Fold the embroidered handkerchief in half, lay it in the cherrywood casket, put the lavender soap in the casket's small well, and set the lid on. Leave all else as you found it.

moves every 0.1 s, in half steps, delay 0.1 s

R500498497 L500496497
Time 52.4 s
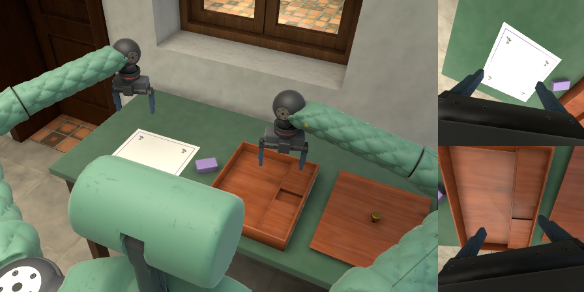C540 R546699465500600500599500485110e647661392 L427690526500600500599500486110e335652440

B501503498
B502510494
B505519489
L496500499 B507529484
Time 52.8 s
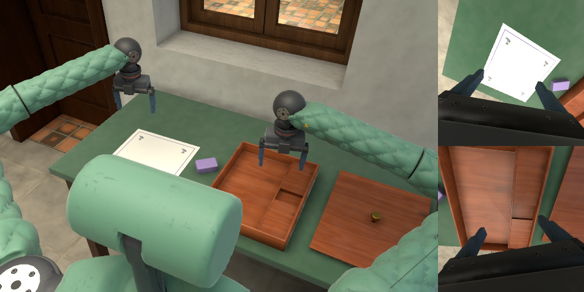C540 R546699465500600500599500484110e645661390 L427690528500600500599500484110e333652444

B510538478
B512545474
B514552470
B515557467
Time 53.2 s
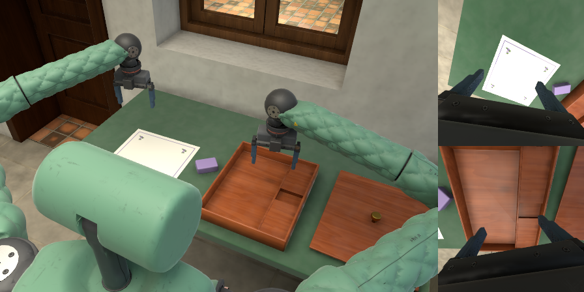C540 R540699467500600500597500478110e636661387 L426690537500600500597500478110e328652456

R498496499 B515559466
B516561464
B517561464
B516560465
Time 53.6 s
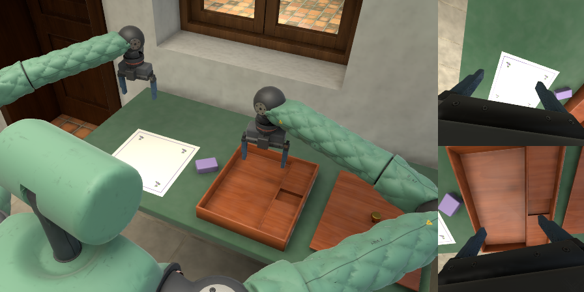C540 R531699471500600500594500466110e616661379 L426690554500600500594500466110e320652487

B515558467
B513551471
B512545474
B510537478
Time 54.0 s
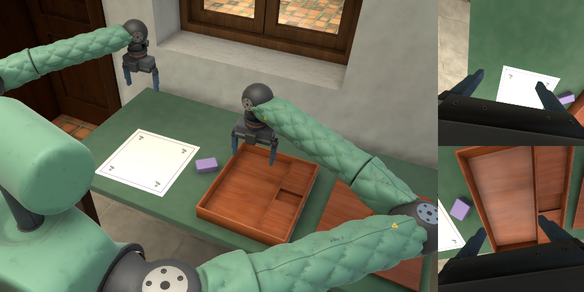C540 R525699474500600500591500459110e604661376 L427690566500600500591500459110e316652506

B508529483
B505519489
B502509494
hold
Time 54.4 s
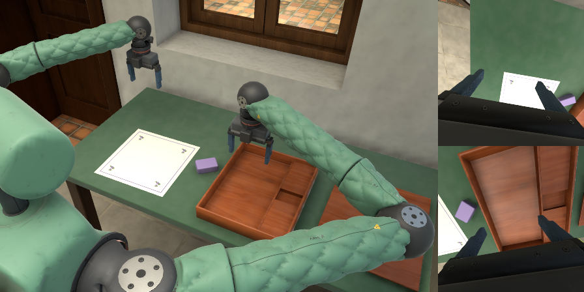C540 R522699476500600500589500455110e595661374 L429690572500600500589500455110e315652519

hold
hold
hold
hold
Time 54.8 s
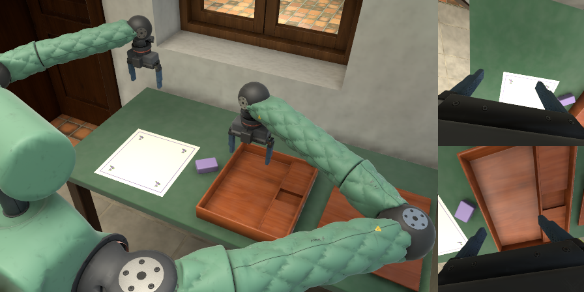C540 R523699476500600500589500454110e595661374 L429690572500600500589500455110e315652520

hold
hold
hold
R486500499 L499500494
R468502504500500500492 L498504493500500500492
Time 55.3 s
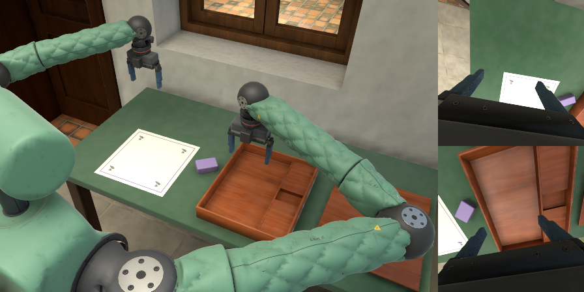C540 R523699476500600500589500454110e595661374 L429690572500600500589500455110e314652520

R444506509 L494508491
R427508511500498500485 L494512488500498500487
R411510514 L492516484
R401510514500500500493 L490518483500500500493
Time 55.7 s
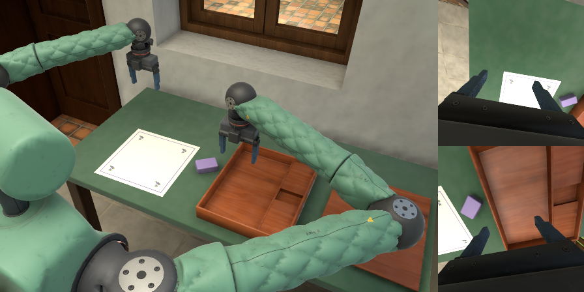C540 R510701478500600499589500455095e591663386 L428693570500600500589500455096e312653519

R395510515e462506586 L491516481500500500500
R395510515502498501493 L494516481500498500493e502512501
R398510515 L494516481e502508501
R395512515500498500493 L494516481500500500493e496510499
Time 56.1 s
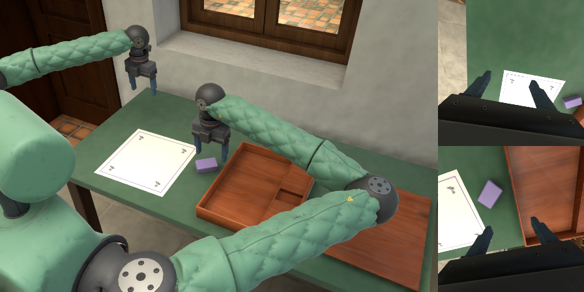C540 R487703482500600500590500456081e582662404 L427698566500600500590500456082e310655518

R395516515e441522588 L491522481500498500500e500514497
R395512518502500501493 L491520481500498500493
R397512516502498501500 L494518481
R399508516502498501493 L496514482500500500492
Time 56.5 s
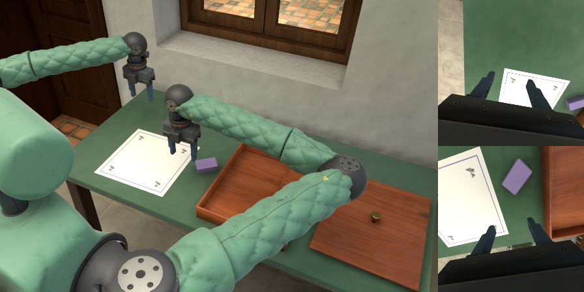C540 R465707486500600500590500456067e569665422 L424703563500600500590500457068e307657517

R396512513 L495516479
R395512515500500500493 L493518480500498500493
R395512515 L491518481
R395512515502498501493 L491518481500498500493
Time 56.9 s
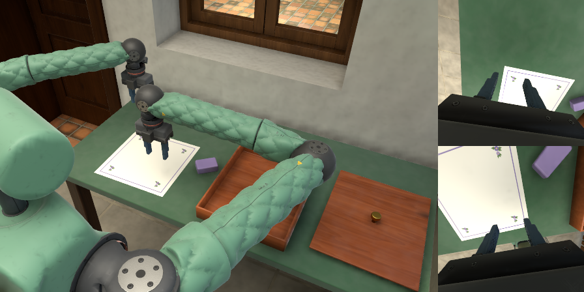C540 R442710490501600499590499457053e553666439 L423707559500600500590500457053e304659516

R395512515 L494518481
R398512515502498501493 L496518482500500500493
R395512515 L494518481
R397512516500498500494 L493520480502498501494
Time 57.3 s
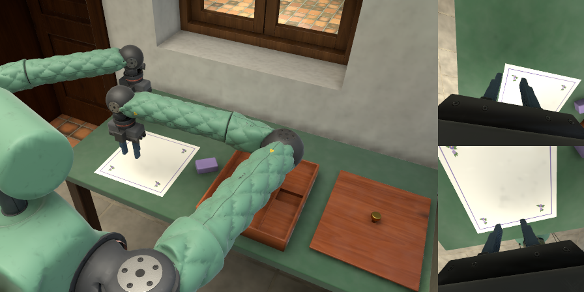C540 R420713494500600500591500458039e534668452 L422712556500600500591500458039e302661515

R401520517 L490526483
R405530515502500501497 L491536486
R423546511502500501500 L490552490e497524498
R444558509 L489560495e497522498
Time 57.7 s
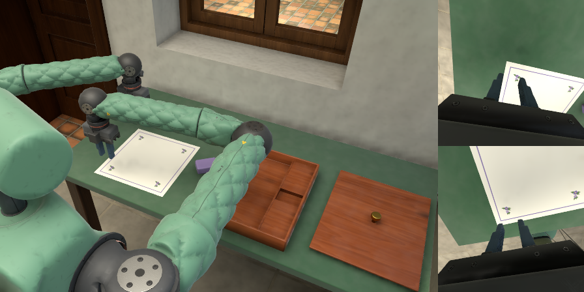C540 R399719498500600500591500458030e516672461 L419719553500600500591501459033e299664514

R471550506 L492548497
R489532502 L494532498500500500497
R498512499 L498512499
hold
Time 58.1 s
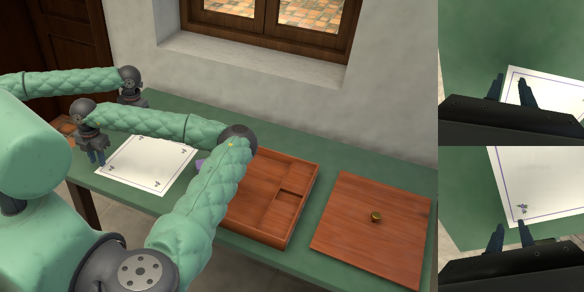C540 R393729500500600500591499458030e513676462 L418729553499600500591501459031e298666513

hold
hold
hold
hold
hold
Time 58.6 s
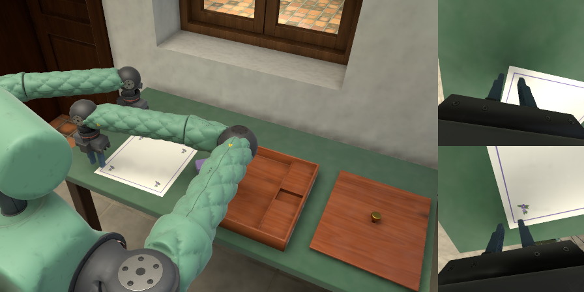C540 R393729500500600500591500458030e513676462 L417729553500600500591500459030e298667513

hold
R501494496 L501494496
L502492494
hold
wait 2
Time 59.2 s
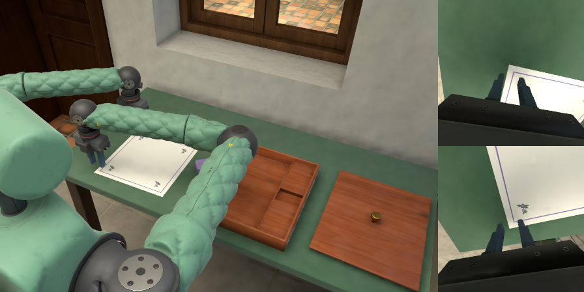C540 R393729499500600500591500458030e513676462 L417729553500600500591500459030e298666513

R500504497 L501506498
R500514497 L500514497
R501522498 L498522499
R501526498 L498526499
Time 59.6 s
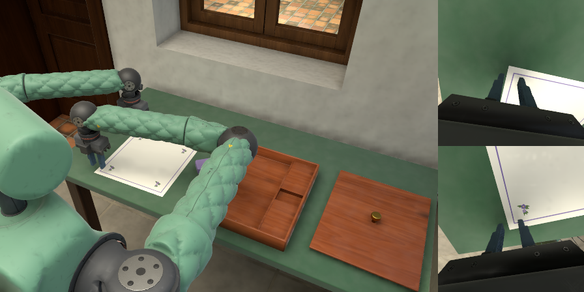C540 R393732499500600500591500458030e513677461 L417732553500600500591500459030e298668513

R501524498 L500524500
R502516497500500500493 L501516498500500500493
R505508496 L502510497
R505508496502500501490 L506510495500500500486
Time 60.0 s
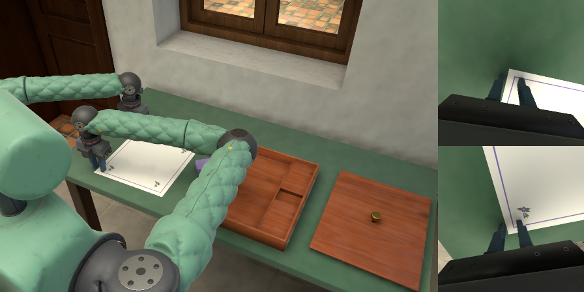C540 R393735499500600500591500459023e513679461 L418735553500600500591500458022e298669513

R506508495 L506510495
R505508496500500500493 L507510498500500500492
R508508496 L509510494500500500493
R508508496500500503495 L505510496500498503495
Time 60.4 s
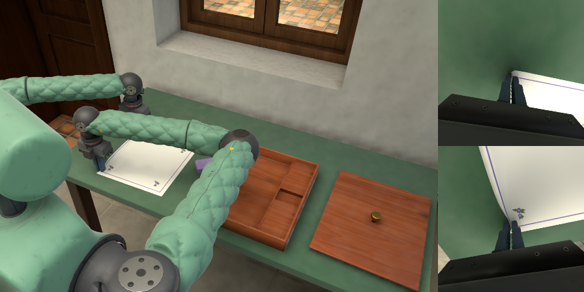C540 R395735498501600500591499459006e514679461 L419735552501600500591499458005e299670513

R509508494 L509510494
R510508493500500500500 L512510494
L509510494
R509508494
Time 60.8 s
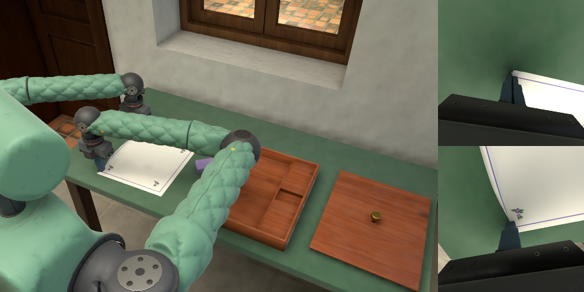C540 R395735498500600500591500459000e515679460 L419735552499600500591501459001e300670514

hold
hold
hold
hold
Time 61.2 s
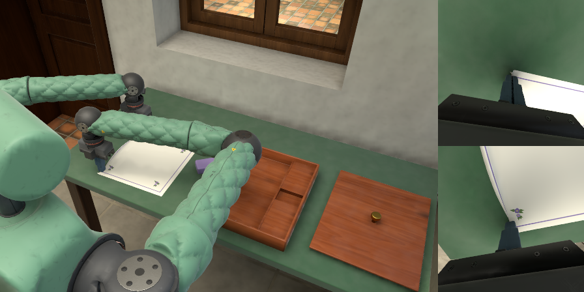C540 R396735498499600500591501459000e516679460 L420735552499600500591501459001e301670514

hold
R508496496 L506498495
R508484496 L508486493
R505472496 L506474495e503488502
R502466494 L502466494e503484502
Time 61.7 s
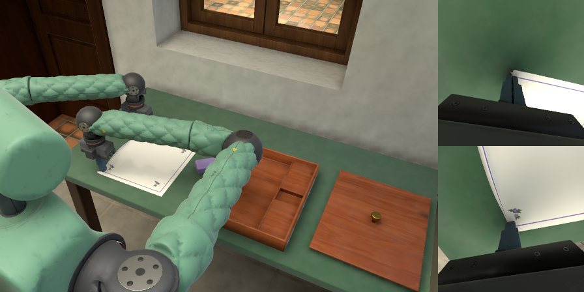C540 R397733498500600500591500458000e517677460 L421734552499600500591501459001e302668514

R499478494 L499474494e502496501
hold
hold
hold
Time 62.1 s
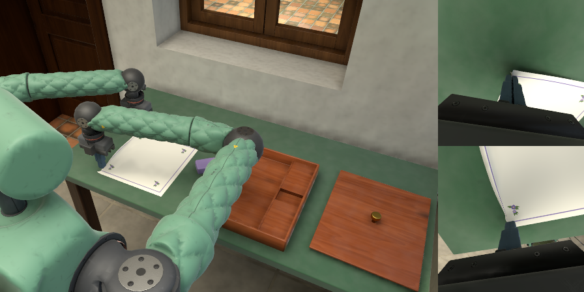C540 R397730498500600500591500459000e516676460 L421730551500600500591500459001e301667514

R502498497
hold
hold
R501498496
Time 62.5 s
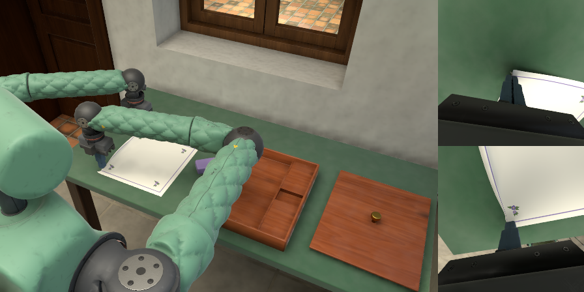C540 R397730498500600500591500459000e517676460 L421730551500600500591500459001e301667514

hold
L501498498
hold
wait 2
R496498499500500500532
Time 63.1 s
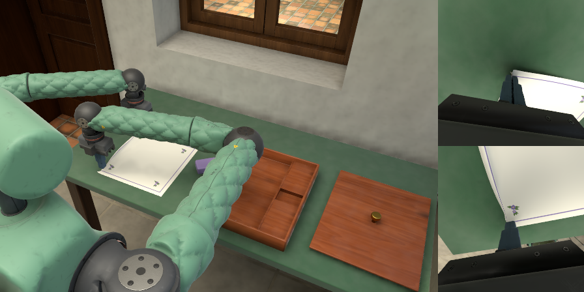C540 R397730497500600500591500459000e517676460 L421730552500600500591500459001e301667514

R489498502
R488498503
R490498503
R494508501
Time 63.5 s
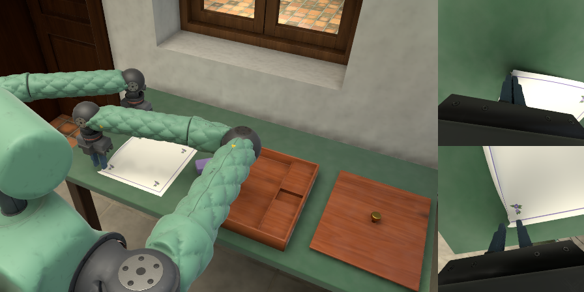C540 R395730498500600500591500459032e514676461 L421730552500600500591500459001e301667514

R498518499
R500524497
R502522497502500501492
R504512495
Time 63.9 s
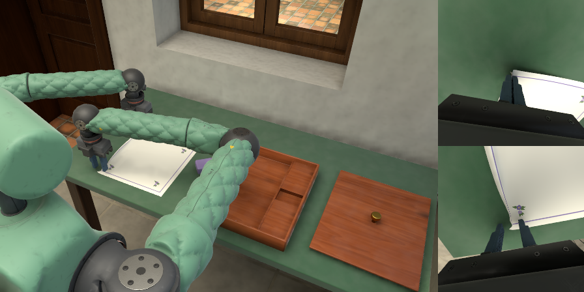C540 R394735499500600500591500459032e514678461 L421730551500600500591500459001e301667514

R508506496500500500484
R509506494
R508506496502500501492
R512506494
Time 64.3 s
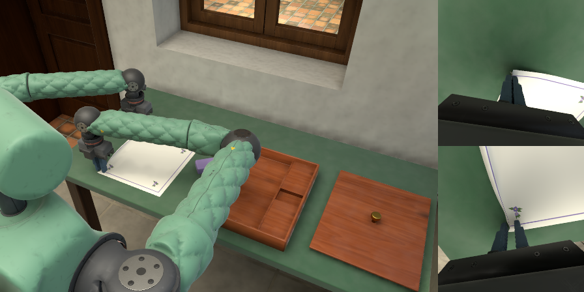C540 R396735498501600500591499459008e515678460 L421730551500600500591500459001e301667514

R509506494500500500495
R512506494
R510506493
hold
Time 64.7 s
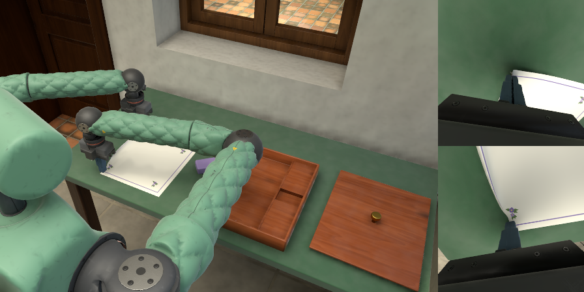C540 R397735497500600500591500459000e517678459 L421730552500600500591500459001e301667514

hold
R505506496
hold
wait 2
R502490497
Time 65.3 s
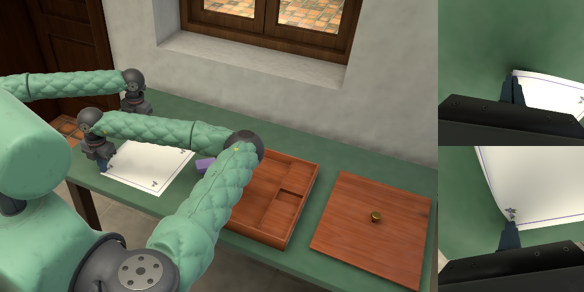C540 R397735497500600500591500459000e517679459 L421730551500600500591500459001e301667514

R501476498500500500530
R494466501
R492464501
R491474499
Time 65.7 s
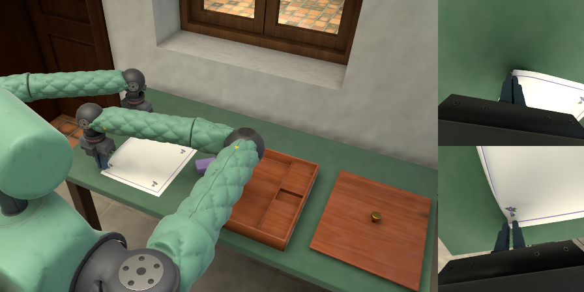C540 R397729498499600500591501459029e517676460 L421730552500600500591500459001e301667514

R496484499
R498492499
R501494498
hold
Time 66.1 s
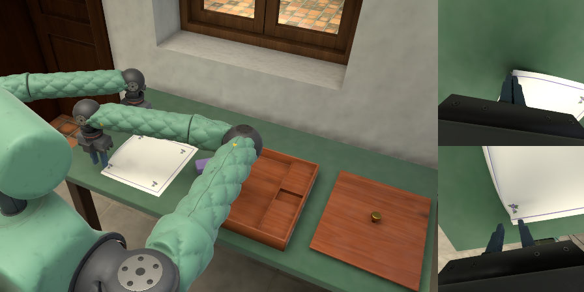C540 R396728498500600500591500459030e516674460 L421730552500600500591500459001e301667514

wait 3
R500498500
hold
hold
R500496497
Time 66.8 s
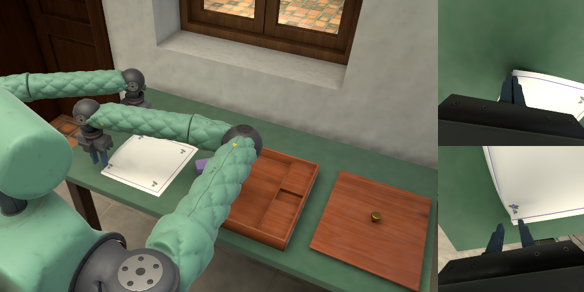C540 R396728498500600500591500459030e516674460 L421730552500600500591500459001e301667514

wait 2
R500500503501504498510
R500502507501508498500
R499510504500506500500
R500518500500504500508
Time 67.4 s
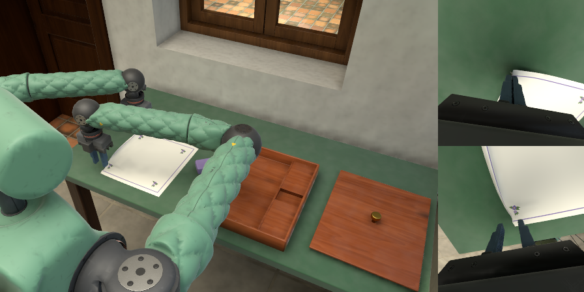C540 R395729499500600500590500456040e515675461 L421730552500600500591500459001e301667514

R501520498
R501516496500500500488
R501510496
R502502497
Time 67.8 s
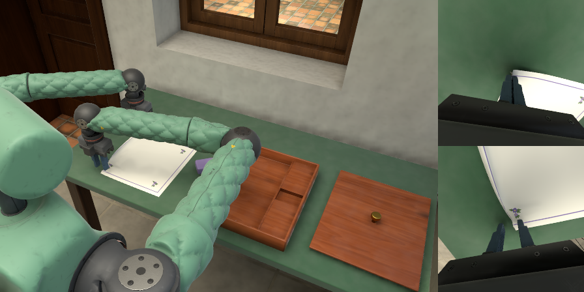C540 R395733499500600500589500455028e515677461 L421730552500600500591500459001e301667514

hold
R501498498500500500490
hold
R502496497
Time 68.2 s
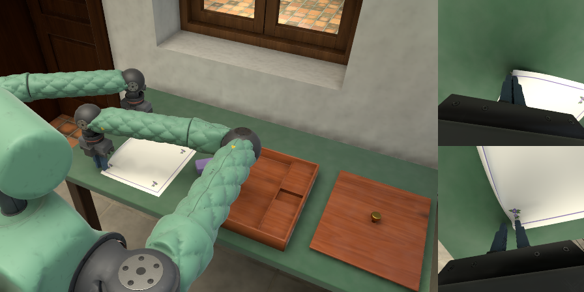C540 R396733499500600500589500455018e515677461 L421730551500600500591500459001e301667514

R502496497502500501492
hold
R502498497500500500500
R501498496500500500490
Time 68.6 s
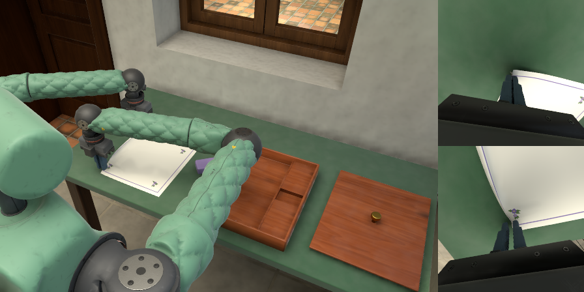C540 R396733499500600500589500455010e516677460 L421730551500600500591500459001e301667514

R502496497
R502496497
hold
hold
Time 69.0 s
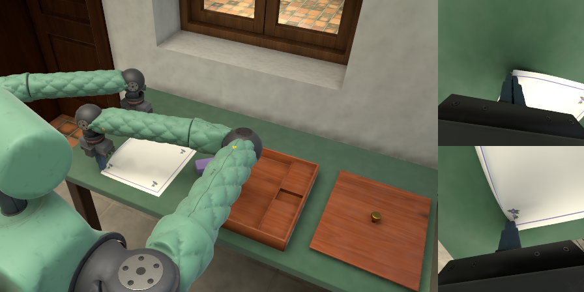C540 R396733499500600500589500455000e516677460 L421730551500600500591500459001e301667514

hold
R502494497500500500530
R504492495
R505494496
R505500496
R504508495
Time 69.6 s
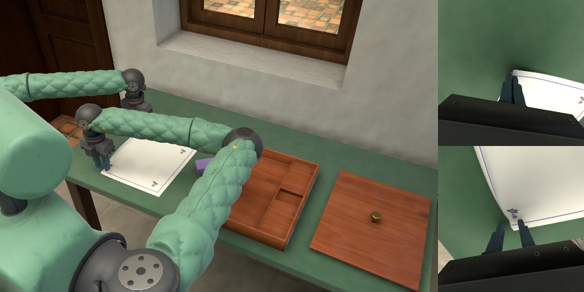C540 R397733499500600500589500455030e517677460 L421730551500600500591500459001e301667514

R501512496
R500512497
R500508497500500500494
R504506495
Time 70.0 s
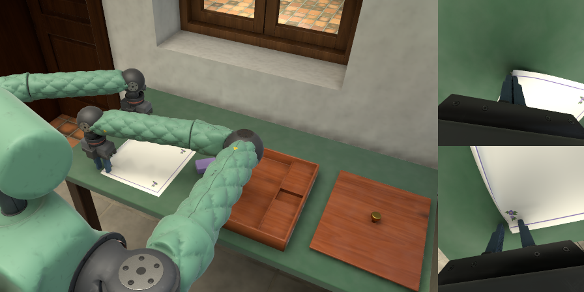C540 R397735498500600500589500455030e517678460 L421730551500600500591500459001e301667514

R508506493500500500488
R509506494
R506506495502500501492
R509506494
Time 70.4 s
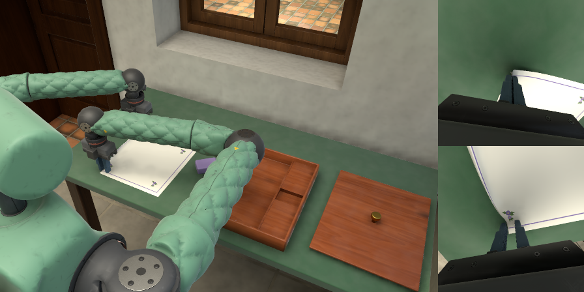C540 R399735498501600500589499455011e518678459 L421730551500600500591500459001e301667514

R506506495499500502497
R508506493
R506506495500500500495
R508506493
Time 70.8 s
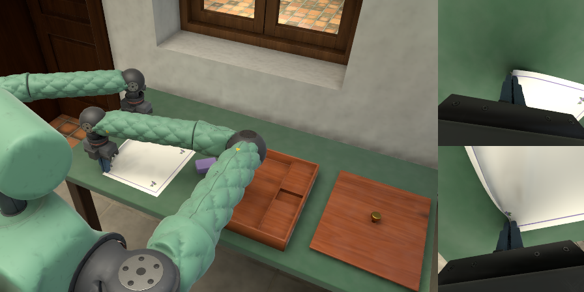C540 R399735497500600500589500455003e519678459 L421730552500600500591500459001e301667514

R509506494
R508506493500500500500
R506506495
hold
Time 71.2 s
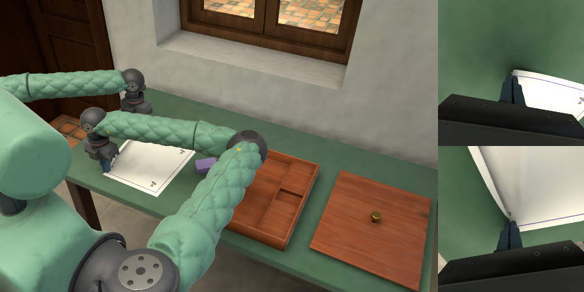C540 R400735497499600500589501455002e520678458 L421730551500600500591500459001e301667514

hold
hold
R506494495 L502490497500502500500
R510480493 L508480496500504500500
R513452489e510490497 L518462493500504500500
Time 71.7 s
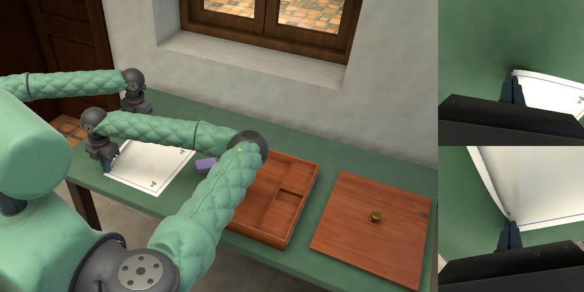C540 R401733497500600500589500455002e521677458 L422729551500600500591500458001e302667515

R519432484 L528446486501504498500
R531432478 L541436478501504498500
R541442478 L553436472
R549456474 L564444467
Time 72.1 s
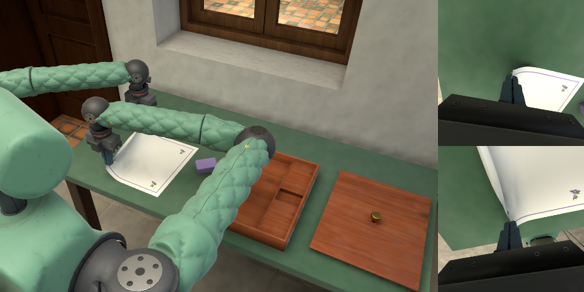C540 R407720493500600500589500455002e527671456 L430717548500600500590500456001e307663517

R554466473 L570456465e567486524
R558476471 L574470463e570488523
R561484468 L577480459
R559496466 L577496459
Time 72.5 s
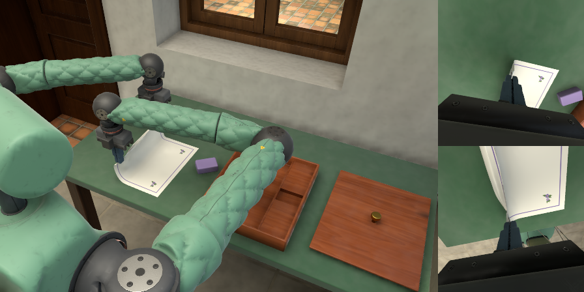C540 R418716488500600500589500455002e535669451 L443711541500600500590500456001e317660521

R560502469 L577504459
R558516468 L574522460
R554526470 L571534463e572518513
R549538474 L564548467
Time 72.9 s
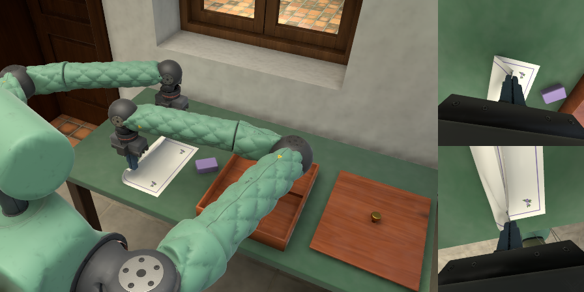C540 R431719481500600500589500455002e550671441 L461715532500600500590500456001e335662525

R544546477 L556558471
R533554482 L539568477
R521552488 L526568484
R511542491 L514552491
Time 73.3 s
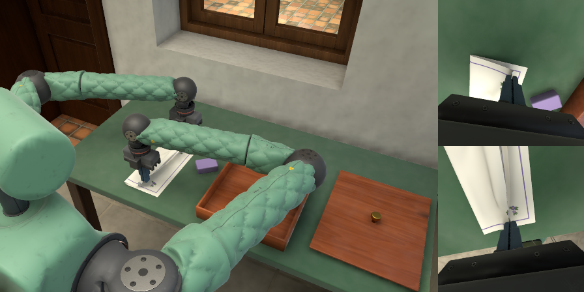C540 R439730477500600500589500455002e556677434 L470729528500600500590500456001e344669526

R505524494 L509532494
R502508497 L506512495
R501502496 L502502497
hold
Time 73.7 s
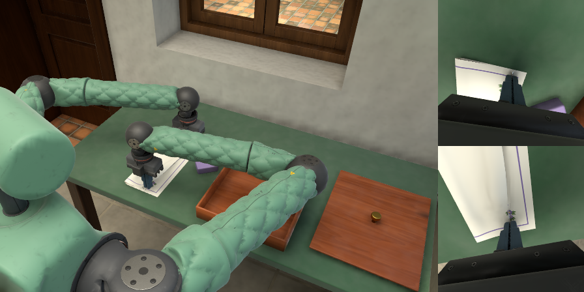C540 R440734477500600500589500455002e557679433 L472734527500600500590500456001e345672526

hold
hold
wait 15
R501498498500498500514 L500496497500500500515
hold
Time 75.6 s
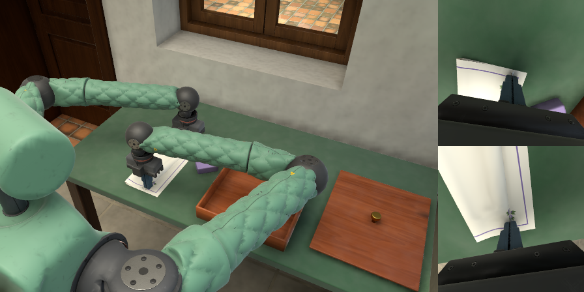C540 R440734477500600500590500456003e557679433 L471734527500600500590500456001e345672526

hold
hold
L502498497
R510496493 L509498494e519500501
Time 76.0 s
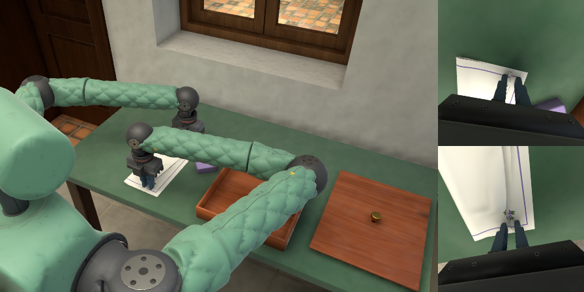C540 R440734477500600500590500456016e557679433 L471734527500600500590500456016e345672525

R521498488 L518498489
R533498482 L527496483
R541498478 L533496482
R540486479 L533486482
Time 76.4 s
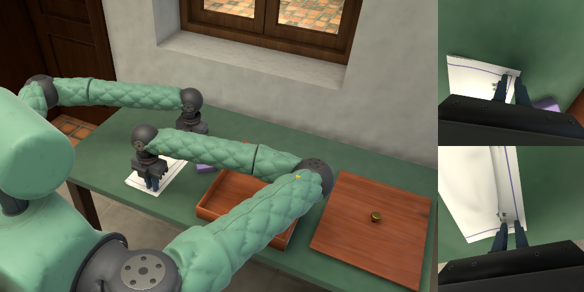C540 R445734474500600500590500456016e560679430 L476734525500600500590500456016e349671526

R531474481 L525474486
R509450494 L504450495
R486430509500500500506 L479430502500500500505e489468502
R456442530 L442444515
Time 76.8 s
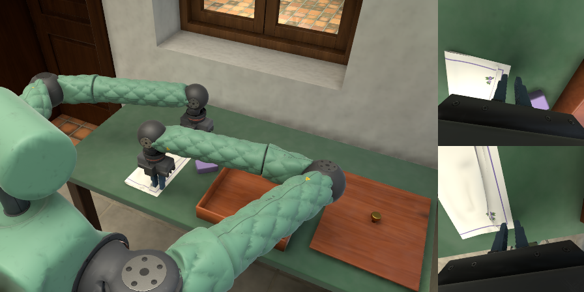C540 R448724473500600500590500456016e564673427 L478724524500600500590500456016e351667526

R438474544501500498510 L415472522500500500509
R428492554 L400492529
R428500554 L404500527
R437514546 L415514525e426510486
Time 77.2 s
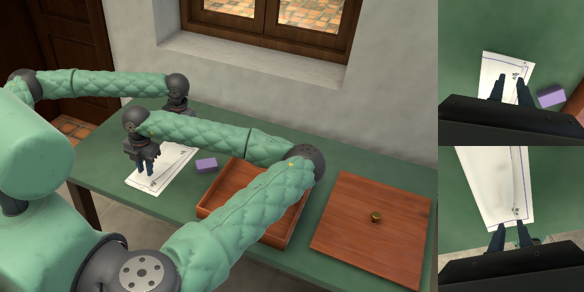C540 R436721482501600500590500456026e555672436 L461721529500600500590500456025e337665525

R445528534 L429526520e441510486
R463528520 L456528513
R479522509 L477522508
R493512502 L493510502
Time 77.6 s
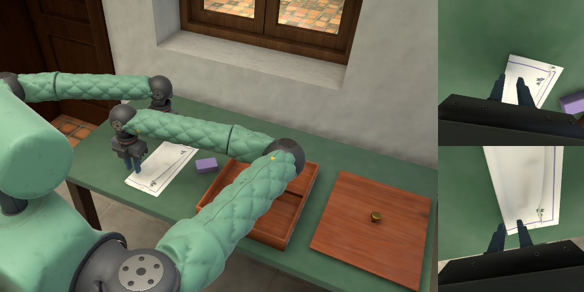C540 R426727490501600500590500456026e543675445 L448727533500600500590500455025e322667522

hold
hold
R500496497 L500496497
L498498499
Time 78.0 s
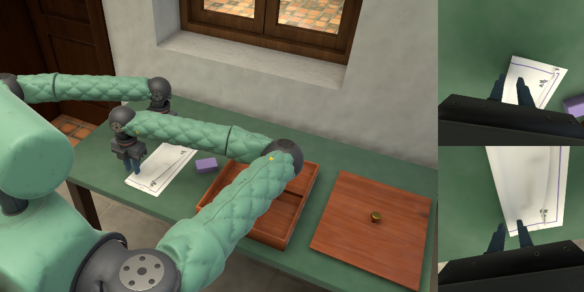C540 R425728490500600500590500456026e542675446 L447728533500600500590500456025e322668522

R496502499500502500500 L496504499
R490510503 L493510500500502500500
R490522503 L493520500
R494528501 L494528501
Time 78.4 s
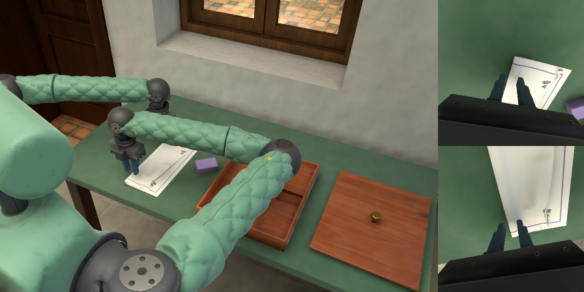C540 R424731491500600500589500455026e541677447 L446731534500600500589500455025e320669521

R498526499 L498528499
R501520498500500500494 L501520498500500500495
R505510494 L506508495
R509506491500500500488 L508508493502500501491
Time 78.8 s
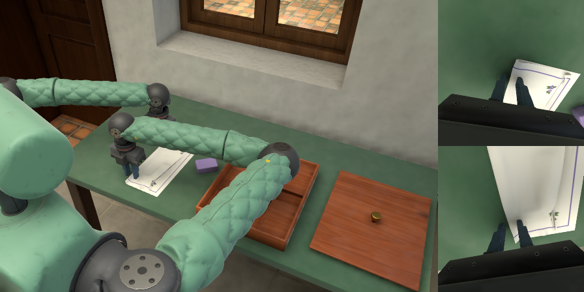C540 R424735491501600500589499455019e541679446 L446735534501600500589499455020e321671521

R509506494 L510508493
R509506494499500502494 L508508493499500502494
R510506493 L510508493
R509506494500502500495 L508508493500500500495
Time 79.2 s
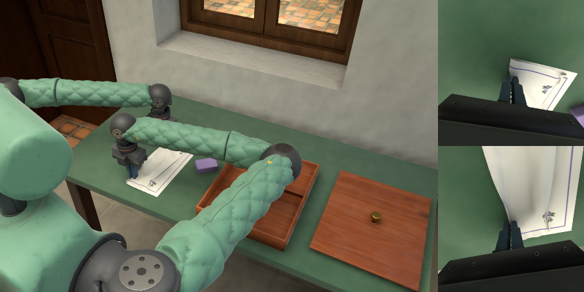C540 R425735490500600500589500455004e542679445 L447735533500600500589500455004e322671522

R509506494 L508508493
R508506493500500500500 L506508495
hold
hold
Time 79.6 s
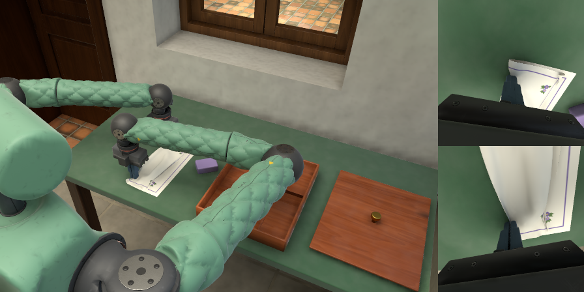C540 R426735489500600500589500455002e543679445 L448735533500600500589500455000e323671522

L505508494
hold
hold
L504494495
L502482494500500500540
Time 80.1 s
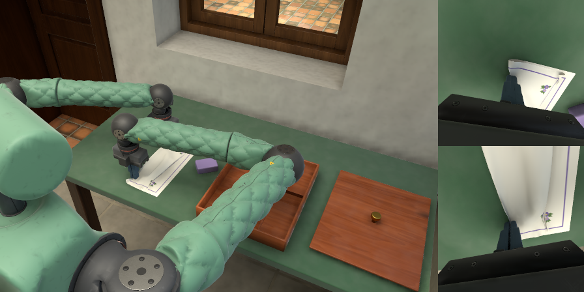C540 R426735489500600500589500455002e543679444 L448735533500600500589500455000e323671522

L501476496e506492502
L500478497e506490502
hold
L501498498
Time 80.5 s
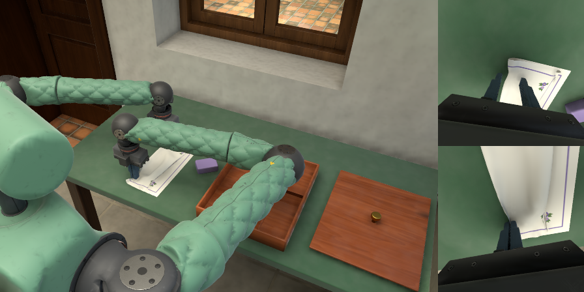C540 R426735489500600500589500455002e543679444 L448731533500600500589500455040e323669522

L501512498
L501518496
L501518496
L501512498500500500493
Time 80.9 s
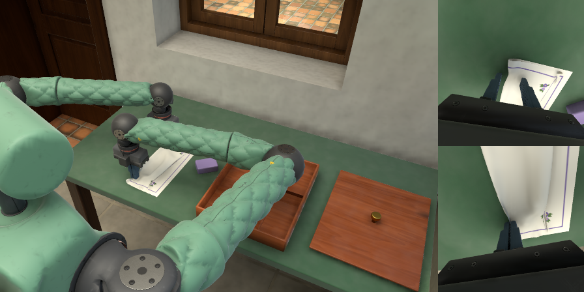C540 R426735489500600500589500455002e543679444 L448734532500600500589500455040e323671522

L505506496
L509506494502500501486
L510506493
L506506495500500503490
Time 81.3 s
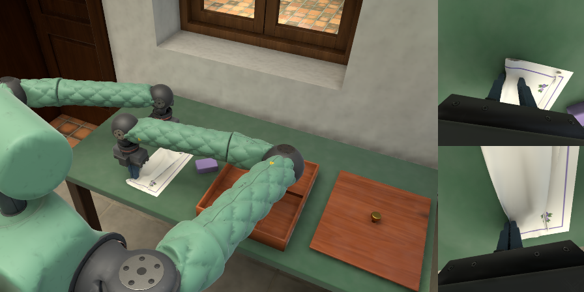C540 R426735489500600500589500455002e543679444 L449735532500600500589500455025e324671522

L509506494500500500490
L506506495500500500495
L508506493
L508506493502500501497
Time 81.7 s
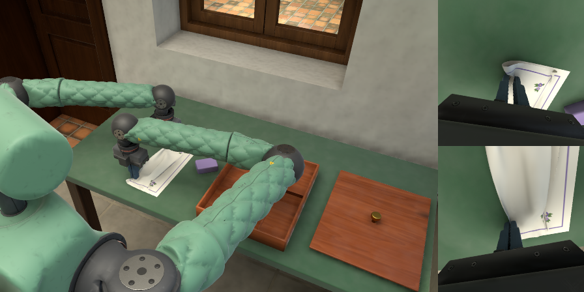C540 R426735489500600500589500455002e543679444 L451735531500600500589500455010e325671522

L510506493
L508506493499500502495
L508506493
hold
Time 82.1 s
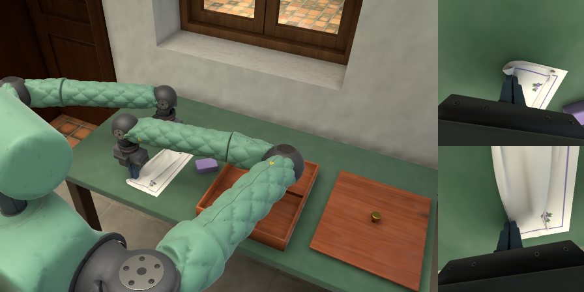C540 R426735489500600500589500455002e543679444 L452735531500600500589500455002e327671523

hold
L504506495
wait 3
R504494495 L504496495
R506478495 L506482495
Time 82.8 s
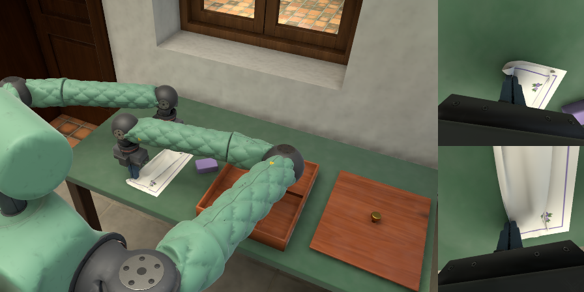C540 R426735489500600500589500455002e543679444 L452735530499600500589500455002e327671523

R510448493 L510456493e512486504
R514424488 L513432489e514474505
R521414485 L517422487e522470506
R527416483 L522424484e527472507
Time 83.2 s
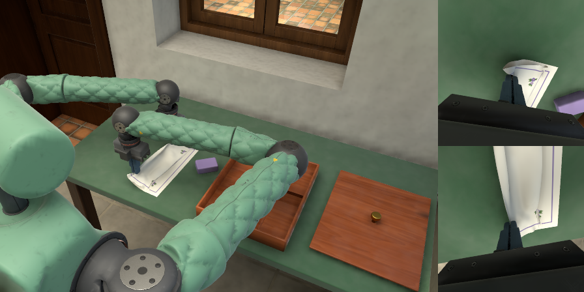C540 R429723488500600500589500455002e547672443 L455725529500600500589500455002e330666524

R537416480 L532424484e539474508
R545418476 L540426479e543472509
R557420470 L549428474
R566424464 L557430470
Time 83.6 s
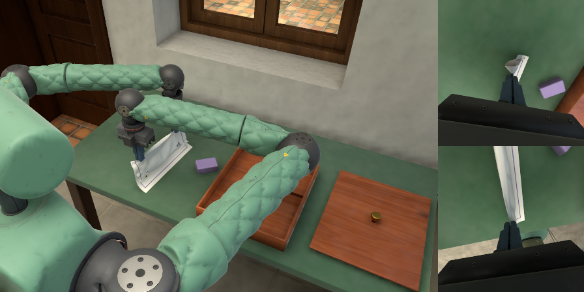C540 R437706484500600500589500455002e555662437 L462709526500600500589500455002e338658525

R574428460 L568432465
R581438457 L573440461
R585452458e566480427 L578452461e586480504
R591464457 L585466458e596484501
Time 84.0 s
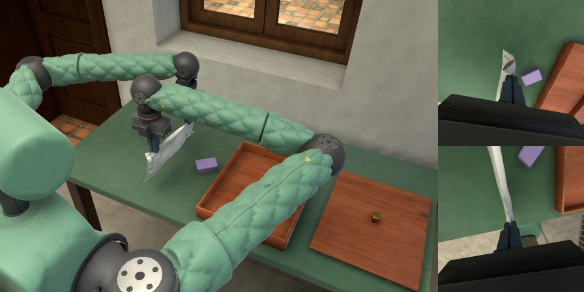C540 R454692475500600500589500455002e568655423 L476696519500600500589500455002e354652526

R595478458 L591480457e598492497
R598492457 L595492458e604504494
R601500457 L599498459e607502489
R601500457 L601502457
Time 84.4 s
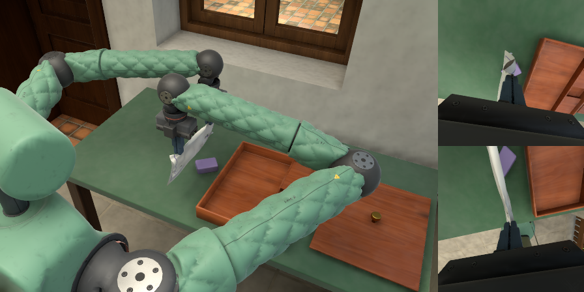C540 R474688467500600500589500455002e583656402 L496693510499600500589500455002e375650525

R601500457 L601500457
R597498459e545510394 L597498459501498498500
R598500457e541510386 L598500457e607506472
R597500459e538512389 L597500459e606500466
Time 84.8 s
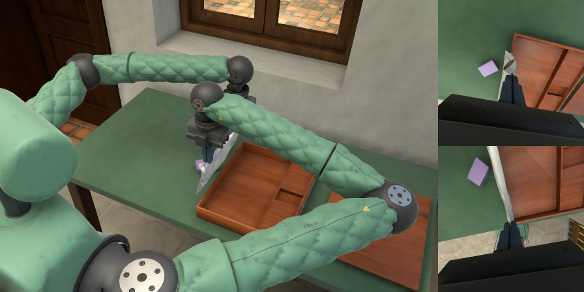C540 R496689458500600500589500455002e593658378 L518694501499600500590501455002e397650520

R598500460e531514389 L597498459
R597502459500498500500e526516390 L595502461
R589498463e519510400 L589500463
R575500468e512508415 L576500467
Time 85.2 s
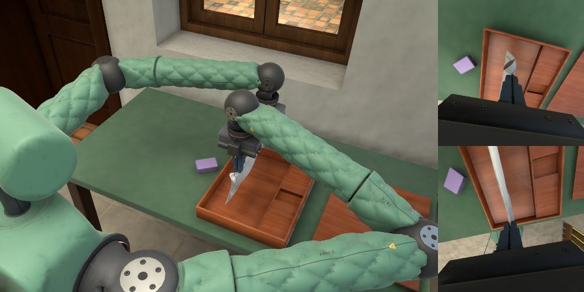C540 R518690449499600500590501456002e599659354 L540694492499600500590501455002e417648512

R556498477 L555496476
R533498485 L532496486
R512498494 L514498495
L501498498
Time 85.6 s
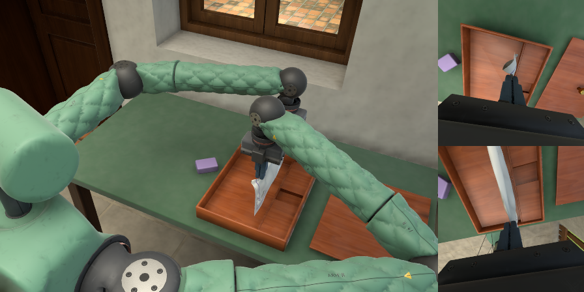C540 R529690444499600500590501456002e600659344 L551694488499600500590501455002e426648507

R497496500
hold
hold
hold
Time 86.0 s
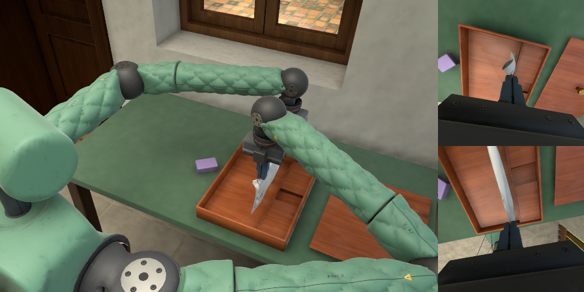C540 R529690444500600500590500455002e600659344 L551694488500600500589500455002e426649507

R496498499 L496496499
R493498502 L493498500
hold
R496496499
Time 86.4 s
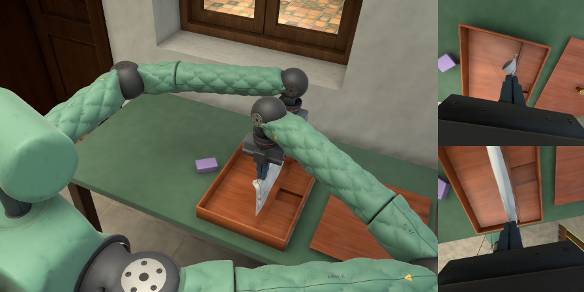C540 R529690445500600500590500456002e600659345 L550694488500600500590500455002e425649507

L497496500
hold
hold
hold
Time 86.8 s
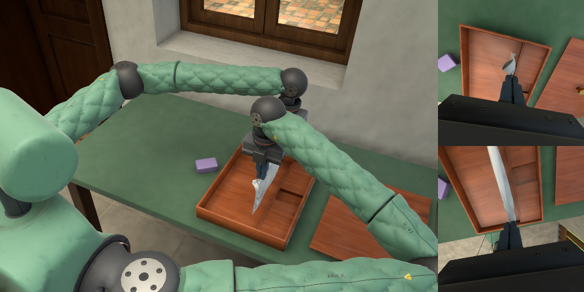C540 R529690444500600500590500456002e600659344 L550694488500600500589500455002e425649507

hold
hold
hold
hold
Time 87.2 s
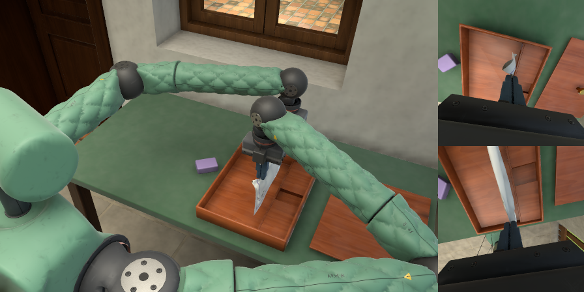C540 R529690445500600500590500456002e600659345 L550694488500600500590500455002e425649507

hold
R494510501 L496510499
R492528501 L493528500
R485552504 L486552505
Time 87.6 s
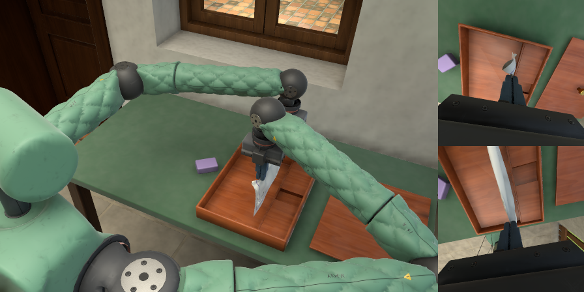C540 R528693445500600500590500456002e600661345 L550698488500600500590500455002e425651508

R476566510 L477568508
R455566521 L460566518
R437554528e491526563 L445552524e460532525
R426552533e487528575 L437544528
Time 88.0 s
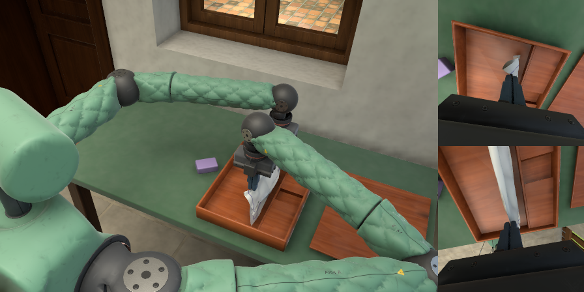C540 R520707449500600500590500456002e599667354 L543712492500600500590500456002e417658512

R429550533e486528574 L440542525
R436560527e482540569 L445550524
R444562526e482544559 L454552523
R456564520e485538544 L464552516
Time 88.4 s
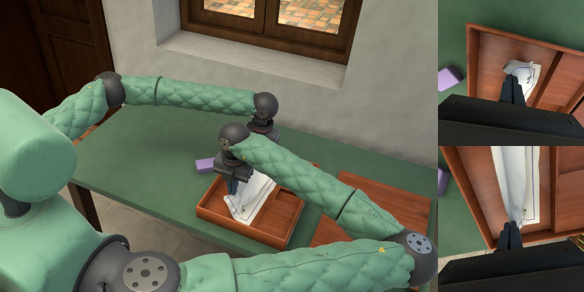C540 R508718455500600500590500455002e597671365 L532721497500600500589500455002e409663516

R468560514 L470550510
R477546508 L479536509
R484530505 L486522505
R490514503 L491512499
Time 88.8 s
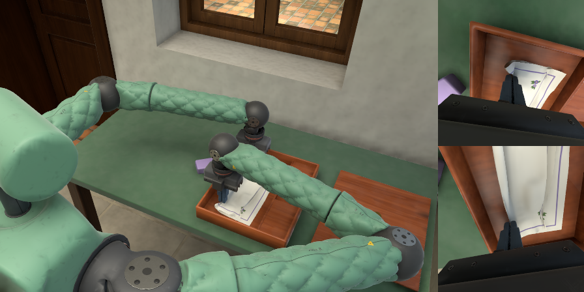C540 R502730458500600500590500455002e594678373 L527731500500600500589500455002e402668518

L496500499
hold
R497498498
hold
hold
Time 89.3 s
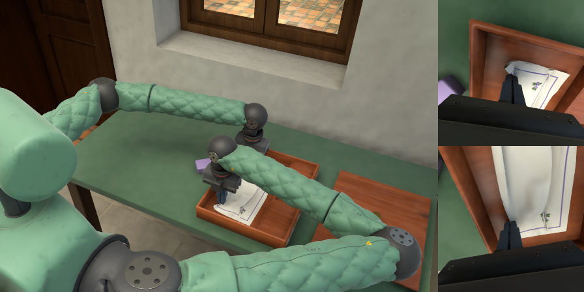C540 R501732458500600500590500456002e593679374 L526732500500600500590500455002e402669519

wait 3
R498496499500500500516 L498498499500500500516
hold
hold
R497498500
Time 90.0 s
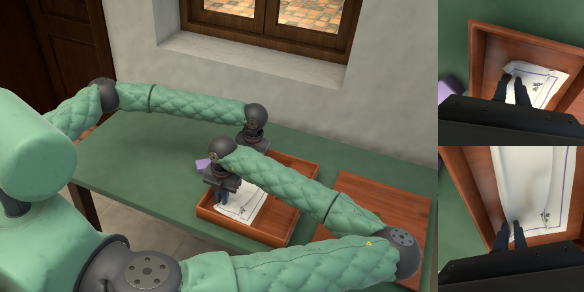C540 R501732458500600500590500456018e593679373 L527732500499600500590500455018e402669518

hold
R497490500 L496488499
R497480498501500498506 L497478500501500498506
R504470488 L510470500e519486494
R516466475500500500507 L527466500500500500507
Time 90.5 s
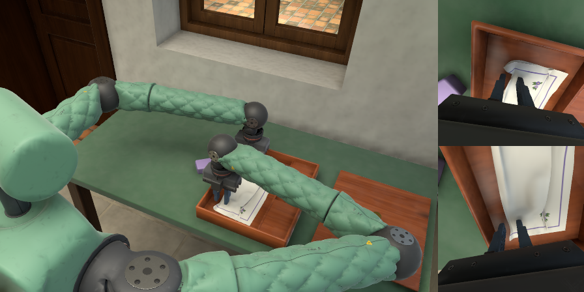C540 R501730458500600500590500456024e594679374 L527730500500600500590500455024e402668519

R531474458 L549474501
R537492445 L563492502
R531514454 L553512502
R516530475 L529530501
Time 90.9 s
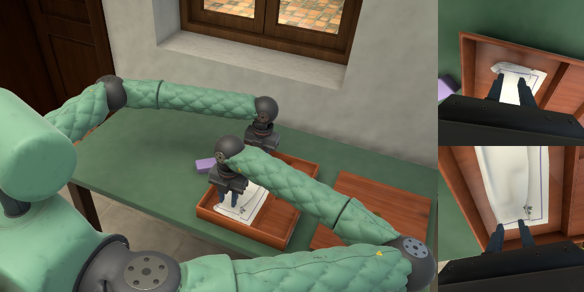C540 R507726450500600501590501455031e597676362 L536726500499600500589500455031e411666515

R504534491498500499500 L508534503
R498526499498500499509 L500526500500500497507
R500514497 L500512497
R505504494500500500517 L504504495500500500508
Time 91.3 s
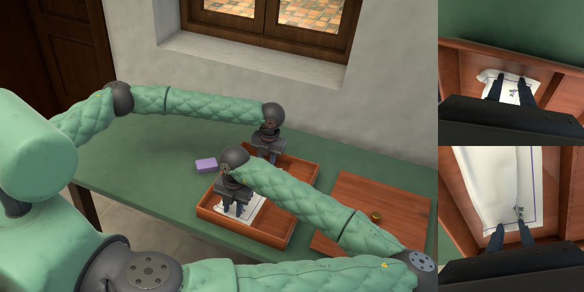C540 R510733447500600500590500456031e597678357 L540733501500600500590500456037e414670513

R510502493 L508504493
R509502494500500500509 L506504495500500500505
R508502496 L505504496
R508502496500500500508 L504504495500500500506
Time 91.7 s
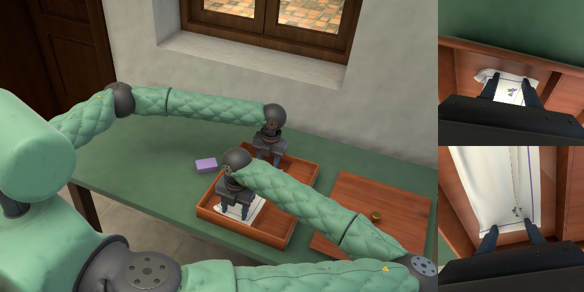C540 R511733446500600500590500456056e598678355 L542733500500600500590500456047e416670512

R509502494 L504504495
R508502493500500500509 L504504495500500500506e516502492
R506502495 L504504495
R505502496 L502504497
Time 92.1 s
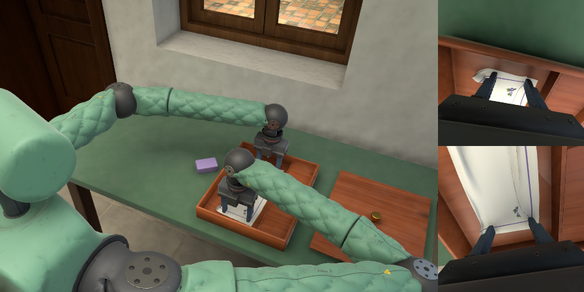C540 R513733445500600500590500456072e598677352 L543733499500600500590500456059e417669512

R502502497
L500504497
R500496497 L500496497
R498486499 L500488497
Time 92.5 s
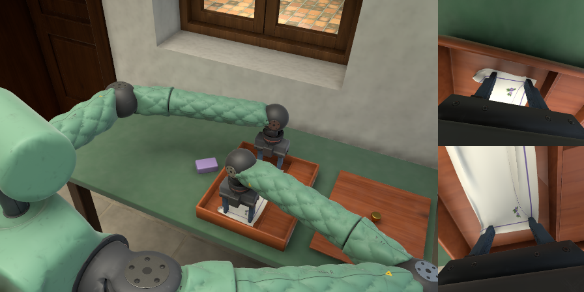C540 R514733445500600500590500456072e598677351 L543733499500600500590500456059e418669512

R498468499 L500470497
R496448499 L497448498
R494448498 L494448498
R494462498 L494464498
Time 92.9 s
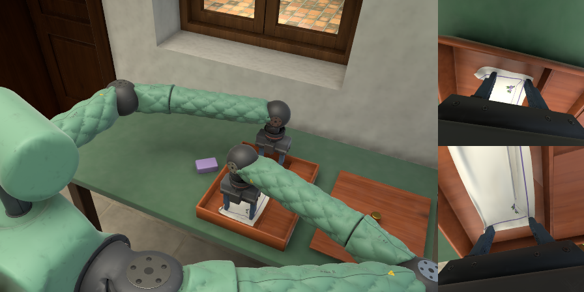C540 R515726445500600500590500456072e598674352 L544726499500600500590500456059e417665512

R498482499 L497482500
R500492500e499496502
Re499498502 L498496499
hold
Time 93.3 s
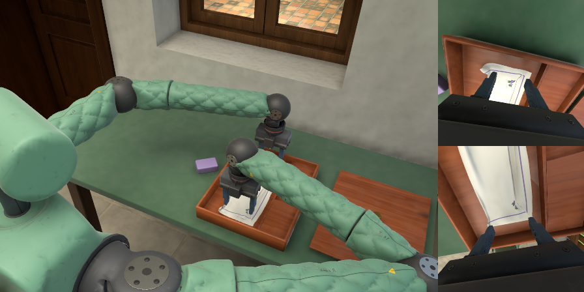C540 R514722445500600500590500456072e599673352 L544723499500600500590500456059e418664512

hold
R496488499 L497486500
R498476499 L497474500
R513460499500504500500 L481458499500508500500
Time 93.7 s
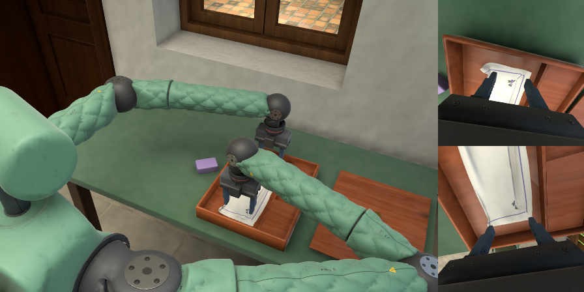C540 R514722444500600500590500456072e599673352 L544722499500600500590500456059e417664512

R534448498500510500497 L461446499500518500503e476476512
R561456495500516500500e507478450 L437452501500526500500
R586476494498522499500 L423474501500532500500
R602488495500526497500 L414492502500536500500
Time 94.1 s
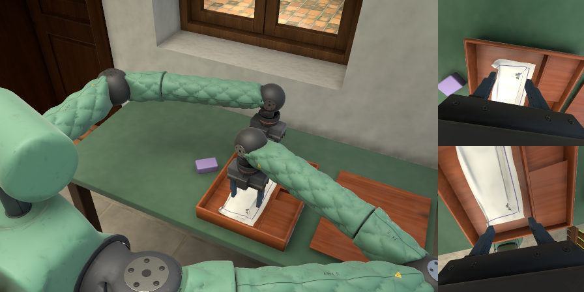C540 R524713444499600500585501448069e600667342 L534712499500600500582500443062e406658517

R604496494501526498496 L414500502500538500503
R605498495500526500500 L414498502499538502500
R604498494500526500500 L414498502499538502500
R602496493501524498500 L414498502500538500500e433506518
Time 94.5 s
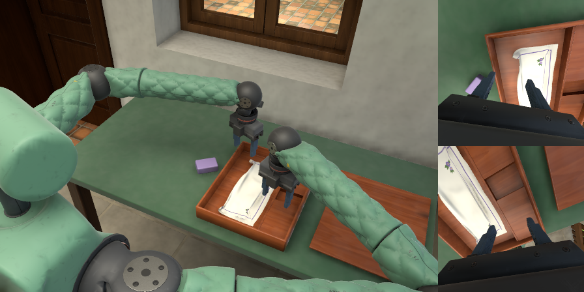C540 R547712443499600500574500433065e600666328 L517712500500600500563500423065e390659522

R605494492501526498496e497490460 L414498502500538500504e431502517
R602494495498526499500 L416498500499536502500
R602496495498526499500 L414502502499536502500
R604496494501526498500 L423520503500534500500
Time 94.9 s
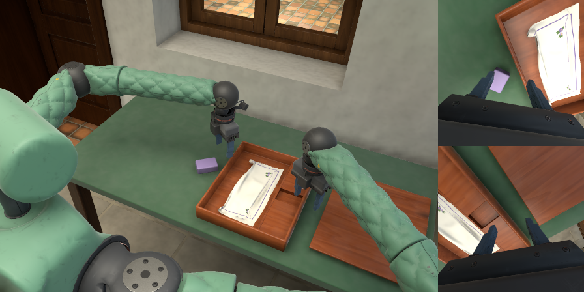C540 R570712442500600500560500420061e599665319 L499712500500600500540500408069e372659526

R604496494501524498496 L438542500500528500500
R605496495501526498500 L461548499499518502500
R602496495500526500500 L483538500
R602496493500526500500 L496520499e506512499
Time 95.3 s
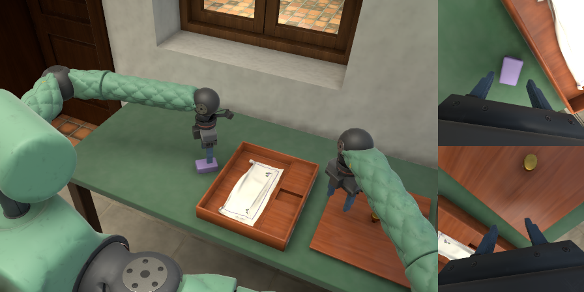C540 R592712440500600500543500410057e598665314 L488721501500600500523500403069e364665526

R599498493500524497497 L498504499e508504499
R588508495500522497500 Le507502500
R572526496501518498500e503514517
R545534496501512498500
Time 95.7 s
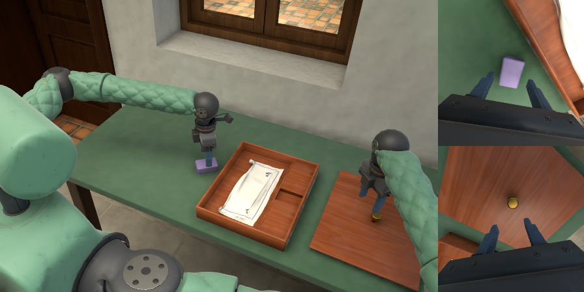C540 R613714439499600500527500404054e598665313 L488723501500600500523500403069e364665526

R518524499
R501518498
hold
hold
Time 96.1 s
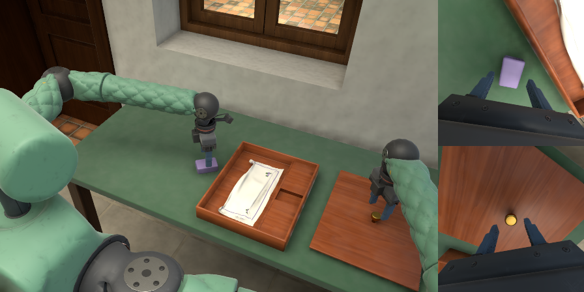C540 R618719439500600500523500403054e598665313 L488723501500600500523500403069e364664526

hold
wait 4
L497506500
L497514500
L497526500
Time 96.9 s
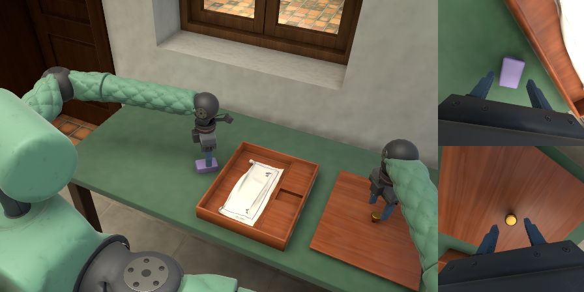C540 R618719439500600500523500403054e598665313 L488723501500600500523500403069e364665526

L498532499
L498528499
L498518499
L498508499
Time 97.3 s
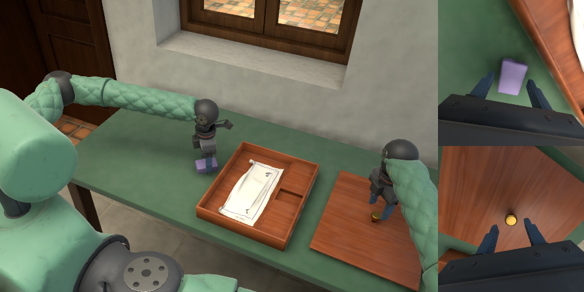C540 R618719439500600500523500403054e598665313 L488730501500600500523500403069e364669526

R498496499
hold
L497496498500500500493
hold
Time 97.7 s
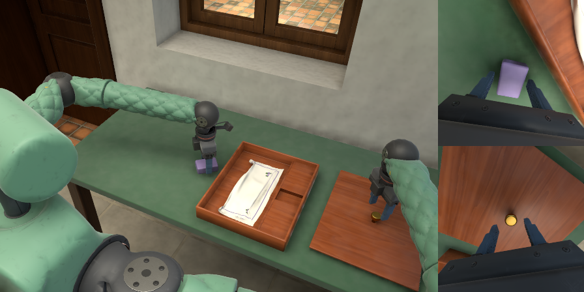C540 R618719439500600500523500403054e598665313 L488731501500600500523500403069e364669526

hold
L497498500
L497498500501500498460
L498498499501500498460
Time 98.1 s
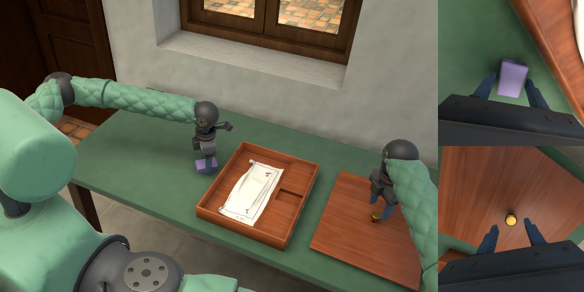C540 R618719439500600500523500403054e598665313 L488731501500600500523500403049e364669526

L498498499500500500490
L498498499500500500490
L498496499500500500490
hold
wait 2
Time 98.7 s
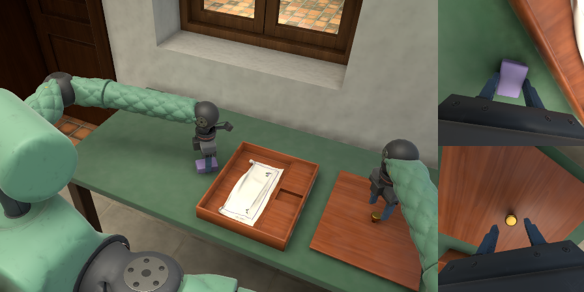C540 R618719439500600500523500403054e598665313 L488731501500600500523500403049e364669526

hold
L496484499
L497468500
L498440499
L504420495e514466501
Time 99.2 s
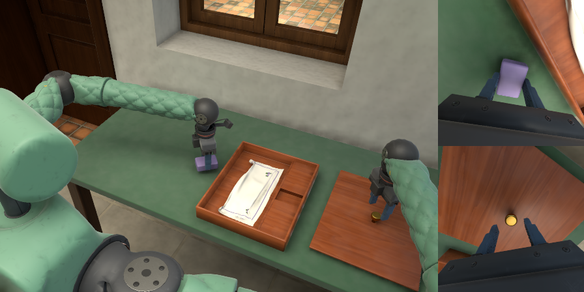C540 R618719439500600500523500403054e598665313 L488725501500600500523500403049e364666526

Re502502514 L527426480500508500500e544464497
L557442462500518500500e579474493
L580472447500524500500e600494489
L591486443500526500500e608498485
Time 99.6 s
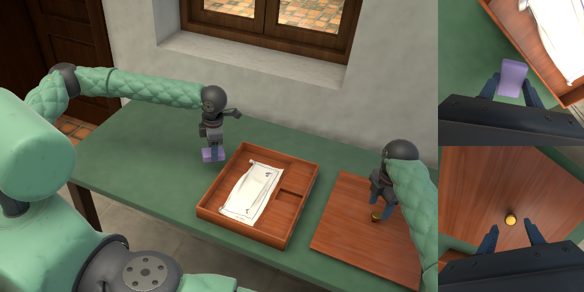C540 R618719439500600500523500403054e598665313 L499713494500600500512500401049e376660525

L591496440500528500500e611504477
L588496440501528498500e608504475
L592496438500528497500e608506470
L588496440501528498500
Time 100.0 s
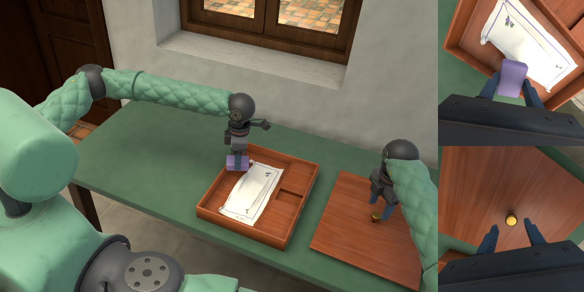C540 R618719439500600500524500403054e598665313 L519713482500600500492500400049e398659520

L591496440500528500500
L591498440500528500500
L590498442500528497500e603506451
L590498442500528497500e604502445
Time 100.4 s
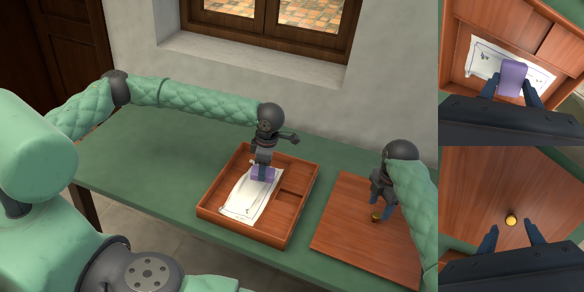C540 R618720439500600500523500403054e598665313 L539713469499600500471500404049e420659511

L582500446501524498500
L573506451501522498500
L545514469501514498500
L519518487501508498500
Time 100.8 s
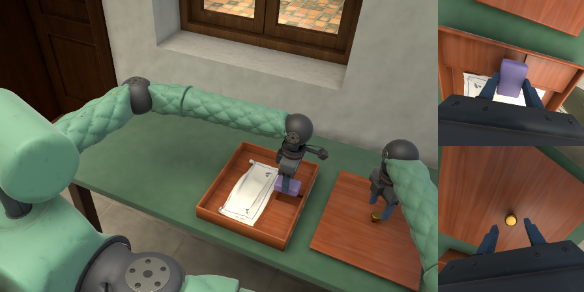C540 R618720439500600500524500403054e598665313 L554716459499600500456500410049e435660502

L501510498
L497500500498500499500
hold
R498496499
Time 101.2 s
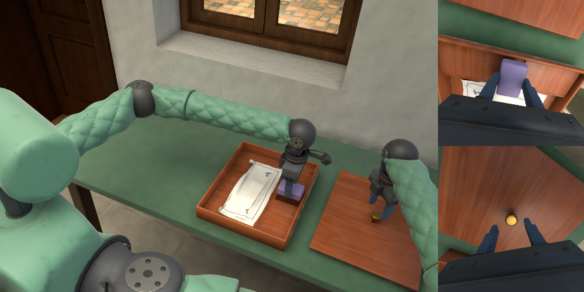C540 R618719439500600500524500403054e598665313 L555717459500600500455500410049e435662501

L497498498
L497508498
L497518498
L498526499
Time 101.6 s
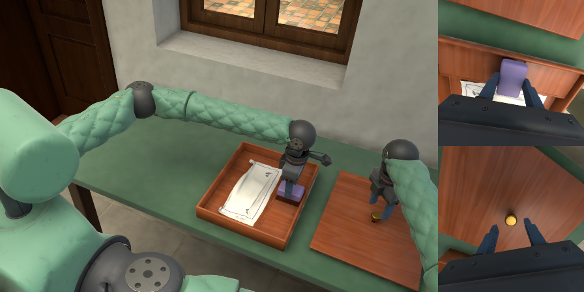C540 R618719439500600500523500403054e598665313 L555720458500600500455500410049e435663501

L497528500e511520491
L497526500e511518491
L496518499e514516491
L497510498
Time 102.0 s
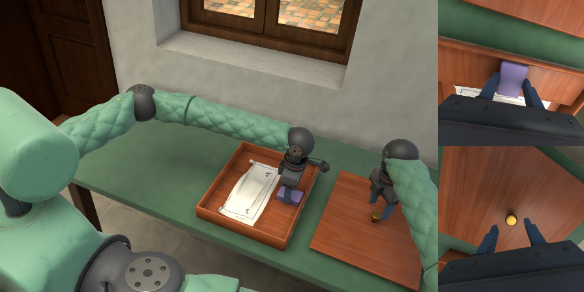C540 R618719439500600500523500403054e598665313 L555726459500600500455500410049e435666501

hold
hold
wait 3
L497498500500500500515
hold
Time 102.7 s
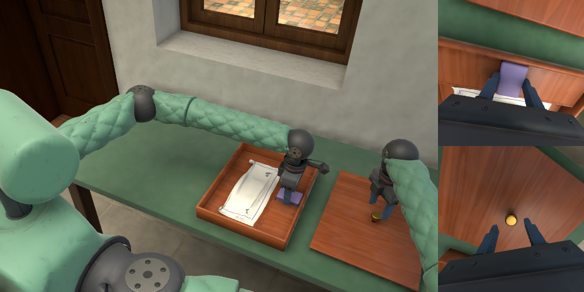C540 R618719439500600500523500403054e598665314 L555726459500600500455500410049e435666501

hold
hold
L498490499
L498478499
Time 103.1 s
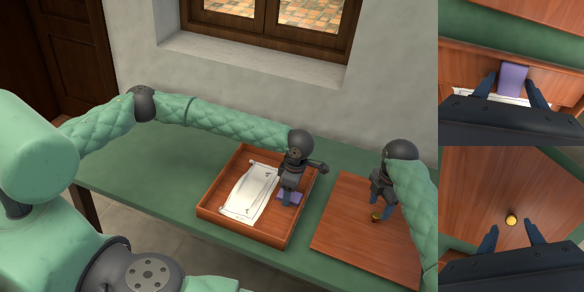C540 R618719439500600500523500403054e598665314 L555726459500600500455500410064e435666501

L492458501
L481434509
L460432525
L434454543e448482534
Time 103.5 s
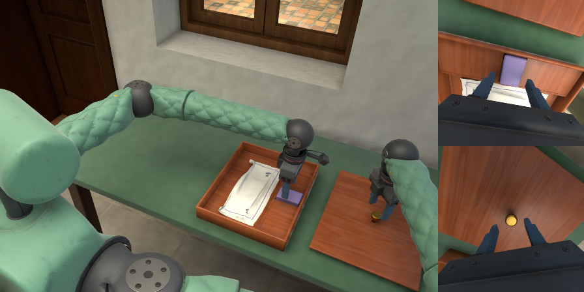C540 R618719439500600500524500403054e598665314 L553716460500600500455500410064e434662502

R497500500 L417472556e433488541
R497510500 L410480563e421498544
R498526499 L408486562e422502539
R498538499 L412486560e422500535
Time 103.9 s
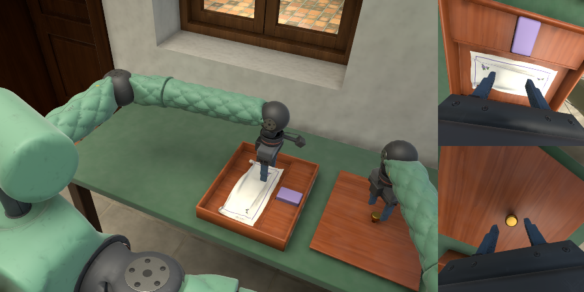C540 R618722439500600500523500403054e598666314 L533711474500600500455500410064e413658514

R500540497 L412484560e419502533
R498528499 L411482561e413500531
R497516500500500500492 L409486560
R497504500 L410484558
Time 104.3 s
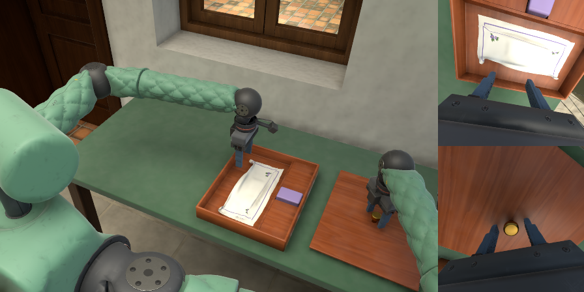C540 R618729439500600500523500403054e598667314 L517708486500600500455500410064e397657520

R498498499500500500460 L412484560
R497496498500500500460 L411484561e414500516
R497496500500500500471e501502516 L412484560e417496509
L409484560e417498509
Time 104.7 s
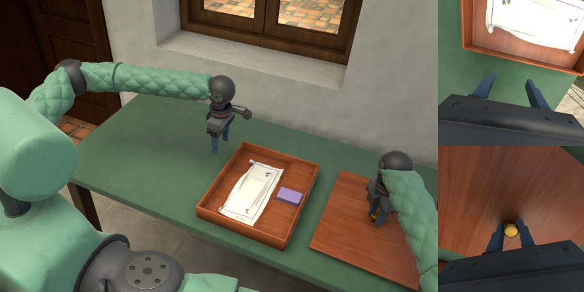C540 R618730439500600500523500403029e598667314 L498705499500600500455500411064e377657525

Re502514514 L413488558e424506506
L421484554e432498502
L435492542
L456490530
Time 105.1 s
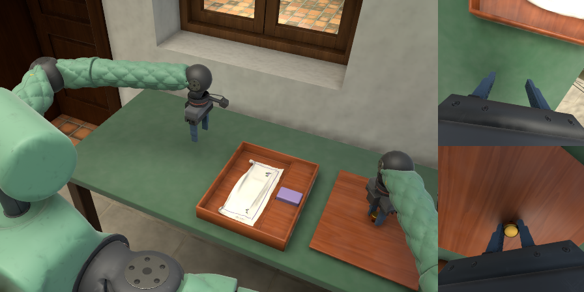C540 R618730439500600500523500403029e598667314 L481703511500600500455500410064e357656526

L475494514
hold
hold
hold
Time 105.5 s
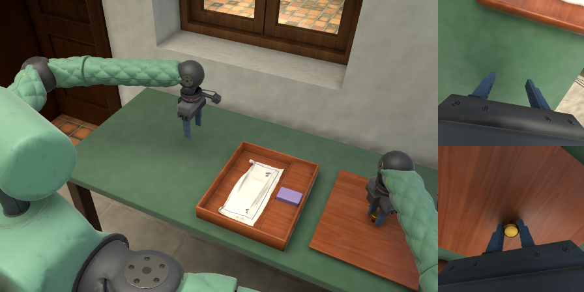C540 R618730439500600500523500403029e598667314 L477702514500600500455500411064e351655526

R497482498 L497498500
R498466499
R497436500
R490414503
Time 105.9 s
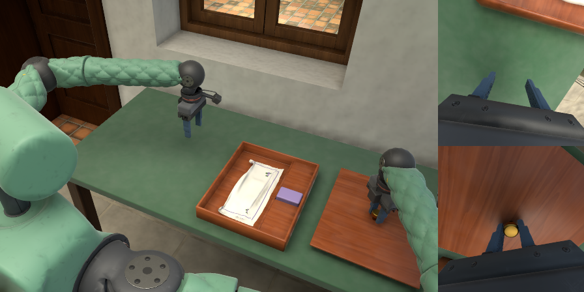C540 R618726439500600500523500403029e598666314 L477703514500600500455500410064e351655526

R465416511
R436434523
R413464531
R402484535500498500500
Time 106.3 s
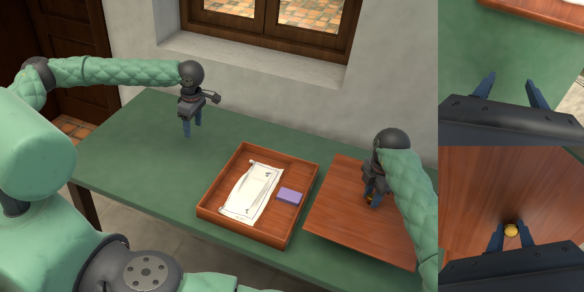C540 R606711444500600500523500403029e599664317 L476703514500600500455500410064e351655526

R395494535
R392494535500498500500e506504554
R395494535
R395492535
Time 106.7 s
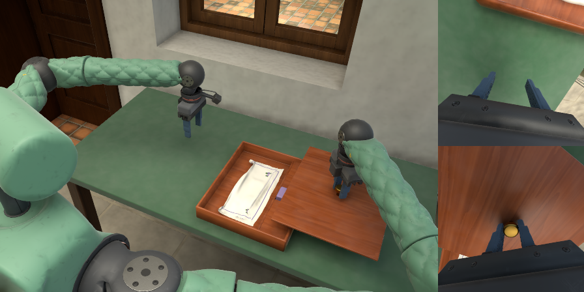C540 R584711452500600500524500403029e600665326 L477703514500600500455500410064e351656526

R395492535500498500500
R394494537
R397494536e500510572
R395494535502498501500e496504581
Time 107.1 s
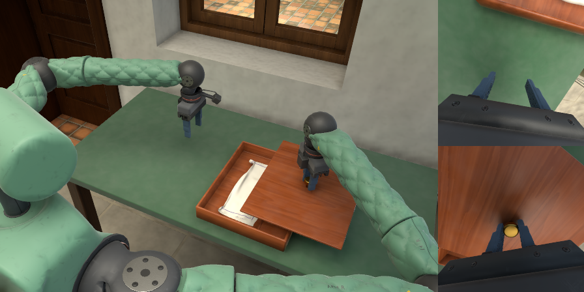C540 R562711460501600500524500403029e600667340 L477703514500600500455500410064e351656526

R396492533
R398494535500498500500
R404496534
R414500529500498500500
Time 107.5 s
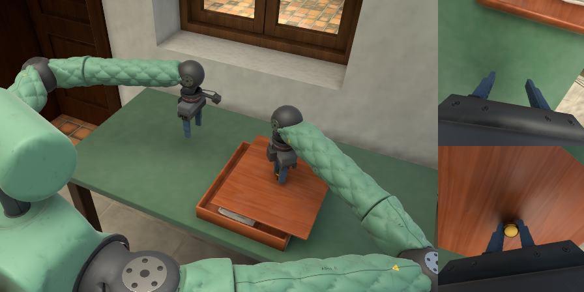C540 R541711467501600500525500403029e598668356 L477703514500600500455500410064e351656526

R443508518
R472514507
R490510500
hold
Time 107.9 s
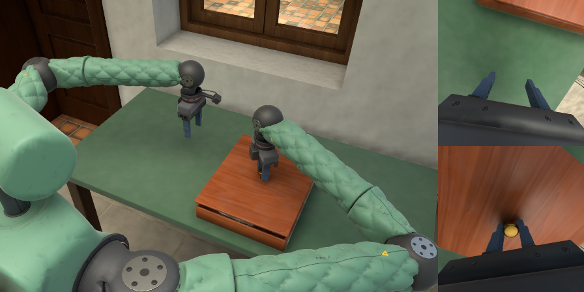C540 R534714470500600500525500403029e597670362 L477703514500600500455500410064e351656526

hold
hold
R498502499
R500512497500498500500
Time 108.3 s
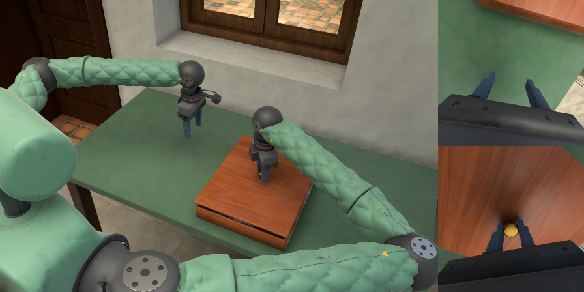C540 R533715470500600500525500403029e597671362 L477703514500600500455500410064e351656526

R500516497e498504506
R498514499500500500500
hold
hold
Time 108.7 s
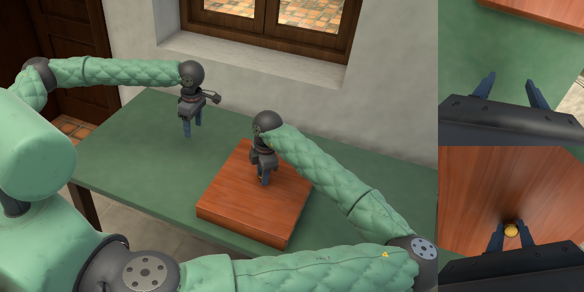C540 R534718470500600500526500403029e597671361 L477702514500600500455500410064e351656526

hold
hold
R497496498501500498525
R497496498
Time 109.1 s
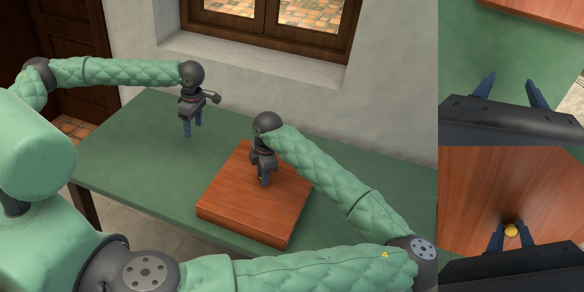C540 R534719470500600500526500403033e597671361 L477703514500600500455500410064e351656526

hold
hold
R497496500
R497484500
R497468498
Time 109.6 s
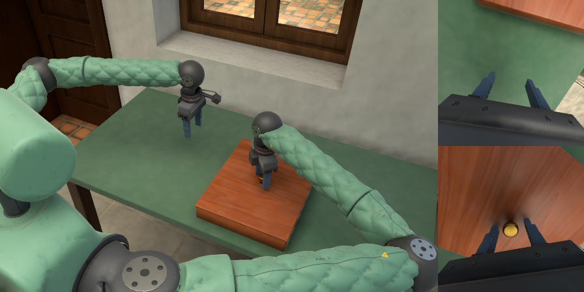C540 R534719470500600500526500403054e597671361 L477703514500600500455500410064e351656526

R495440494
R492418484
R478416459
R466428435
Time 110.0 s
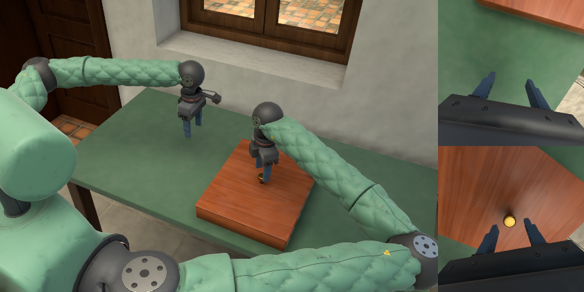C540 R533706467501600500526500403054e598666360 L477703514500600500455500410064e351656526

R463440426
R463450429e506480472
R472466447
R482478467
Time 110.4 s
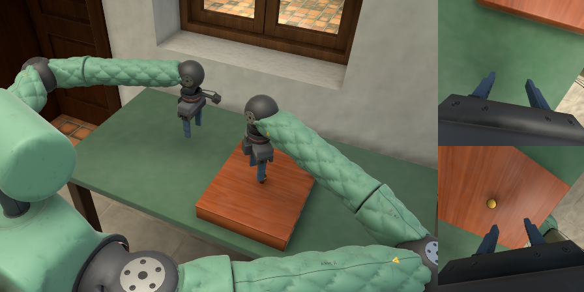C540 R526695454501600501526501403054e599662354 L477702514500600500455500410064e351656526

R491488486
hold
hold
R497498498
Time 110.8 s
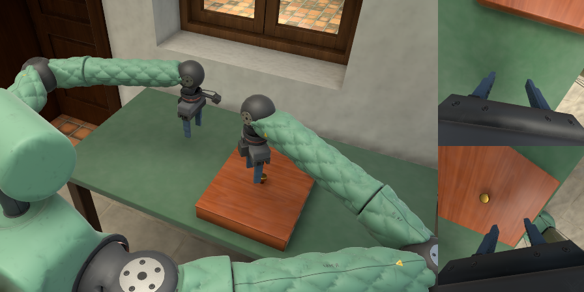C540 R524692450501600500526500403054e599660352 L477703514500600500455500410064e351656526

hold
hold
hold
hold
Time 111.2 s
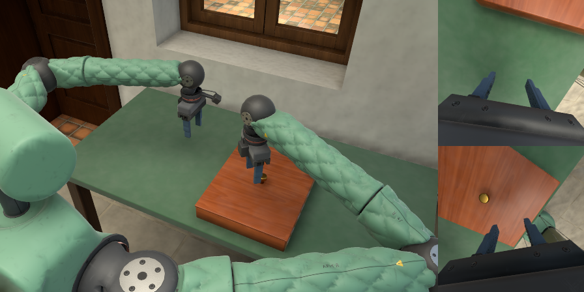C540 R524692449500600500526500403054e599660352 L477703514500600500455500410064e351656526

R497498498
hold
hold
hold
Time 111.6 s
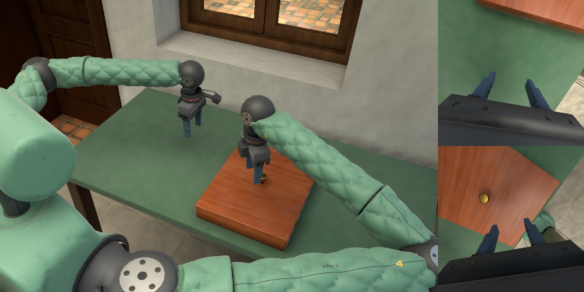C540 R524693449500600500526500403054e599660352 L477703514500600500455500410064e351656526

hold
hold
hold
hold
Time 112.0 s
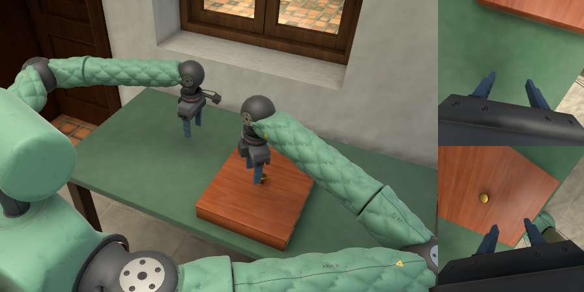C540 R524693449500600500526500403054e599660352 L477703514500600500455500410064e351656526

done
